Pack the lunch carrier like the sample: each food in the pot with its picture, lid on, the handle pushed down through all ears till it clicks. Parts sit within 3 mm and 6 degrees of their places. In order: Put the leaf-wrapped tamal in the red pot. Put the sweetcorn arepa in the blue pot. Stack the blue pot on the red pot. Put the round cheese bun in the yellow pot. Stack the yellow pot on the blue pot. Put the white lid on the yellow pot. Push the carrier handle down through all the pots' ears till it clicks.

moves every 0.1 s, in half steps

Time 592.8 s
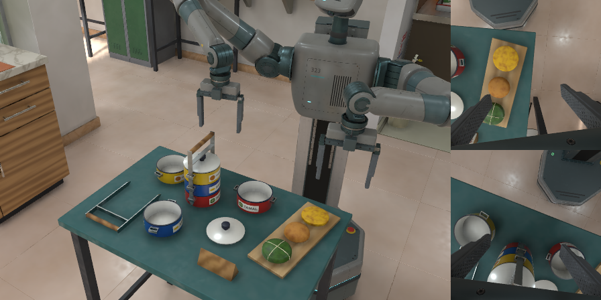C533 R500694583500600500595500469128e465589652 L590691502500600500595500469128e673637510

R502498501 L502498501500500500471
R498498506500496500500 L506506495
R493498514499490502500 L516516484500498500500
R482498526499480502500 L528536466500494500500
R472498537499470502500 L540552450499492502500
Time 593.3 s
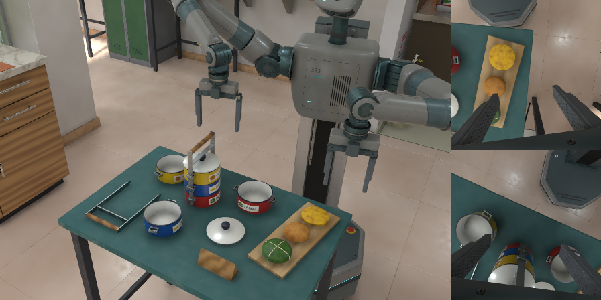C533 R498694586500600500597500476128e464591655 L592695498500600500596500471099e675638510

R464498545500460500500 L550568435499490502500
R459498552500454500500 L557578425500490500500
R457498555502452501500 L561584418500490500500
R455498559502452501500 L561586416500490500500
R455498559502452501500 L563586417500490500500
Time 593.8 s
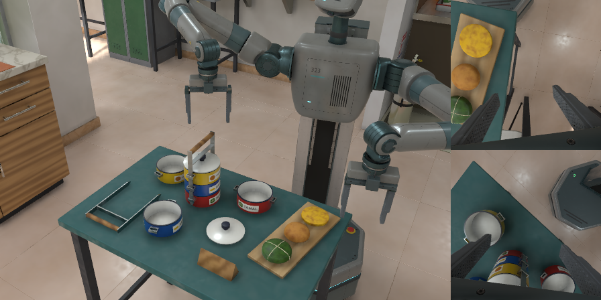C533 R488694597501600499600500509128e456606672 L604712482500600501597500478099e683649510

R455498559502452501500 L563586417497488501500
R453498557501452503500e490574571 L560582420497488501500
R455498559501452503500e508540569 L555576428497490501500
R455498559501452503500e520516570 L545560441498492499500
R453498560502452501500 L535544456498494499500
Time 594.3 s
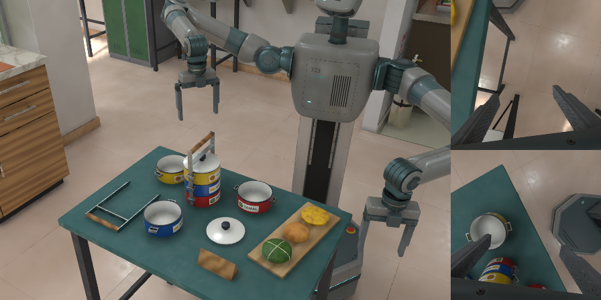C533 R478694608500600499590500543128e455620689 L615728466500600501599500485099e688658510

R453498560502452501500 L521526473
R453498560502452501500 L511512488
R453498557501452503500 L505504496
R453498557501452503500
R457498555501452503500
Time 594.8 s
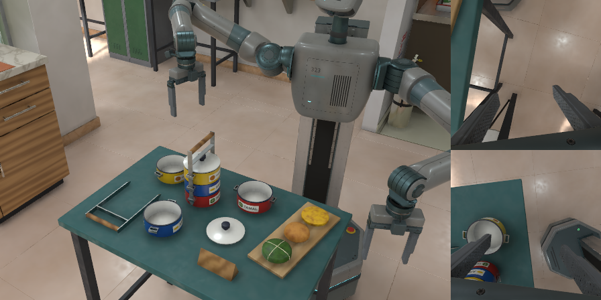C533 R468695620500600499570500572128e463618704 L617731464500600500599500486099e688660511

R461498553502456501500
R468498543502464501500
R477498533502474501500
R486498520499484502500
L502498501
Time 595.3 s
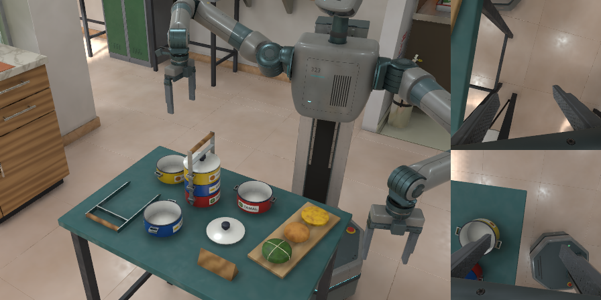C533 R462695627500600500552500585128e468618712 L617731464500600500599500486099e688660511

hold
hold
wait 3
R503496502 L503496502
R505494503 L505496503
hold
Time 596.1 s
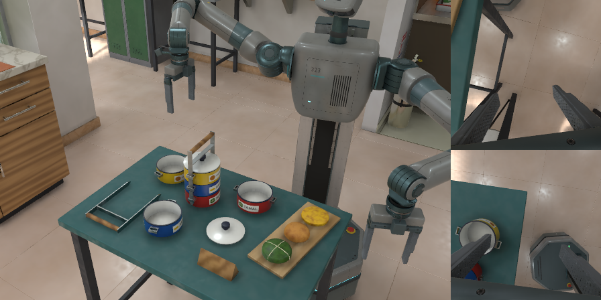C533 R462694627500600499552501585128e469617712 L617730464500600500599500486099e688659511

R504496501
hold
hold
hold
B500499500
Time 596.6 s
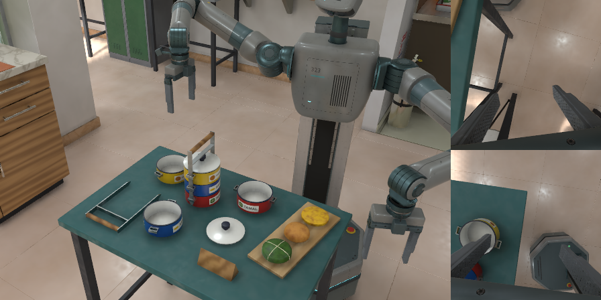C533 R462694627500600499552501585128e469617712 L617730464500600500599500486099e688659511

B501493500
B501483500
B502471500
R494504505501500498500 B503460500
B504450500
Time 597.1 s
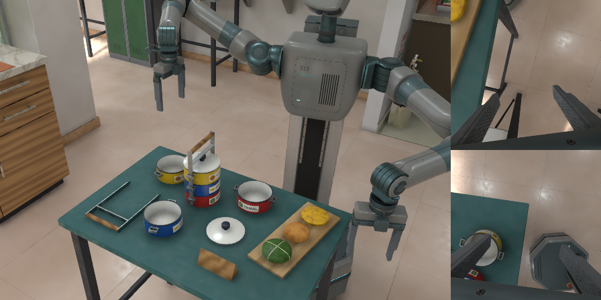C533 R449694631500600500552500585128e457617715 L603730467500600500599500486099e677659513

B505443501
B505439501
B505437500
B505436500
B505438501
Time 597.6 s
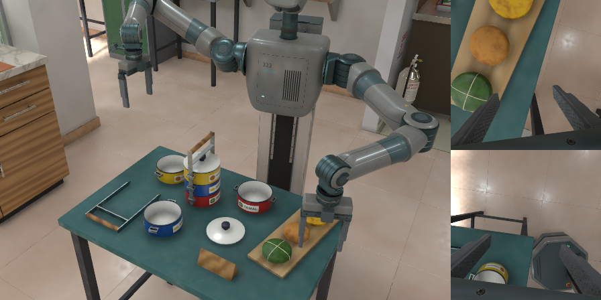C533 R418694638500600500552500585128e425617722 L573730475500600500599500486099e644659521

R502498501 B505442501
B504447500
B504455500
B503465500
B502476500
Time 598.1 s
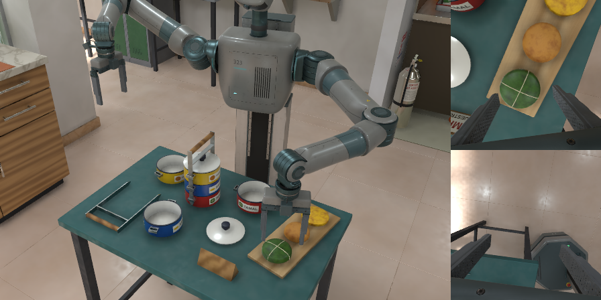C533 R390695644500600500552500586128e398617728 L545730481501600500599499486099e618659528

B501487500
hold
hold
hold
hold
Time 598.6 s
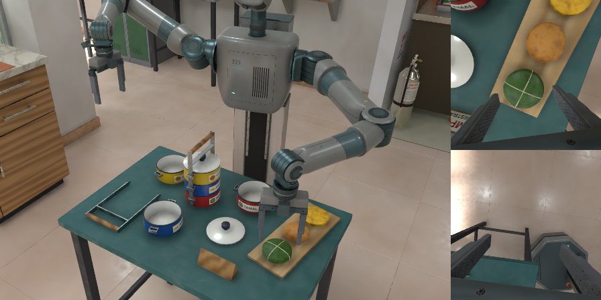C533 R389694644500600500552500586128e395617729 L545731481500600500599500486099e615659528

hold
hold
hold
hold
L503514499
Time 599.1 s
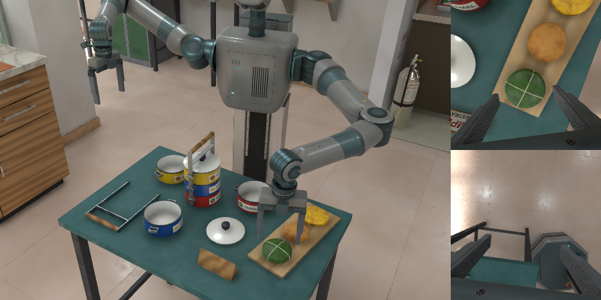C533 R389694644500600500552500586128e395617729 L544730482500600500599500486099e615659528

L500530500
L500550500
L500560500499502502500
L502556501
L502542501
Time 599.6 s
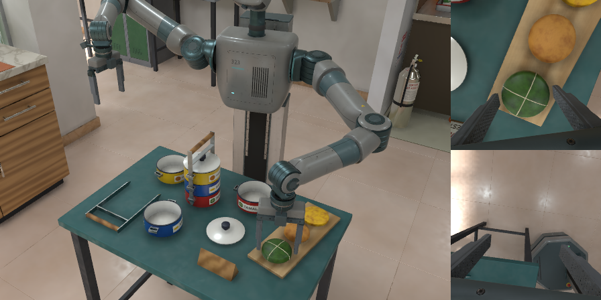C533 R389694644500600500552500586128e395617729 L544741481500600500599500485099e614664529

L502524501
hold
hold
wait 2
L502498501500500500487
hold
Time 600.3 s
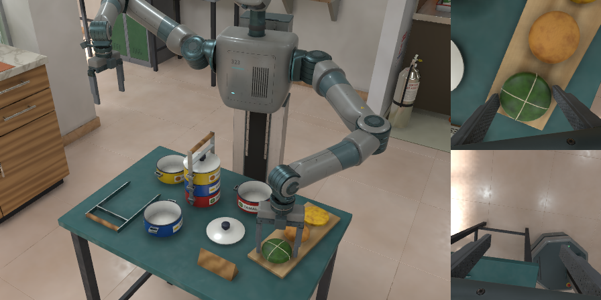C533 R389694644500600500552500586128e395617729 L544743481500600500599500485099e614666529

hold
hold
L504490501
L504474501
L505448506
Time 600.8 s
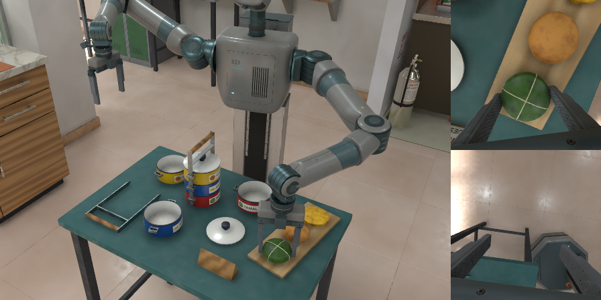C533 R389694644500600500552500586128e395617729 L544742481500600500599500485088e614665529

L506424516
L513418541
L523428569
L530450597
L534472616
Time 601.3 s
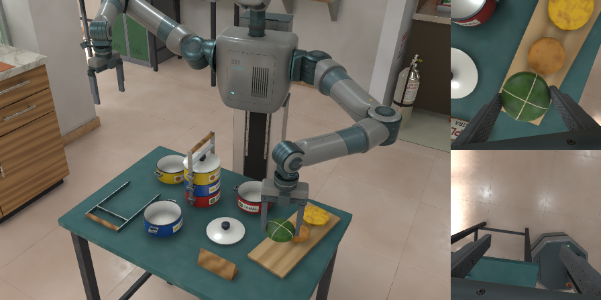C533 R389694644500600500552500586128e395617729 L546728491500600499599500485088e622659531

L526488628
L512498633e546500518
L492502634e523498509
L474504633
L454504629
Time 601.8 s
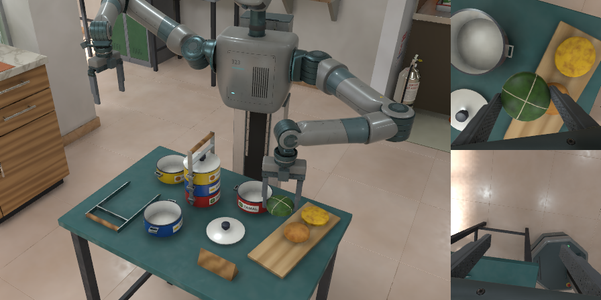C533 R389694644500600500552500586128e395618729 L548727517500600499599500485088e631658534

L442506625
L437504615
L436504602
L445502583
L458502561
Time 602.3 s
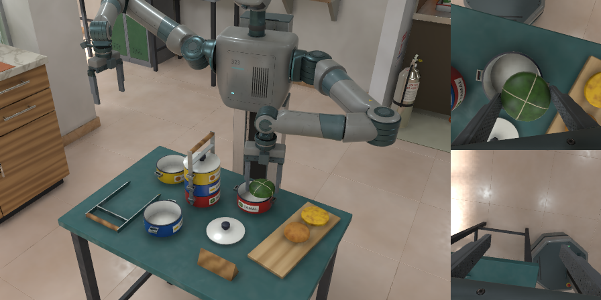C533 R389694644500600500552500586128e395618729 L536728539500600499599500485088e619660529

L474500538
hold
L496498509
hold
hold
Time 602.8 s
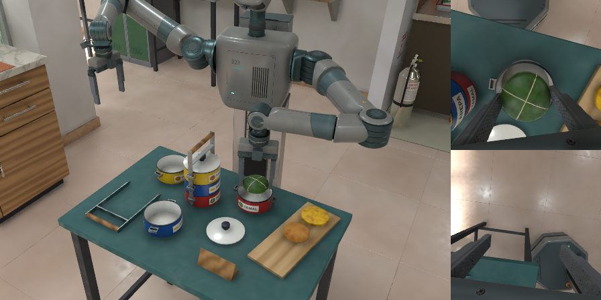C533 R389694644500600500552500586128e395618729 L531729545500600500599500485088e614661528

hold
L502512501
L502528501
L502548501e502524501
L502558501
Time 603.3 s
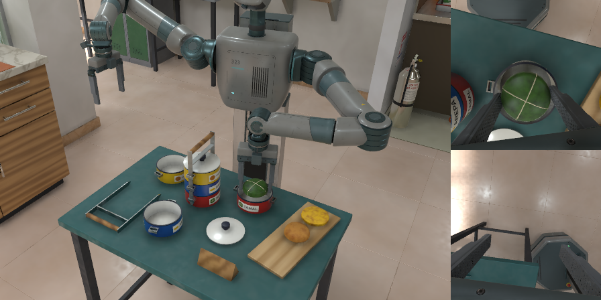C533 R389694644500600500552500586128e395617729 L531733545500600500599500485088e614663528

L502556501
L502550501
L503536499
L502528501
hold
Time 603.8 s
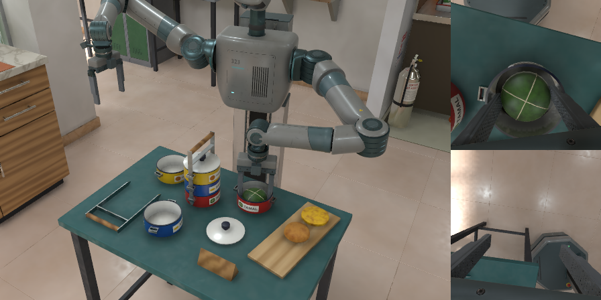C533 R389694644500600500552500586128e395617729 L531743545500600500599500485088e614669529

L502508501500500500504
hold
hold
hold
L503486502
L503470502
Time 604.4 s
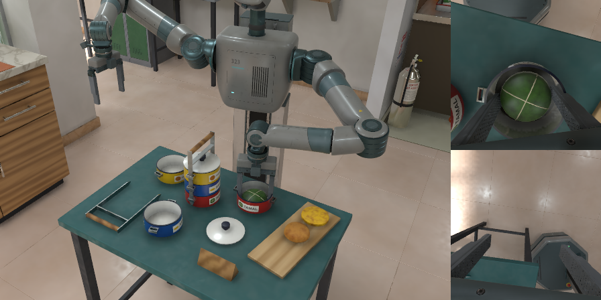C533 R389694644500600500552500586128e395617729 L531744545500600500599500485092e614669529

L502448501
L502432501
L502424501
L504428501500498500500
L516438494500494500500
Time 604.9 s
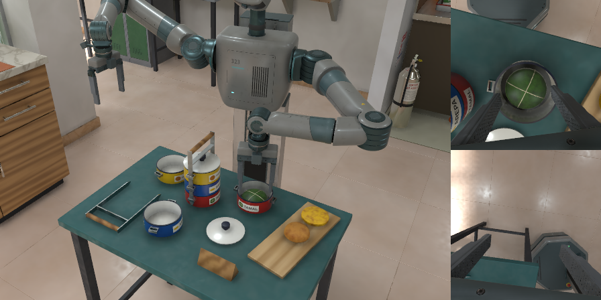C533 R389694644500600500552500586128e395617729 L531731545500600500599500485092e614662528

L531452487500490500500
L558468477500486500500
L580482465500482500507e585484525
L600496458500480500500e604494536
L610506454500478500500e613500544
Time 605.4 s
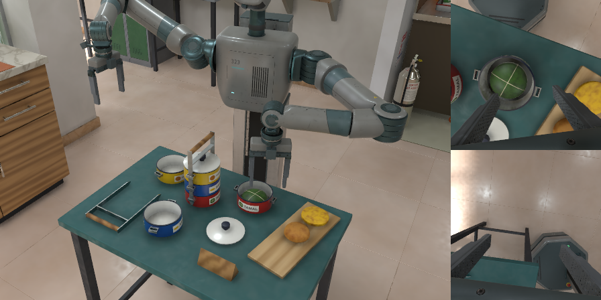C533 R389694644500600500552500586128e395617729 L540725540500600500600500494099e628657532

L614512452500478500500e611506550
L614516452500478500500e606502554
L613518449500480500500
L612518451500480500500
L603516457500482500500
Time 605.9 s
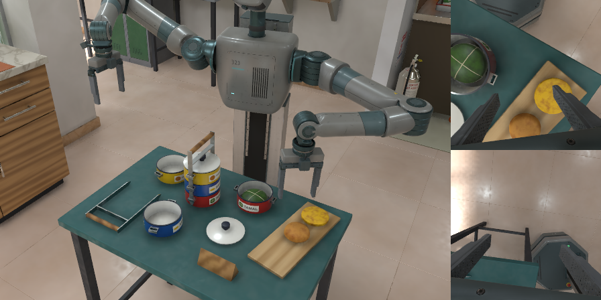C533 R389694644500600500552500586128e395618729 L566728529499600500599501511099e650658544

L589514462498484499500
L568510472498488499500
L548508480499492497500
L527504489
hold
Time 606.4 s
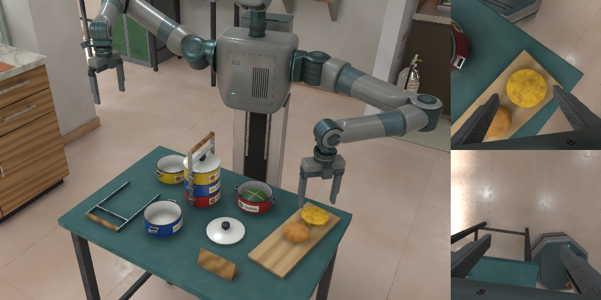C533 R389694644500600500552500586128e395618729 L580730523500600500598500520099e660660551

L504500501500498500500
hold
hold
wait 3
L499498502
hold
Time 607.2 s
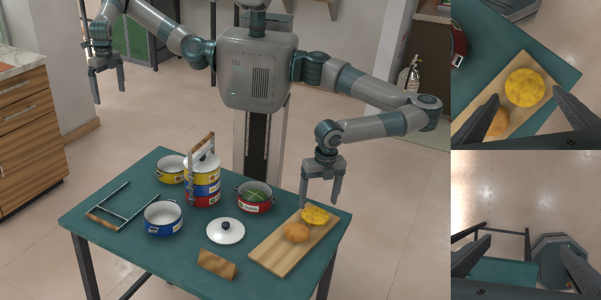C533 R389694644500600500552500586128e395618729 L580731523500600500598500521099e660660552

hold
hold
L500514500
L500530500
L500550500
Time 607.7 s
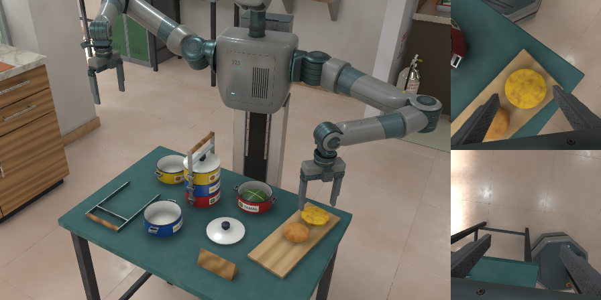C533 R389694644500600500552500586128e395618729 L580734523500600500598500521099e660661551

L500560500
L500556500
L502542501
L502524501
hold
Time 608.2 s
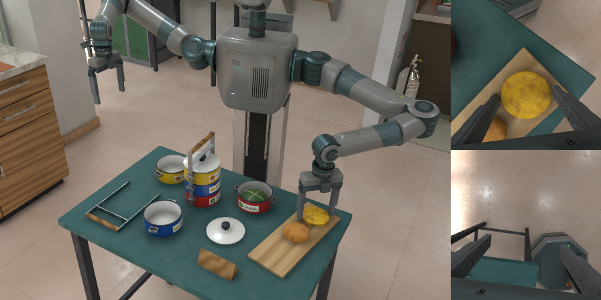C533 R389694644500600500552500586128e395618729 L580743522500600500598500521099e659665551

hold
hold
hold
L501498503500500500488
hold
hold
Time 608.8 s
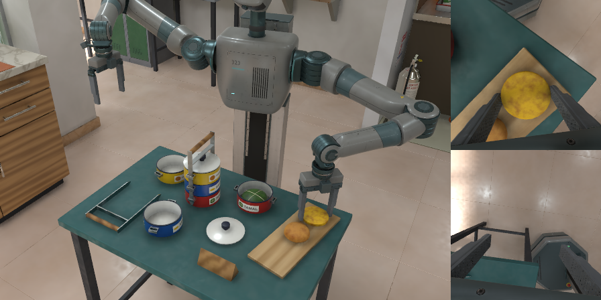C533 R389694644500600500552500586128e395618729 L580743523500600500598500521090e659665551

L502498501
L502490501500500500497e498490499
L502474501e503482499
L498446499500494500500
L491420499500480500500
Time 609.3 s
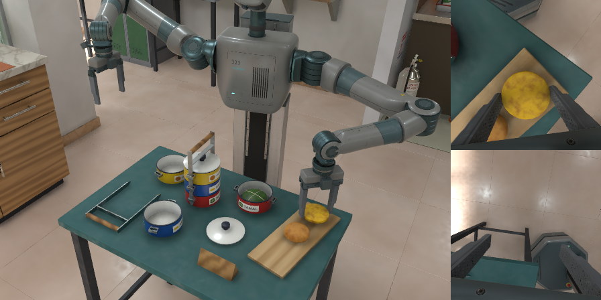C533 R389694644500600500552500586128e395618729 L580738522500600500597500522088e659663551

L474402492500468500500
L454402485500458500500
L430418478500454500500
L407438472500452500500
L390462465500452500500
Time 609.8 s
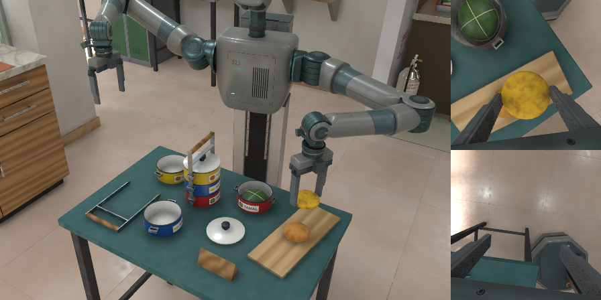C533 R389694644500600500552500586128e395618729 L567721518500600500586500551088e650657544

L378482462500452500500e383490433
L369496460500454500500e375494438
L366504461499456502500e369498443
L364508464497458501500e366502451
L362510470497458501500e363504459
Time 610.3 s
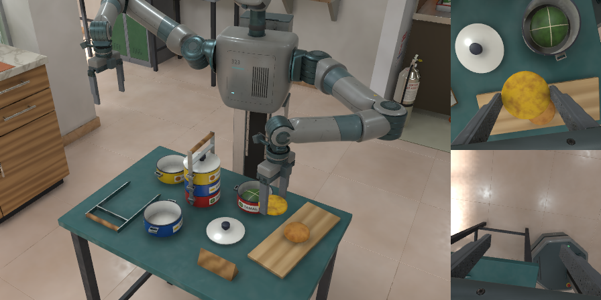C533 R389694644500600500552500586128e395617729 L539721509500600501564499577088e624655531

L361510476497458501500
L361510483499456502500
L360510491499456502500
L360512498499456502500
L360510505499456502500
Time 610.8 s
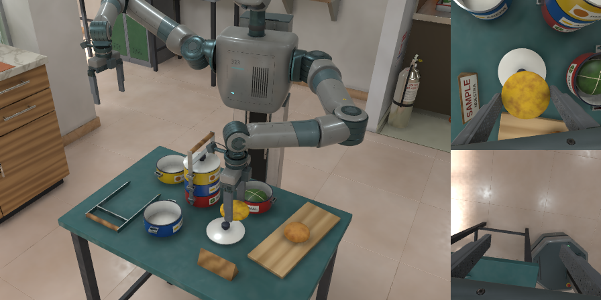C533 R389694644500600500552500586128e395617729 L509724506501600501537499593088e594657525

L360510512499458502500
L360510520499458502500
L361510525497458501500
L362512531497458501500
L362510533496458502500
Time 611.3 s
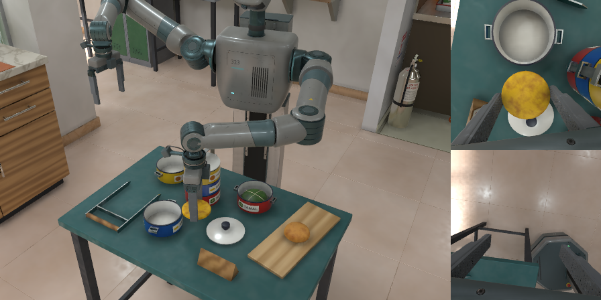C533 R389694644500600500552500586128e395617729 L479726511501600501506499600088e565658528

L368510532498460503500
L376508531499462502500
L397508526499468502500
L425504521499476502500
L455502512499484502500
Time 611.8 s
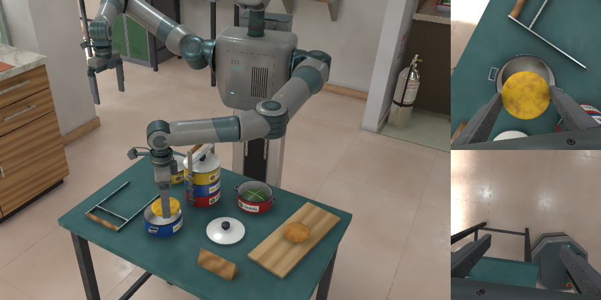C533 R388694644500600500552500586128e395617729 L457728516501600501483499599088e539659538

L479498505
hold
L500498500499500502500
L502498501
hold
L503500502
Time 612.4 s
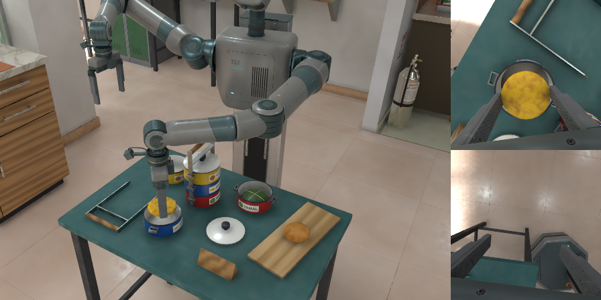C533 R389694644500600500552500586128e395617729 L454729516500600500480500598088e536660540

L503510499
L504526498
L503546499
L503558499
L502558501
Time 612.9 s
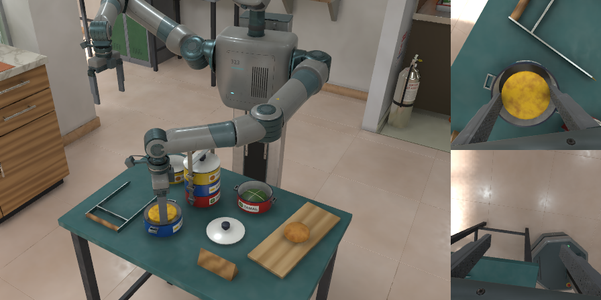C533 R389694644500600500552500586128e395617729 L454737516500600500480500598088e536663540

L503550499
L503538502
L503528502
hold
L502506501500500500504
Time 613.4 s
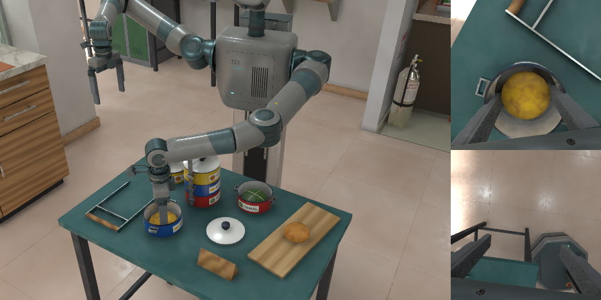C533 R389694644500600500552500586128e395617729 L454744516500600500480500598090e535668541

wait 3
L503498502
hold
L503492502
L503478502
L502460501
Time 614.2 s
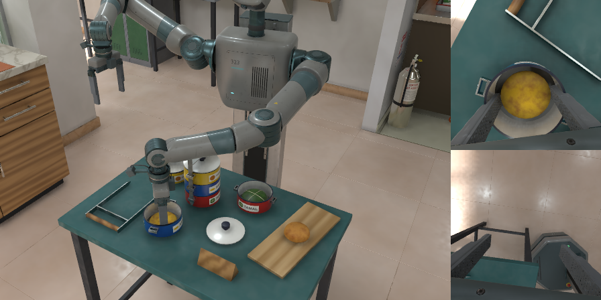C533 R389694644500600500552500586128e395617729 L454743516500600500480500598092e535668541

L503440499
L503426499
L503422502
L506430499500496500500
L510446492500488500500
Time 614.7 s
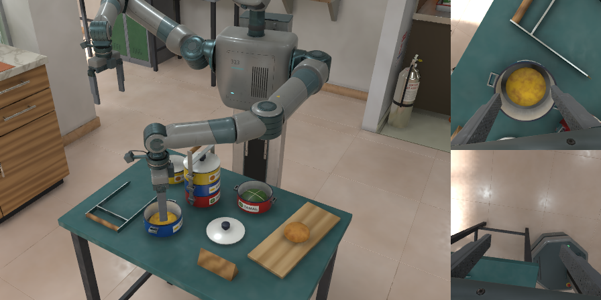C533 R389694644500600500552500586128e395617729 L454730516500600500479500598092e536660540

L515466479500478500500
L523488463500472500500
L531506451500468500460
L534518448500470500460
L530522453500474500460
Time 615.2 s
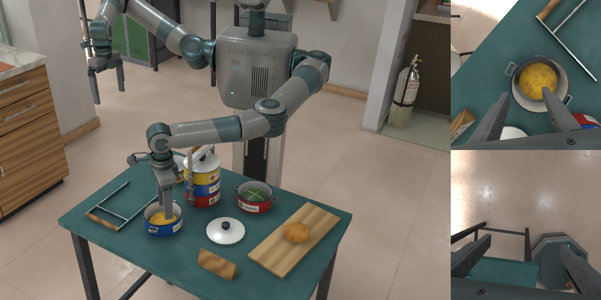C533 R389694644500600500552500586128e395617729 L458727508500600500461500592052e538659539

L524520465500482500464
L516512477499488502500
L510506490
hold
hold
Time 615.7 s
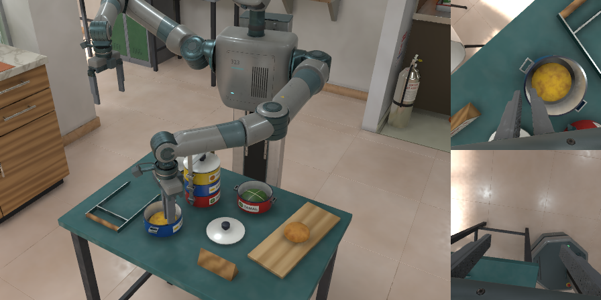C533 R389694644500600500552500586128e395617729 L461731503499600500453500588016e540660538

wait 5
L503496502
hold
hold
hold
L503508499
L502520497
L502534497
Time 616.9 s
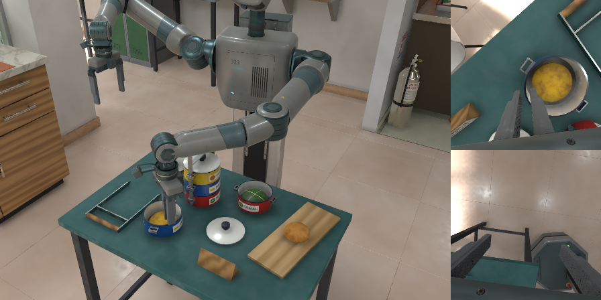C533 R389694644500600500552500586128e395617729 L461732503499600500453500588016e540661538

L503540499
L502538501
L503528502
L503516502
hold
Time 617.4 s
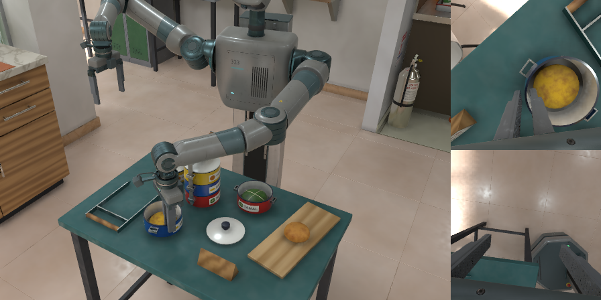C533 R389694644500600500552500586128e395617729 L461739502500600500453500588016e539665539

hold
hold
L502498501500500500484
hold
hold
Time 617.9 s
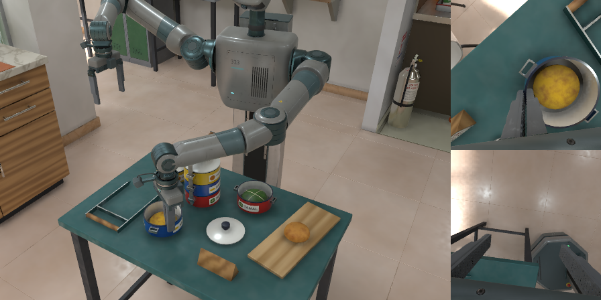C533 R389694644500600500552500586128e395617729 L461739502500600500453500588004e539665539

hold
L503496502
L503488502
L503478502
L503462502
L505446503500498500500
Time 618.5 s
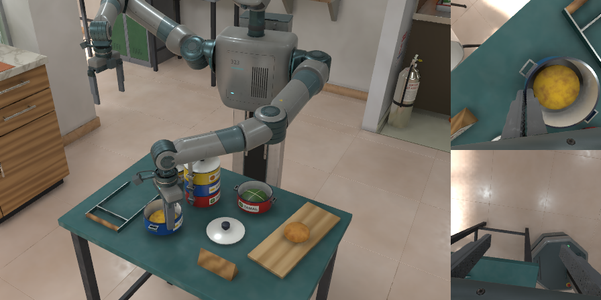C533 R389694644500600500552500586128e395617729 L461736502500600500453500588004e539664538

L512418501502488501500
L522394500502476501500
L544386499502466501500
L567390498502462501500
L594408495502460501500
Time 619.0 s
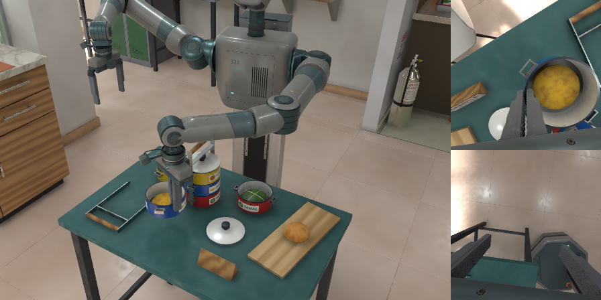C533 R389694644500600500552500586128e395617729 L469716502500600499437500577004e547653534

L612428493503460499500
L625448492503460499500
L633462495503462499500
L635472499502464501500
L635478509502464501500
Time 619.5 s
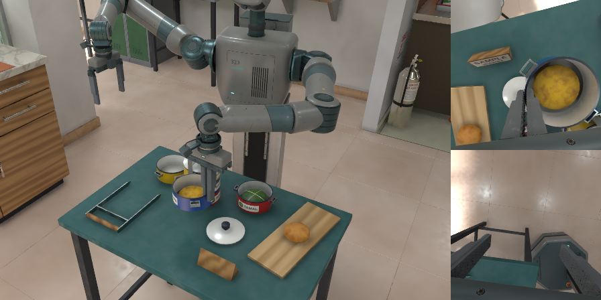C533 R389694644500600500552500586128e395617729 L492707500500600499419500559004e573647527

L635480523503464499500
L630478537503462499500
L622478556503460499500
L612478573502460501500
L600478591503460499500
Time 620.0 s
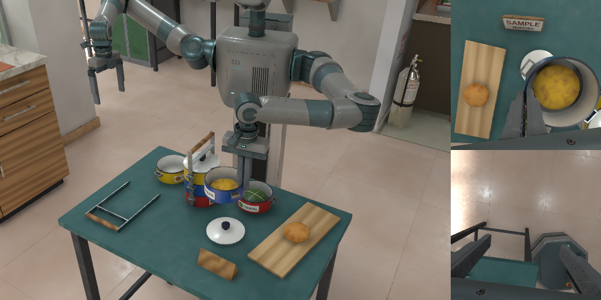C533 R389694644500600500552500586128e395617729 L520702510499600499405500532004e601646526

L586478604503462499500
L572482613503464499500
L562486621503464499500
L554496625503462499500
L551508626502460501500e540492513
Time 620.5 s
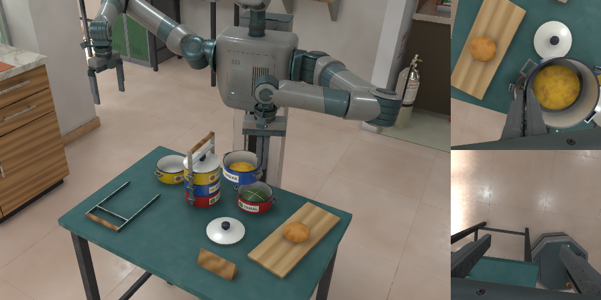C533 R389694644500600500552500586128e395617729 L534700534500600499400500505004e617644530

L546532617502458501500e535506510
L542554605502458501500e527518507
L531576578504460501500e518538503
L521584554504464501500e514546500
L513574531502474501500
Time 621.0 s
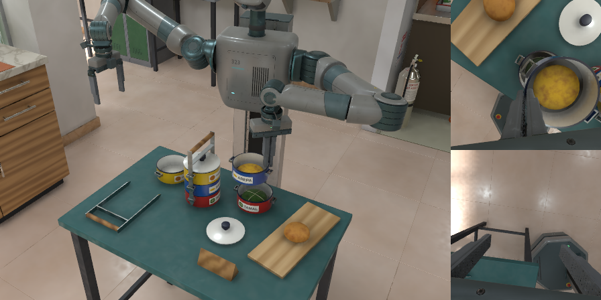C533 R389694644500600500552500586128e395618729 L541713551500600500403501476004e623648531

L507554515501482503500
L504528508
hold
hold
hold
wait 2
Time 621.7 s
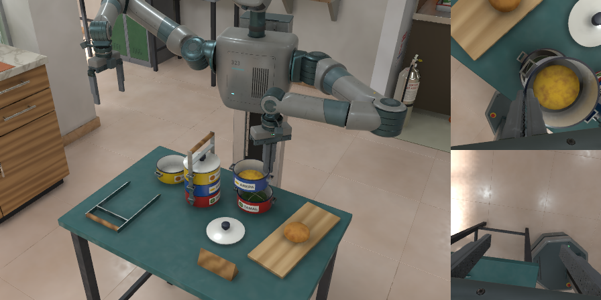C533 R389694644500600500552500586128e395618729 L541719553500600500405500470004e623653531

L511506491
L521516483499498502500
L524522480
L521522483
L514520490
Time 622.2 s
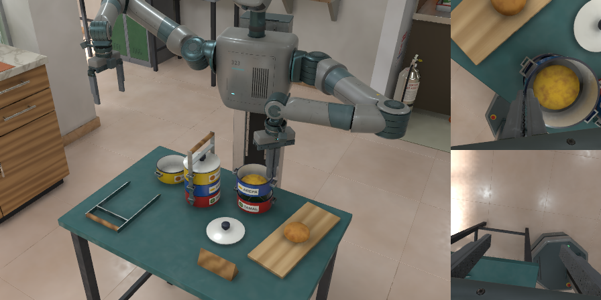C533 R389694644500600500552500586128e395618729 L544722550500600500405500470004e628655532

L508522496
L503522499
L502520501
L502512501
hold
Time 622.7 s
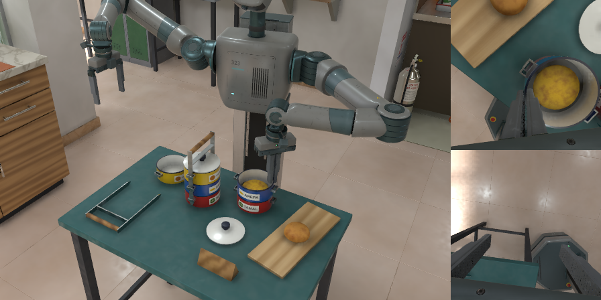C533 R389694644500600500552500586128e395618729 L545727549500600500405500469004e628658533

hold
hold
hold
L502500501500500500511
hold
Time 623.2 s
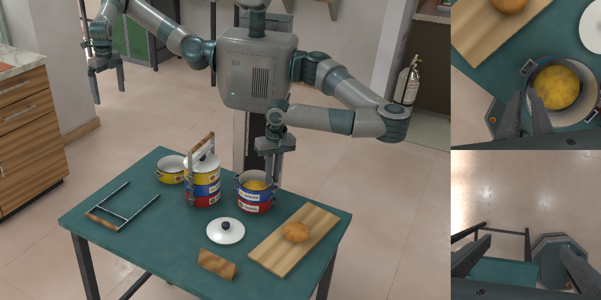C533 R389694644500600500552500586128e395618729 L545727549500600500405500470015e628659533

hold
hold
L502496501
L502486501
L502470501
L503454502
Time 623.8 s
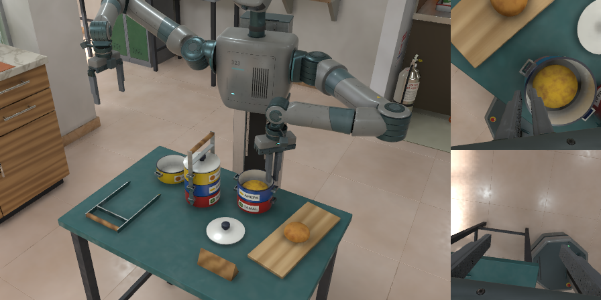C533 R389694644500600500552500586128e395618729 L545725549500600500405500469015e628658533

L504444501
L507448486500504500500
L514460466500508500500e521472508
L526482435500514500500
L537504409500518500540
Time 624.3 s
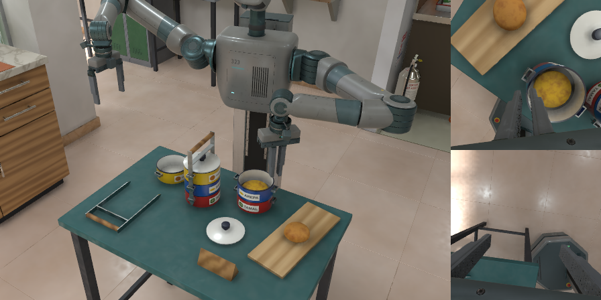C533 R389694644500600500552500586128e395617729 L547716542500600500403500475018e631652534

L542526390500520500540
L547538379500520500540
L547544377500520500533
L547548377498520499500
L542546383497518501500
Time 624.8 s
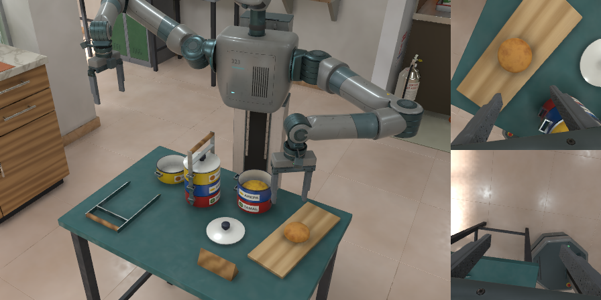C533 R389694644500600500552500586128e395617729 L556725517500600501401500489089e639657537

L540542394497516501500
L533532418497512501500
L523522443497510501500e500506500
L513512468e498498499
hold
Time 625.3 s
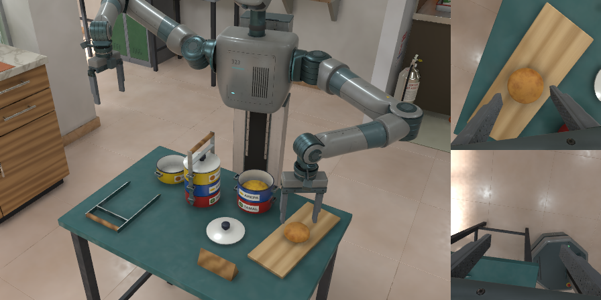C533 R389694644500600500552500586128e395617729 L562731503500600501400500497089e639660538

hold
hold
hold
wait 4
L500514500
L498532499
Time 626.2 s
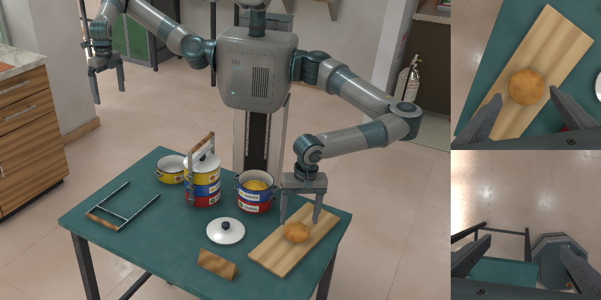C533 R389694644500600500552500586128e395618729 L562732502500600500400500497089e639659538

L498552499
L501562498
L503556499
L502544501
L501524503
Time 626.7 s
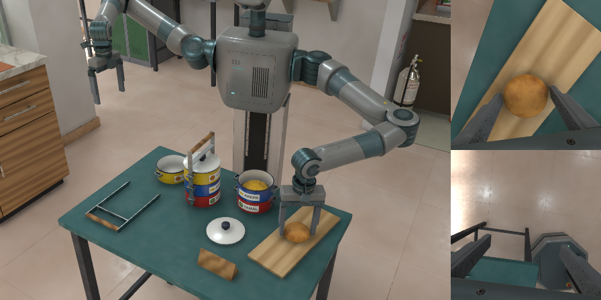C533 R389694644500600500552500586128e395618729 L561743502500600500400500497089e638665537

L501512503
hold
hold
hold
L502498501500500500478
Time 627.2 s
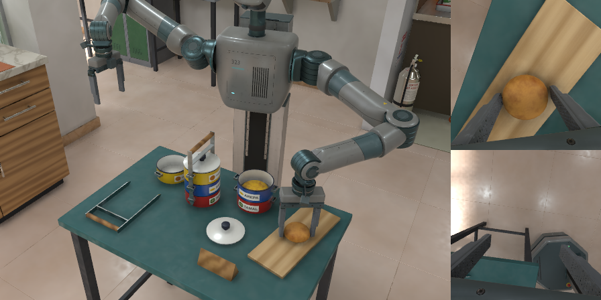C533 R389694644500600500552500586128e395618729 L561744502500600500400500497086e638666537

hold
hold
hold
L502496501
L502482501
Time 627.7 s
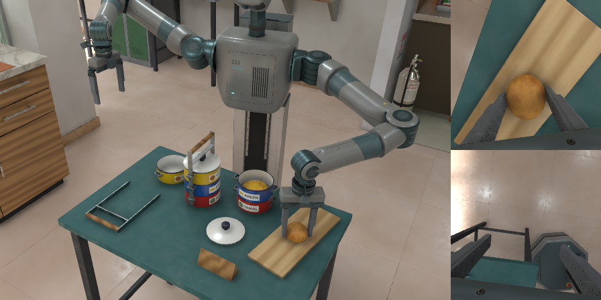C533 R389694644500600500552500586128e395618729 L561744502500600500400500497070e638666537

L502460501
L501430503
L495402507
L485380514
L477372523e486436493
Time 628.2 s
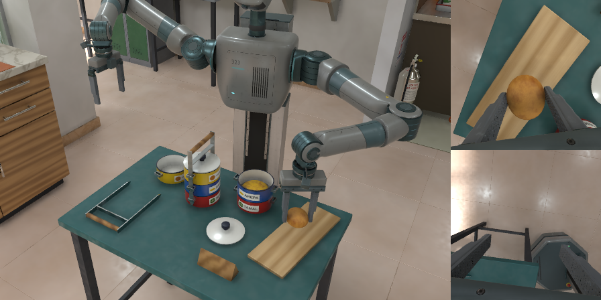C533 R389694644500600500552500586128e395618729 L560727503500600500400500497068e638659537

L460374536
L448382547
L432398560
L420412569
L408428577
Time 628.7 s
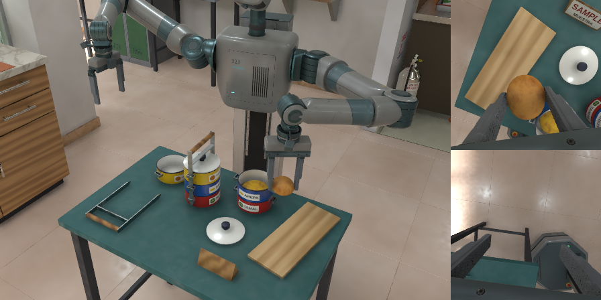C533 R389694644500600500552500586128e395617729 L547704514500600500400500497068e631647534

L404440582
L399448586e407460477
L399452586e402458480
L399454586
L399454586
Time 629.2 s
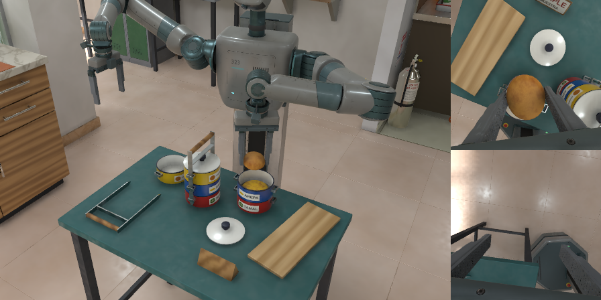C533 R389694644500600500552500586128e395617729 L525694531500600500400500497068e611639529

L401454587
L399454586
L399454586
L399454586
L401454587
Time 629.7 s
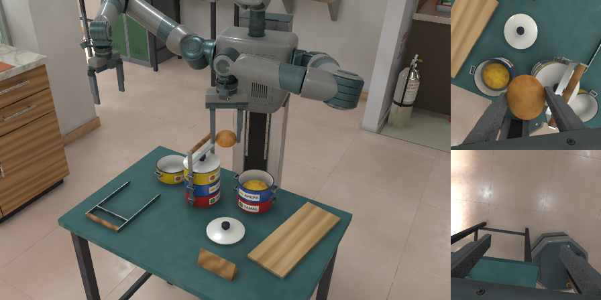C533 R389694644500600500552500586128e395617729 L503684549500600500400500497068e587630529

L401454587
L398454587
L398454587
L398456587
L399460586
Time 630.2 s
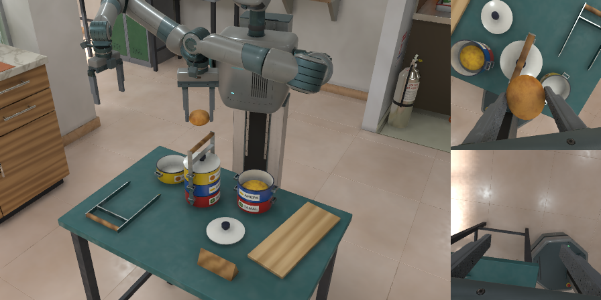C533 R389694644500600500552500586128e395617729 L483676565500600500400500497068e561621535

L398474587
L398494587
L405528580
L418562569
L440596551
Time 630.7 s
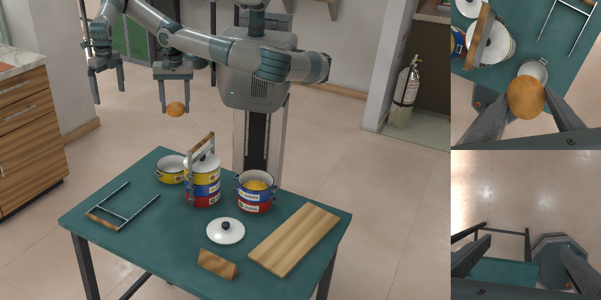C533 R389694644500600500552500586128e395617729 L460679583501600500400501497068e538619546

L460618536
L481630521
L493636510
L499638504
L502636504
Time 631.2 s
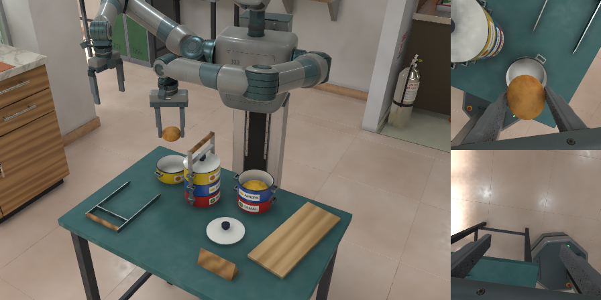C533 R389694644500600500552500586128e395617729 L456708586500600500400500497068e531633546

L503628502
L503614502
L503588502
L502562501
L502534501
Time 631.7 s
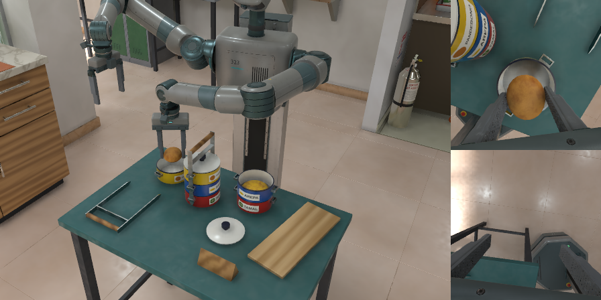C533 R389694644500600500552500586128e395617729 L456728586500600500400500497068e529647545

hold
hold
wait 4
L504496501
hold
hold
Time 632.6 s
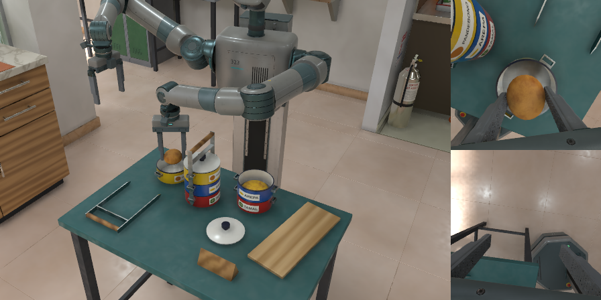C533 R389694644500600500552500586128e395617729 L456729586500600500400500497068e529648545

hold
L501512498
L499528494
L499548494
L499558497
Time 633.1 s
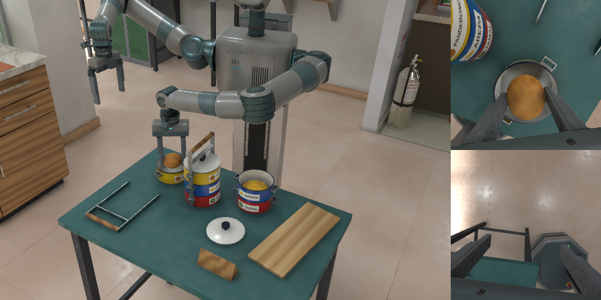C533 R389694644500600500552500586128e395617729 L456735585500600500400500497068e529650544

L501558498
L502550501
L502540501
L502528501
L503516499
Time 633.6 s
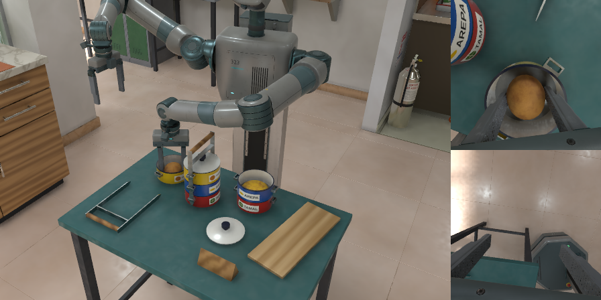C533 R389694644500600500552500586128e395617729 L455744585500600500400500497068e528657545

L503506499500500500517
L503500502
hold
hold
L502498501
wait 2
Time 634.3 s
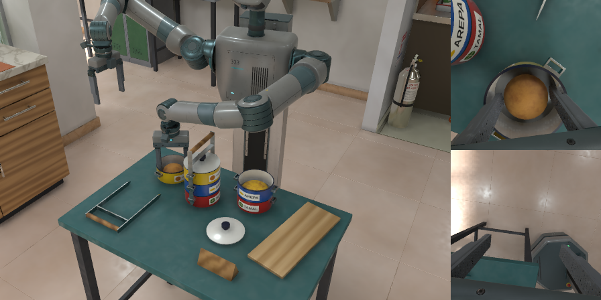C533 R389694644500600500552500586128e395617729 L455745585500600500400500497085e528658545

L502486501
L502470501
L503448499
L504432501
L503422502
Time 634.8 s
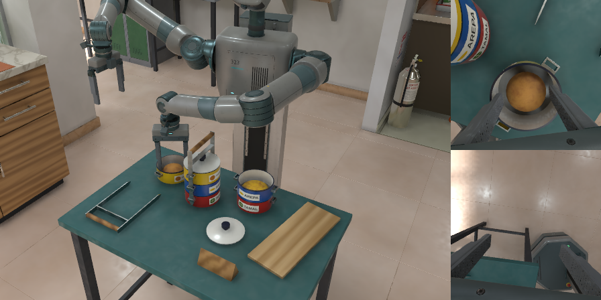C533 R389694644500600500552500586128e395617729 L456736585500600500400500497085e529654545

L503422502
L510436502
L522454503
L541478504
L557498506500500500460
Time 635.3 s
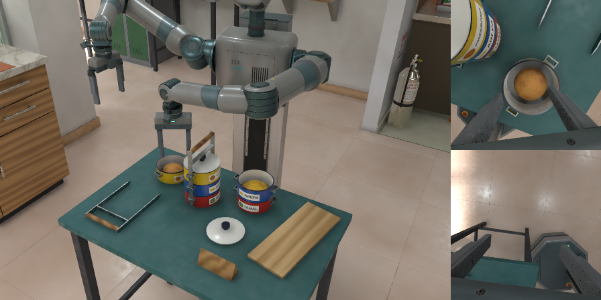C533 R389694644500600500552500586128e395617729 L459726586500600500400500497085e531646543

L566514507500500500460
L566522507500500500460
L553520508500500500460
L538516505
L522508503
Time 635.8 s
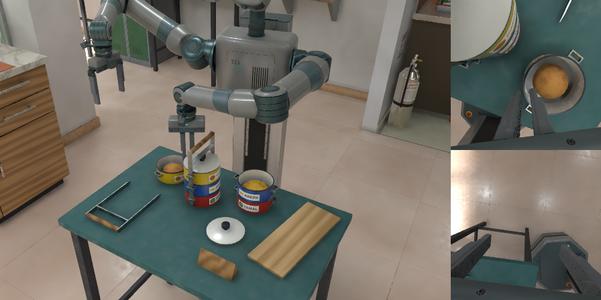C533 R389694644500600500552500586128e395617729 L470730587499600500400499497016e539647539

hold
L506500502
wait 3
L502498501
hold
hold
L499508497
L499520494
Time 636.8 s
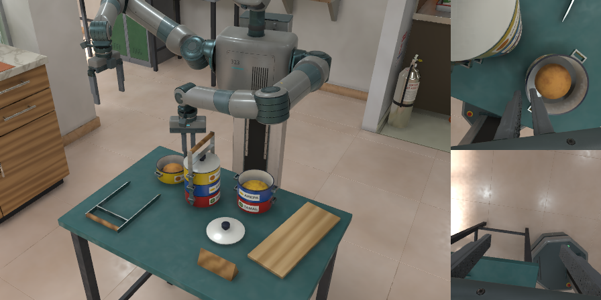C533 R389694644500600500552500586128e395617729 L471731587500600500400500497016e539648538

L500534493
L501542496
L501538498
L502530501
L502516501
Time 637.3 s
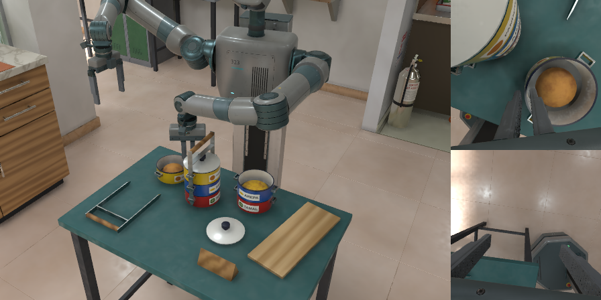C533 R389694644500600500552500586128e395617729 L471738586500600500400500497016e539653538

hold
hold
hold
L502498501500500500484
hold
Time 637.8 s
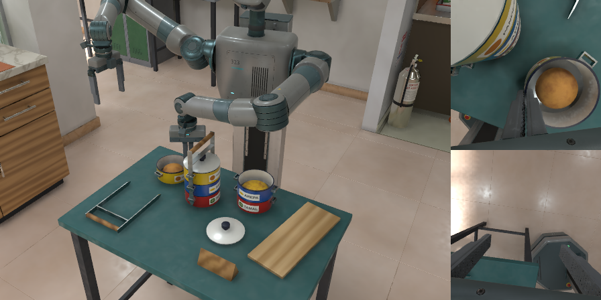C533 R389694644500600500552500586128e395617729 L470739586500600500400500497004e539653538

hold
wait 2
L502490501
L502478501
L502462501
L503446502499504502500
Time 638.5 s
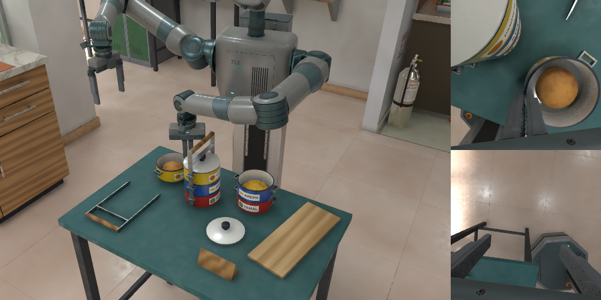C533 R389694644500600500552500586128e395617729 L470736586500600500400500497004e539652538

L512418501499514502500
L523396502499528502500
L543390501500538500500
L565398504502544501500
L591418505500546500500
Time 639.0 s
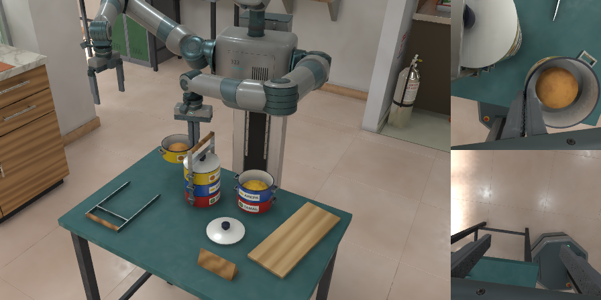C533 R389694644500600500552500586128e395617729 L478716586500600500402500520004e545640537

L611438504500548500500
L629462504500546500500
L635476501500544500500
L638486491500542500500
L637492478501544498500e626502473
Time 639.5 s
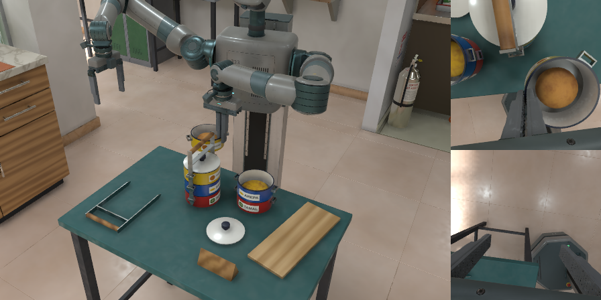C533 R389694644500600500552500586128e395618729 L504709586499600499414500551004e565635530

L629494461501546498500e641508476
L620494442501546498500e651514483
L605492422500546500500e658520490
L591492405500546500500e656524499
L575492389500546500500e642524509
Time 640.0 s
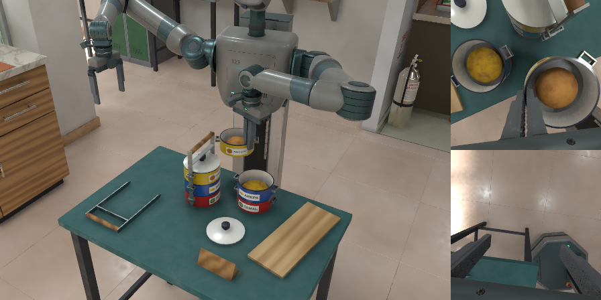C533 R389694644500600500552500586128e395617729 L527708571500600500436500577004e597638527

L562494380500544500500
L549492373500542500500
L540492372499540502500
L535494376499536502500
L530494390499532502500
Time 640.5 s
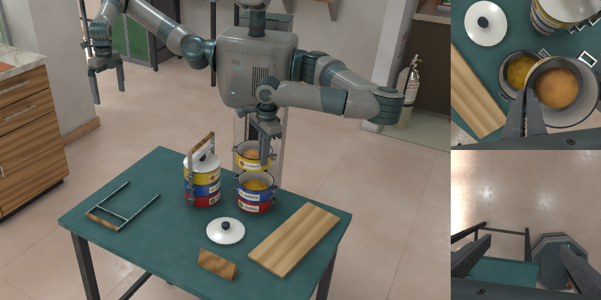C533 R389694644500600500552500586128e395618729 L536707544500600500461499592004e619643530

L523494414499526502500
L515496440499518502500
L508496467
L505496486500504500500
L502496497500502500500
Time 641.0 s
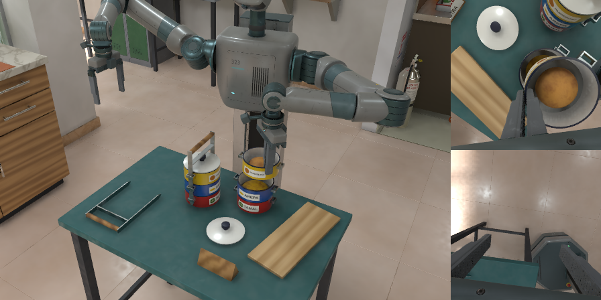C533 R389694644500600500552500586128e395618729 L539707534500600500471500596004e624645532

hold
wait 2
L496504495e494498498
L491510489
L486514485
L484516484502502501500
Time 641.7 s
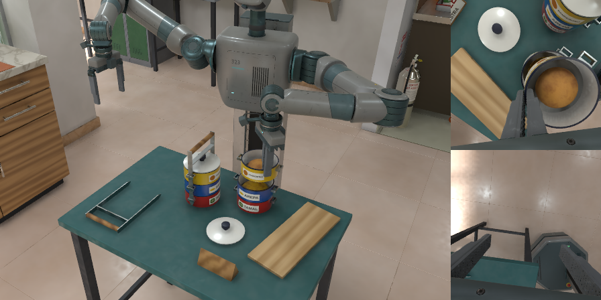C533 R389694644500600500552500586128e395617729 L537708532500600500471500596004e622645531

L487514486
L491512489
L496516495
L498520499500500500500
L502522501
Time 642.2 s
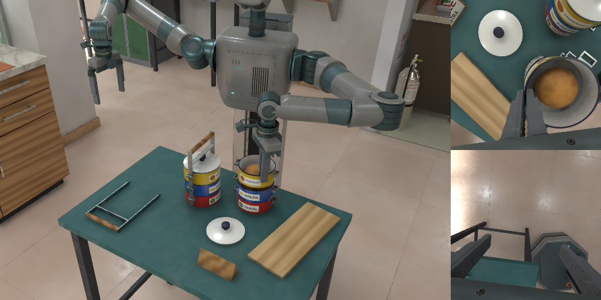C533 R389694644500600500552500586128e395617729 L535712530500600500472500596004e620648530

L502520501
hold
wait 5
L502500501
hold
hold
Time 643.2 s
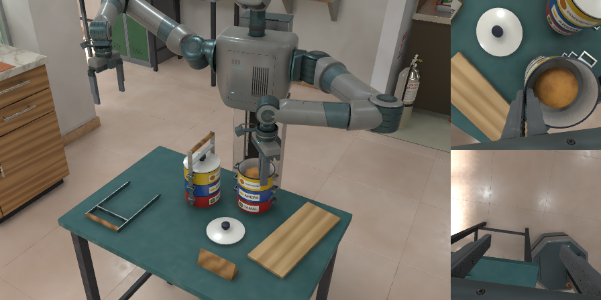C533 R389694644500600500552500586128e395617729 L535715530500600500472500596004e620649530

L503502502500500500511
hold
hold
hold
L502492501
L502480501
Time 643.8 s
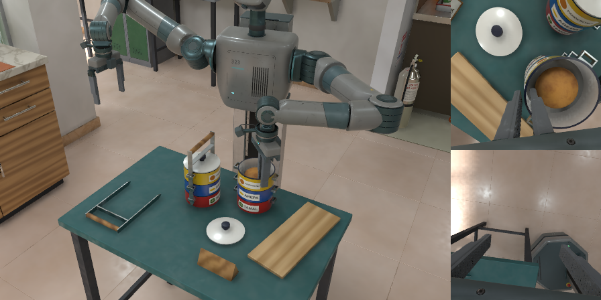C533 R389694644500600500552500586128e395617729 L535715530500600500472500596015e620649530

L502462501
L502446501
L497442498
L485448490499498502500
L467472474500496500500
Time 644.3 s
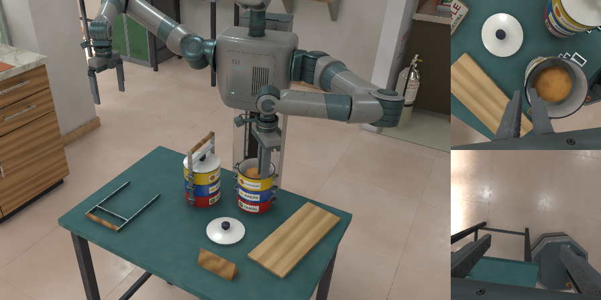C533 R389694644500600500552500586128e395617729 L534706529500600500472500596015e619644530

L444498458500494500500
L424524445500494500532e422508482
L411546436500494500500
L407560433497494501500
L411574436497494501500
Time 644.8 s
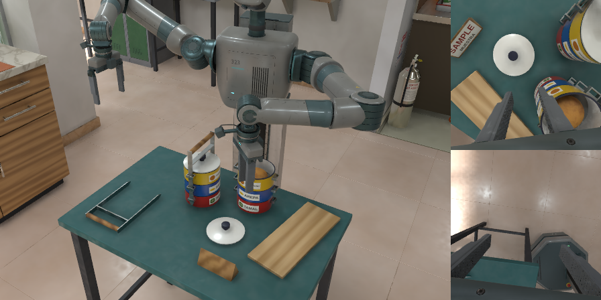C533 R389694644500600500552500586128e395618729 L518711518500600501468499595047e603646527

L422584444497494501500
L440590453499494502500
L458584469499494502500
L478566482
L493544493
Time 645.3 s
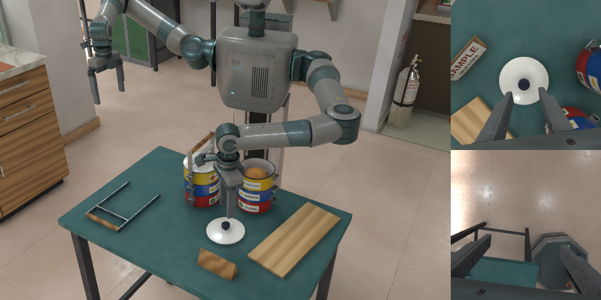C533 R389694644500600500552500586128e395617729 L506728509501600501464499593047e589656525

hold
L502508501
hold
hold
hold
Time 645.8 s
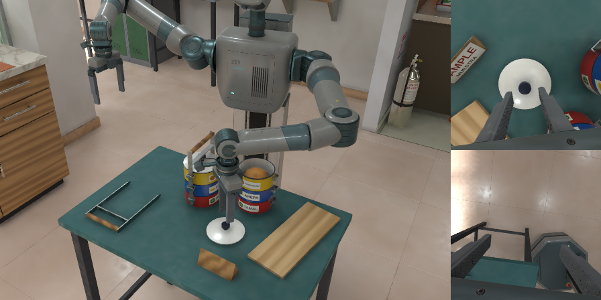C533 R389694644500600500552500586128e395617729 L506731509500600500463500593047e589658525

L501512498
L501528498
L499546497
L498554499
L500548500
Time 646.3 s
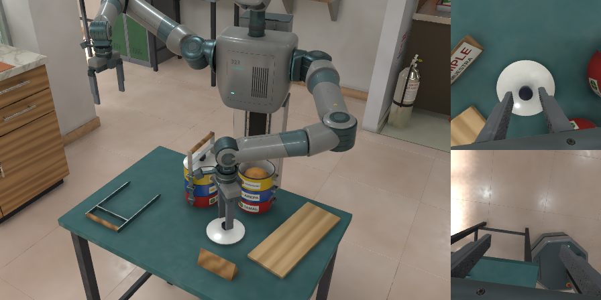C533 R389694644500600500552500586128e395617729 L505739508500600501463500593047e588662526

L502538501
L504522501
hold
L502502501
hold
hold
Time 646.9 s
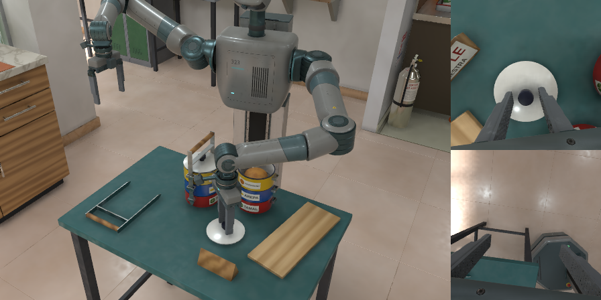C533 R389694644500600500552500586128e395617729 L505743508500600500463500593047e588665526

hold
L502498501499500502460
L502498501499500502460
L504498501500500500464
hold
L502496501
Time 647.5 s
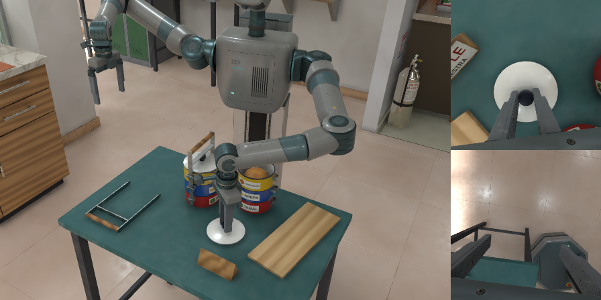C533 R389694644500600500552500586128e395617729 L505743508500600500463500593027e588665526

L502488501
L502478501
L502462501
L502446501
L503418502
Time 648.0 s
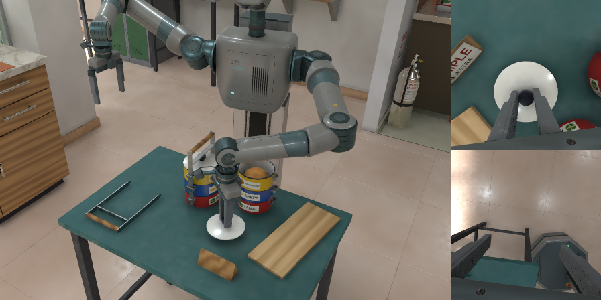C533 R389694644500600500552500586128e395617729 L505736508500600500463500593027e588662526

L503394502
L505378506e503430499
L509372511e506424502
L520372524
L531378536
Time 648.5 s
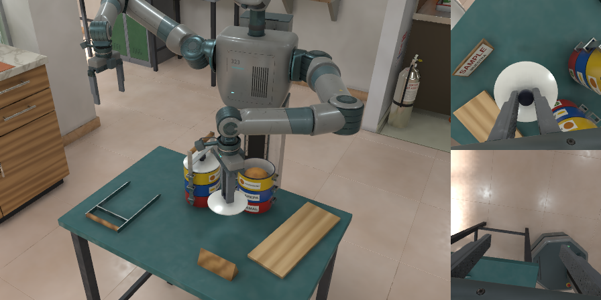C533 R389694644500600500552500586128e395617729 L506714509500600500463500593027e590648526

L547394555
L563414571
L574440586
L580464595
L584484600
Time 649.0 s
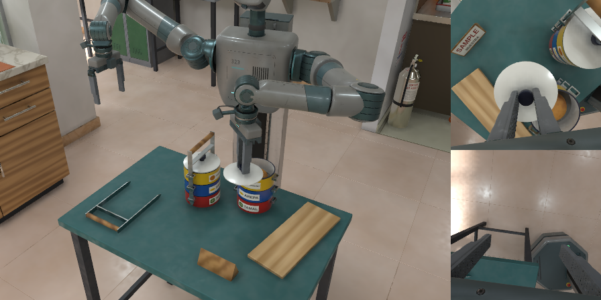C533 R389694644500600500552500586128e395617729 L520697526499600499463500593027e603639528

L586496601
L580502595e570496515
L572504586e560492515
L556504566e545496512
L540504547
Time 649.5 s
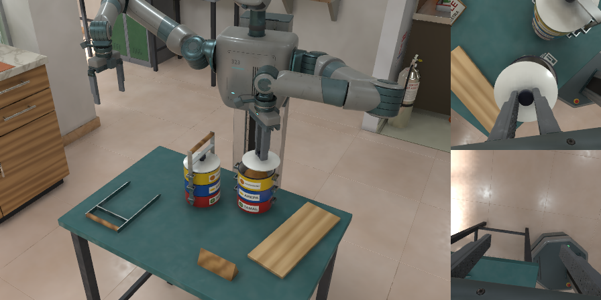C533 R389694644500600500552500586128e395617729 L534697543500600500464500593027e617637531

L522502528
hold
hold
hold
hold
L494506498
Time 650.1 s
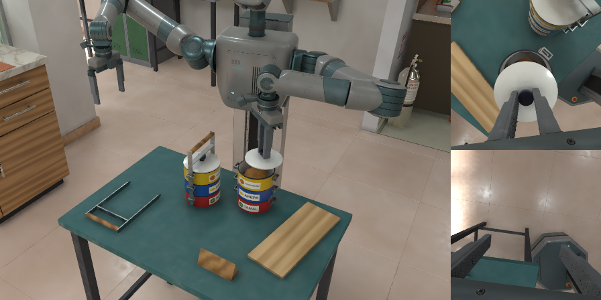C533 R389694644500600500552500586128e395617729 L536697546500600500463500593027e619638531

L485512497
L479516495
L476516496
L481516496
L485516497
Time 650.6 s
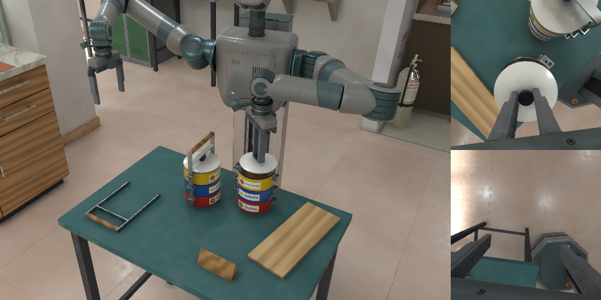C533 R389694644500600500552500586128e395617729 L532701545500600501463500593027e615639530

L493518500
L497520501499500502500
L502522501
L502520501
L504514501
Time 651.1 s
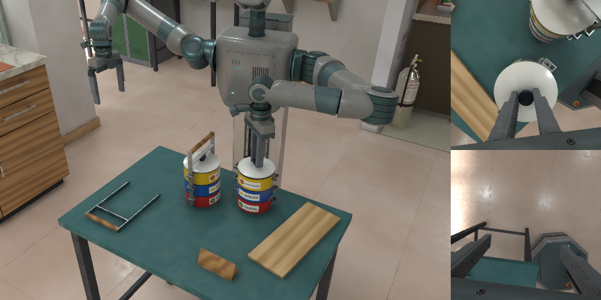C533 R389694644500600500552500586128e395617729 L530706544500600500463500593027e614642529

L503506502
hold
hold
R505508486500500500460 L502502501500500500515
R507520466500500500460 L502500501
R509536438500500500460 L502490501
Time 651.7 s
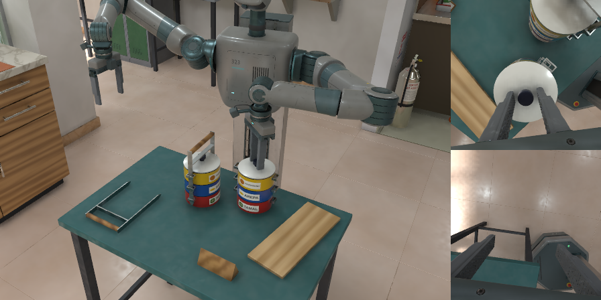C533 R389696642500600500552500586099e393619727 L531706545500600500463500593042e614643529

R510548415500500500460 L503476499
R514556395500500500460 L503462499
R515558387499500502475 L504454501
R516554389 L517452500
R515546401 L532452500
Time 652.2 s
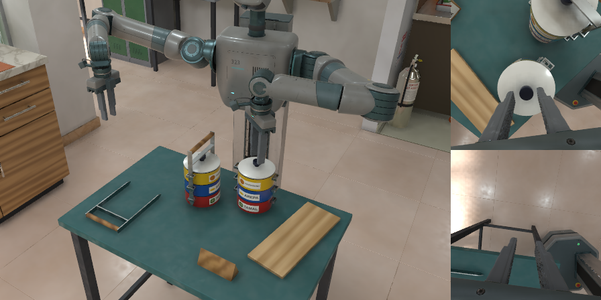C533 R391707621500600501552500586035e376639705 L531699544500600500463500593042e615639530

R516542404e457686373 L550454498
R517542395e474680358 L580454497e577478526
R517542380e489652344 L609458493
R519542372e499606344 L633462490
R519540367e504560354 L639470489
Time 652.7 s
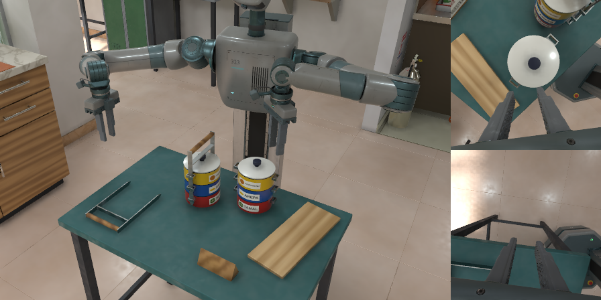C533 R394717598501600500552500585035e370673676 L548690543499600500464500593042e633635536

R519536367e507526364 L633474490
R519532367e510504370 L617478493
R515530367e517500370 L590484497
R515526367e523498372 L562490499
R514522364e530500372 L534494500
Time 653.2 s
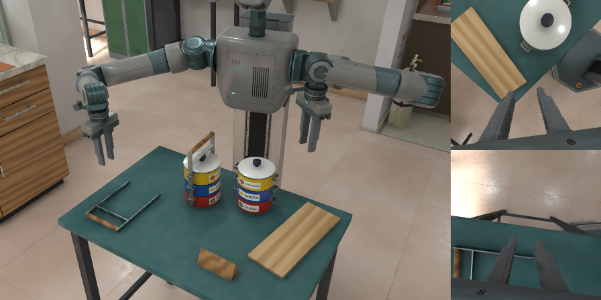C533 R398723572500600501552499586035e373676648 L570686541499600500463500593042e654638548

R514520364e537504377
R514516364
R514514364
R516514365
R515512367497500501500
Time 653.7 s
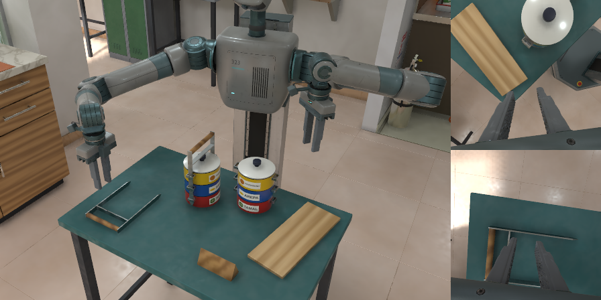C533 R401728540500600501552499586035e383677621 L573686541500600500463500593042e655638549

R513512375
R512510391
R508508418
R504504445
R501504471
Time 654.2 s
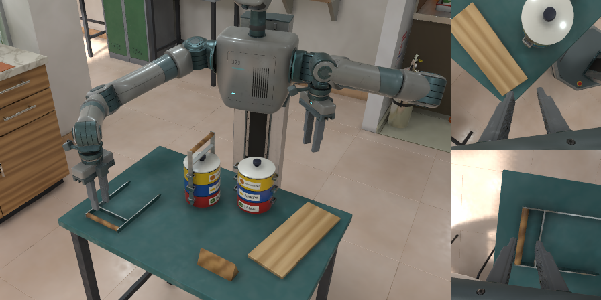C533 R404730518500600501552499586035e395676602 L573686541500600500463500593042e655638549

hold
hold
R499498502
hold
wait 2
R498498503
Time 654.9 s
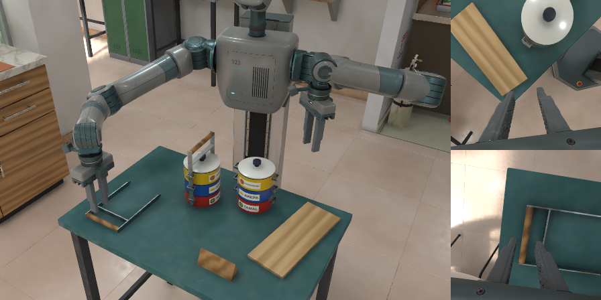C533 R404730517500600500552500586035e396676601 L573686541500600500463500593042e655638549

L498496503
R498498503
R498498503
L499498502
hold
hold
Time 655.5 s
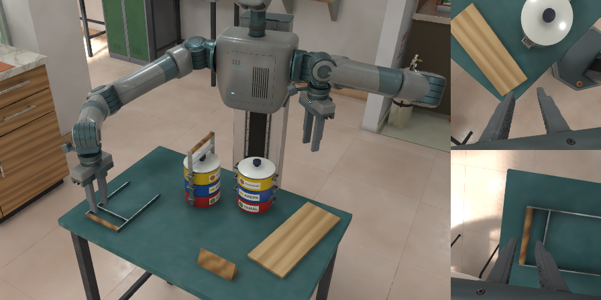C533 R404730517500600500552500586035e396676601 L572686541500600500463500593042e655638549

R501514503
R502532501
R502556501
R503568499
R502568501
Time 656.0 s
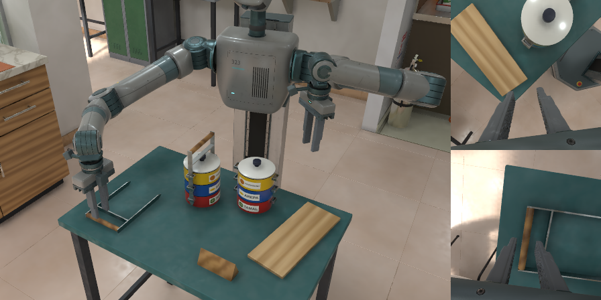C533 R404738517500600500552500586035e397680601 L572686541500600500463500593042e655638549

R502554501
R501540503
R502526501
R501516503
hold
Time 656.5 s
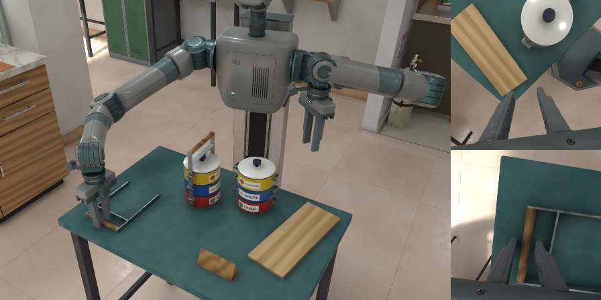C533 R404747517500600500552500586035e398684602 L572686541500600500463500593042e655638549

hold
hold
hold
R502498501500500500466
hold
hold
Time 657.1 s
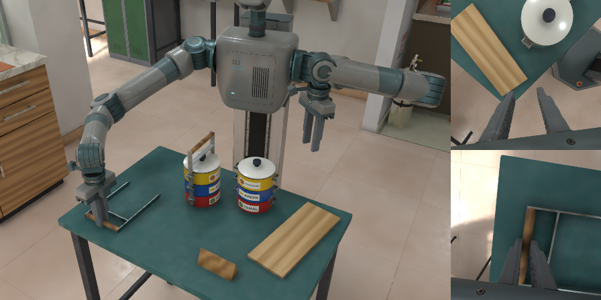C533 R404747517500600500552500586015e398684602 L572686541500600500463500593042e655638549

hold
R501490503e501490496
R501478503
R499458502
R501438503
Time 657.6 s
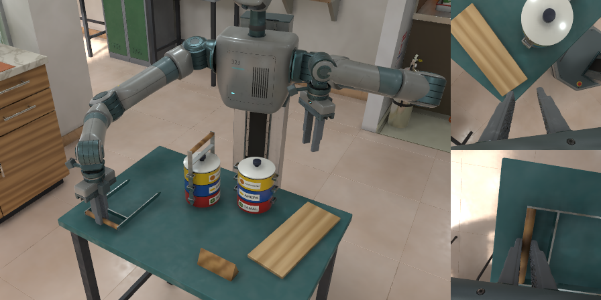C533 R404744517500600500552500586015e397682602 L572686541500600500463500593042e655638549

R501424503
R501416503
R501426503
R501438503
R501460503
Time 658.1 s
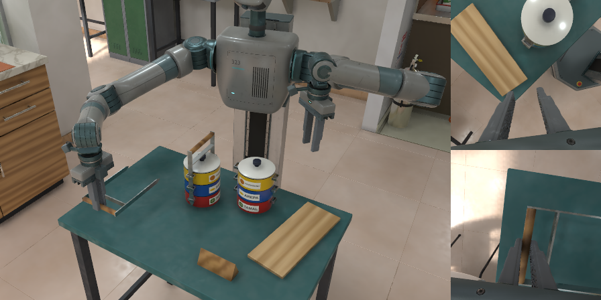C533 R404729517500600500552500586015e396676601 L572686541500600500463500593042e655638549

R501476503
hold
hold
hold
hold
B497503497
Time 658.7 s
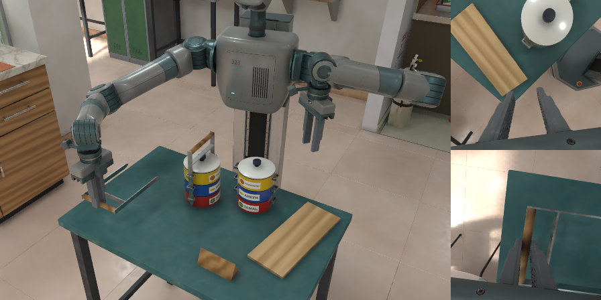C533 R404727517500600500552500586015e396674601 L572686541500600500463500593042e655638549

B491509492
B485516486
B479523480
B474529475
B469535470
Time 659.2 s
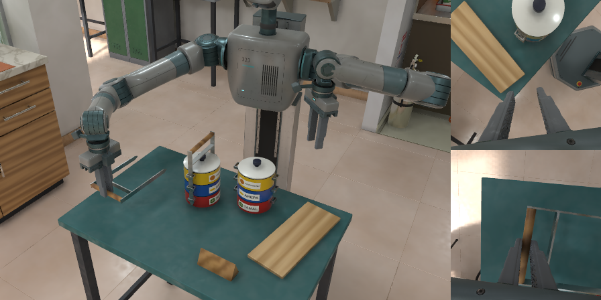C533 R408727533500600500558500582015e404674615 L577686545500600500470500595042e660637548

B465539466
B461543463
B459547460
B457550457
B455551456
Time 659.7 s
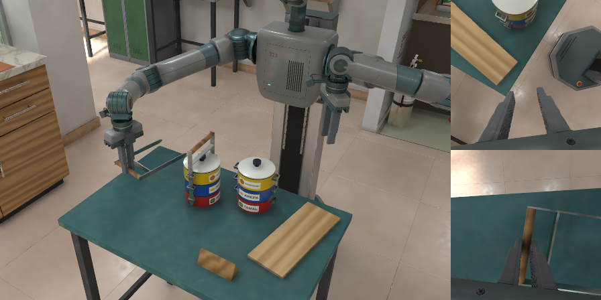C533 R420727567500600500569500572015e428674647 L590686553500600500485500599042e671638543

B454551455
B455552455
B456551456
B457549458
B459545461
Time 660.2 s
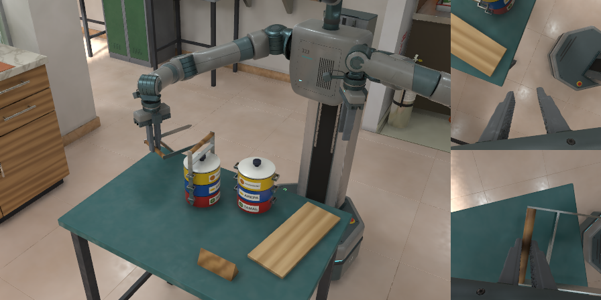C533 R440727601500600500580500559015e461675679 L605686559500600500502500600042e683638536

B463542464
B467537467
B471532472
B476526477
B481521482
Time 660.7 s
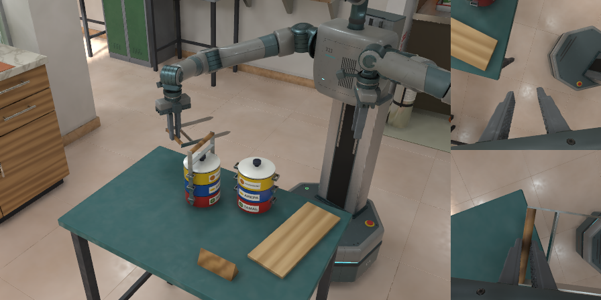C533 R455727620499600500586500551015e487675697 L614686561500600500512500599042e690638530

B487514487
B493507493
hold
hold
hold
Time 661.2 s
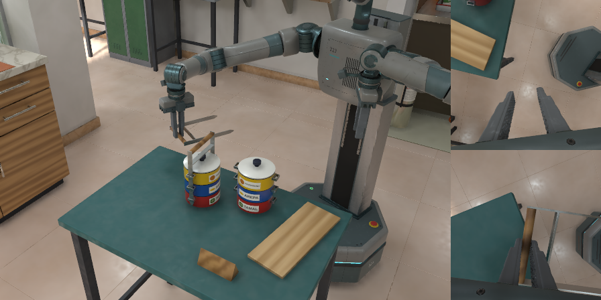C533 R458728624500600500587500549015e493675701 L616686562500600500514500599042e692638528

hold
hold
hold
R502498501
hold
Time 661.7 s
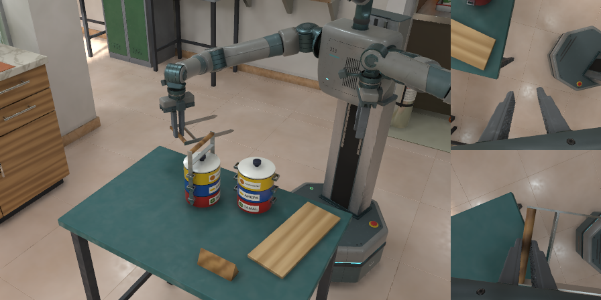C533 R458727624500600500587500549015e492674701 L616686562500600500514500599042e692638528

hold
hold
R499484494497498505500
R493468485493494510500
R486444471489488516500
R481424457484484523500
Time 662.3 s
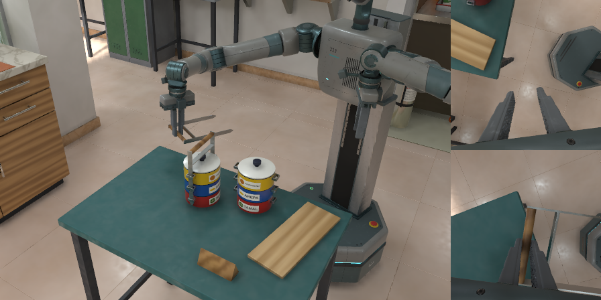C533 R457724622495600497586506551015e492673701 L616686562500600500514500599042e692638528

R480408445479482530500
R483400437477480533500
R490394430476480532500
R497392427474480533500
R508390422473480532500
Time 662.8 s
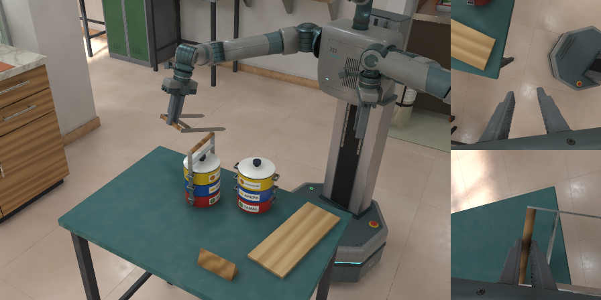C533 R453704608475594479573533559015e491666701 L616686562500600500514500599042e692638528

R517390419473480532500
R531390417472482529500
R544390419471482528500e501472484
R556392422472484527500e504480481
R566396426472486527500e504482476
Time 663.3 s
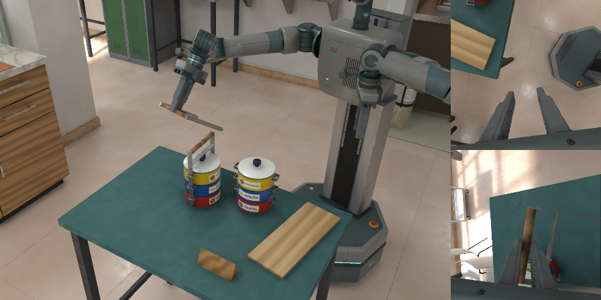C533 R460681591459580457555560559015e492661698 L616686562500600500514500599042e692637528

R576402426471488524500e507490469
R580406427471488524500e507488469
R587412427471486524500
R591416429468486524500
R598422429468486524500
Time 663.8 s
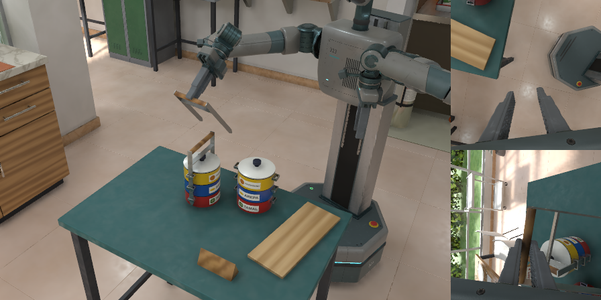C533 R477662575451561437537579548015e493659691 L616686562500600500514500599042e692638528

R604430431467488523500
R612442434467488523500
R617452437464488524500
R623464442464488524500
R627474447465488522500
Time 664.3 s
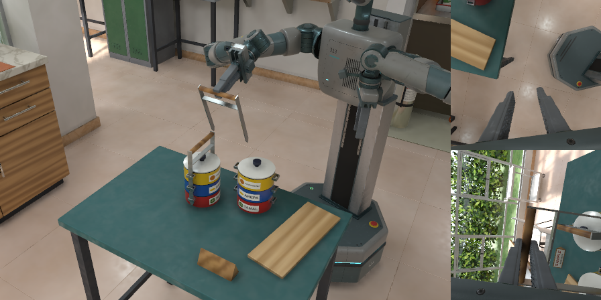C533 R500650561449534421519594529015e497663681 L616686562500600500514500599042e692638528

R628486452466488520500
R629496458466490520500
R620504467469490517500
R609510473473492515500
R582508484478494511500
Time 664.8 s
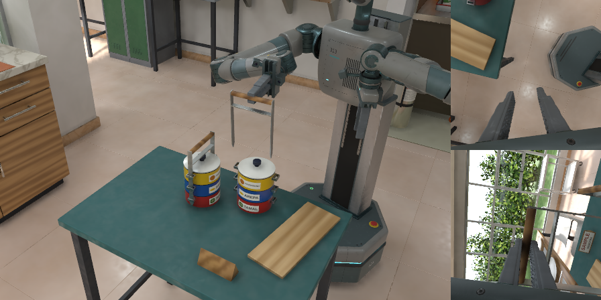C533 R526650551452508413504600507015e505674669 L616686562500600500514500599042e692638528

R560506491484496509500
R533504498
hold
hold
R501498503
R501498503499500502500
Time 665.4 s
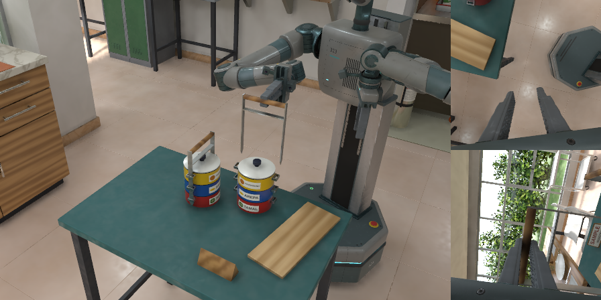C533 R533651550453501412501600500015e508679665 L616686562500600500514500599042e691638528

hold
hold
hold
R493504493
R488514479
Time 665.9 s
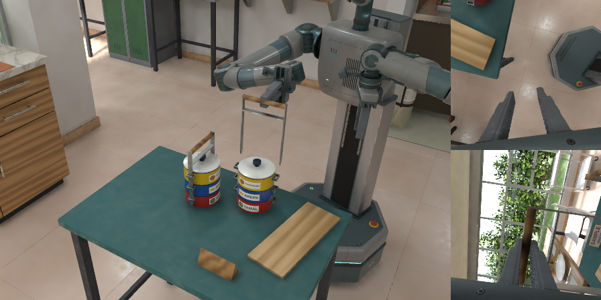C533 R533652549453500412500600500015e508679665 L616686562500600500514500599042e692638528

R482524470
R481528467501500498500
R486526478e506510499
R494522491e503510502
R497522501e501512506
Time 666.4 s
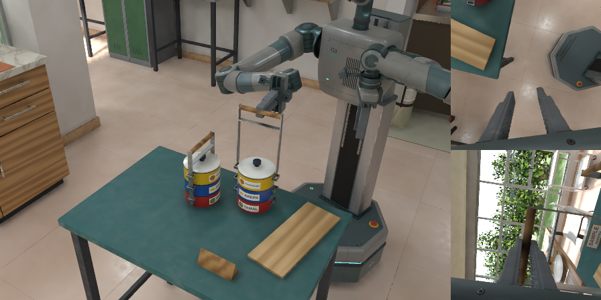C533 R530657543453501412501600501015e509682664 L616686562500600500514500599042e692638528

R501522503
R501520503
R501516503
R501510503
hold
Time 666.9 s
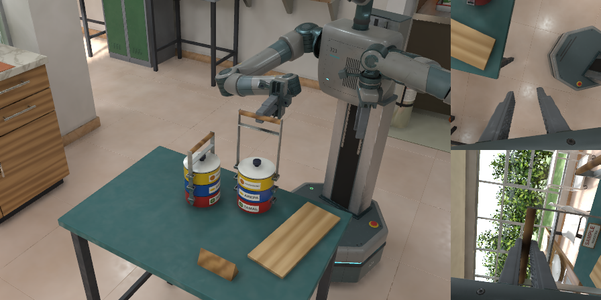C533 R530662543453501412501600501015e510685665 L616686562500600500514500599042e692638528

hold
hold
R499512504
R499530504
R499554504499500502500
R499572504
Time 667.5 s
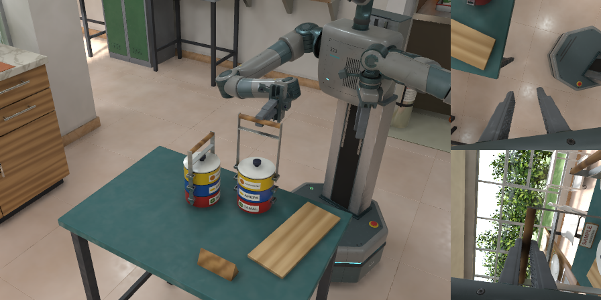C533 R530666543453501412501600501015e510688666 L616686562500600500514500599042e692638528

R499580504e511552520
R501582503e511550520
R501568503e509538516
R502552504
R502528504
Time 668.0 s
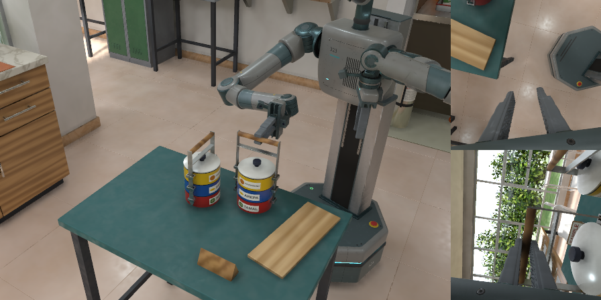C533 R530682543453500412500600500015e512698670 L616686562500600500514500599042e692638528

R502512504
hold
R501498503
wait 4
R499496504
hold
hold
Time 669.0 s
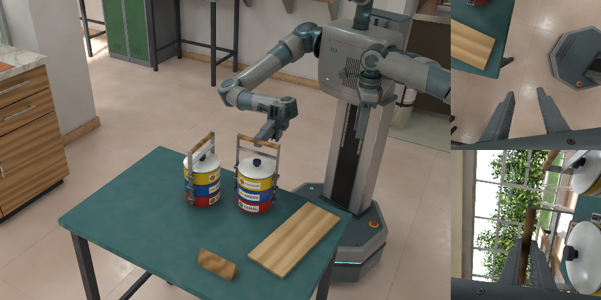C533 R530684544453501412500600501015e512699671 L616686562500600500514500599042e692638528

R501512503
R501530503
R501540503500500500500
R501540503501500498500
R499536504504500498500
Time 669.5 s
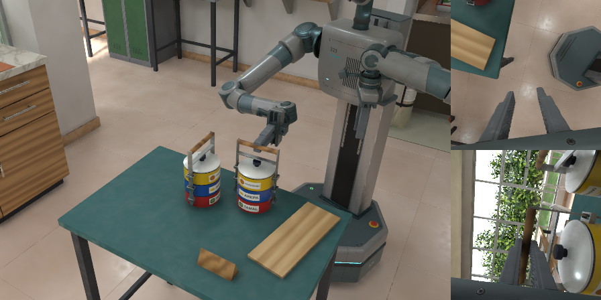C533 R530690543453501412500600501015e513702672 L616686562500600500514500599042e692638528

R501534503505500496500
R499540504508500496500
R499548502511500495500
R501550503
hold
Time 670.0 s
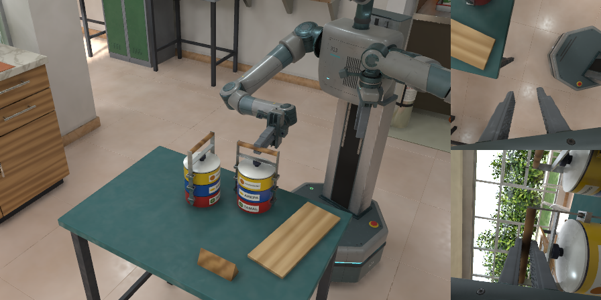C533 R530691544453499412500600499015e514704672 L617686562499600500514500599042e692638528

hold
R499538502511500495500
R499526502508500496500
R501514503507500497500e494490498
R501502503504500498500
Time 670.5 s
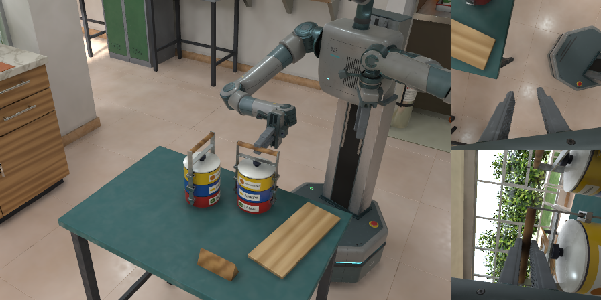C533 R530691544453499412499600499015e514704672 L616686562500600500514500599042e691638528

R501496503
R501490503
hold
hold
R499490504499500502500
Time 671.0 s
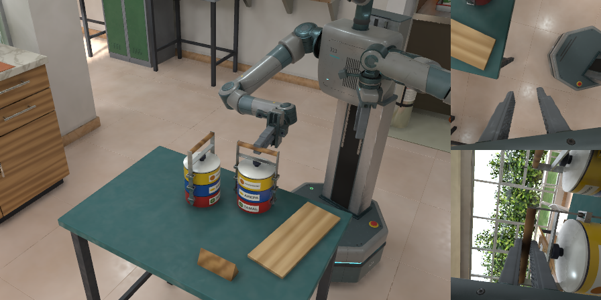C533 R530691543453501412501600501015e513703672 L616686562500600500514500599042e692638528

R501490506
hold
hold
R502494504
R501496503497500501529
R501498503
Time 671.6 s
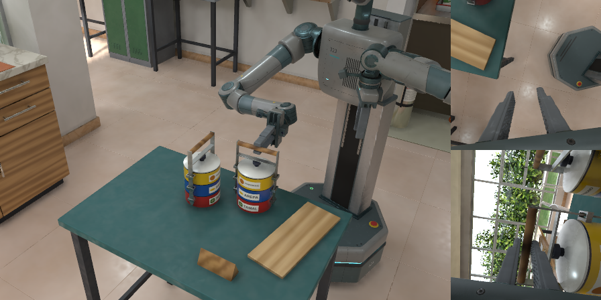C533 R530689544453500412500600500036e513702672 L616686562500600500514500599042e692638528

hold
hold
R501502506
R510500521
R521498539
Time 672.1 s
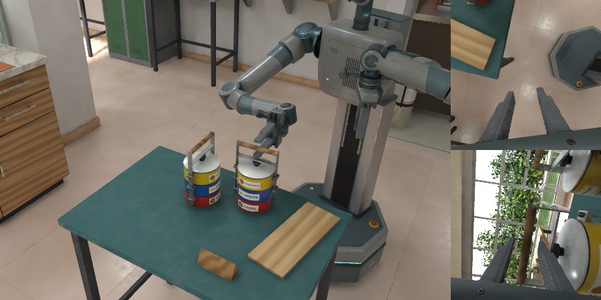C533 R530690544453500412500600500044e513703673 L616686562500600500514500599042e692638528

R533498562
R540498576
R535500573e494514530
R529498557
R515498535
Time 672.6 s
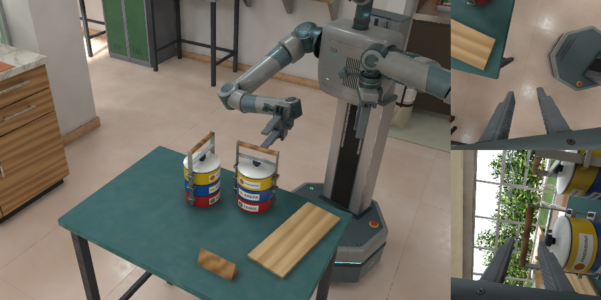C533 R537690557453500412500600500044e512707678 L616686562500600500514500599042e692638528

R507500517
hold
hold
hold
hold
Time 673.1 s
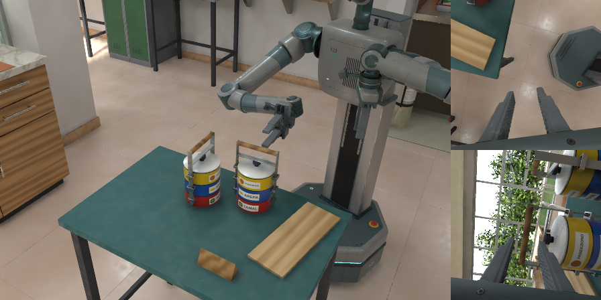C533 R538691559453500412500600500044e512707679 L616686562500600500514500599042e692638528

hold
hold
hold
hold
hold
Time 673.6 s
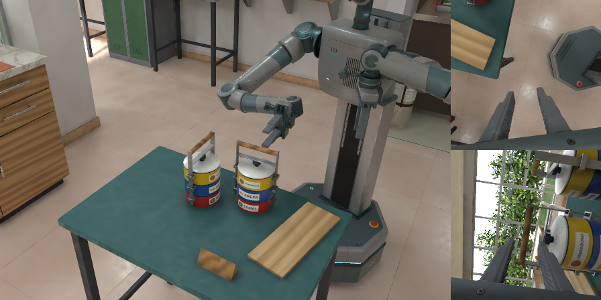C533 R538691559453500412500600500044e512707679 L616686562500600500514500599042e692638528

done
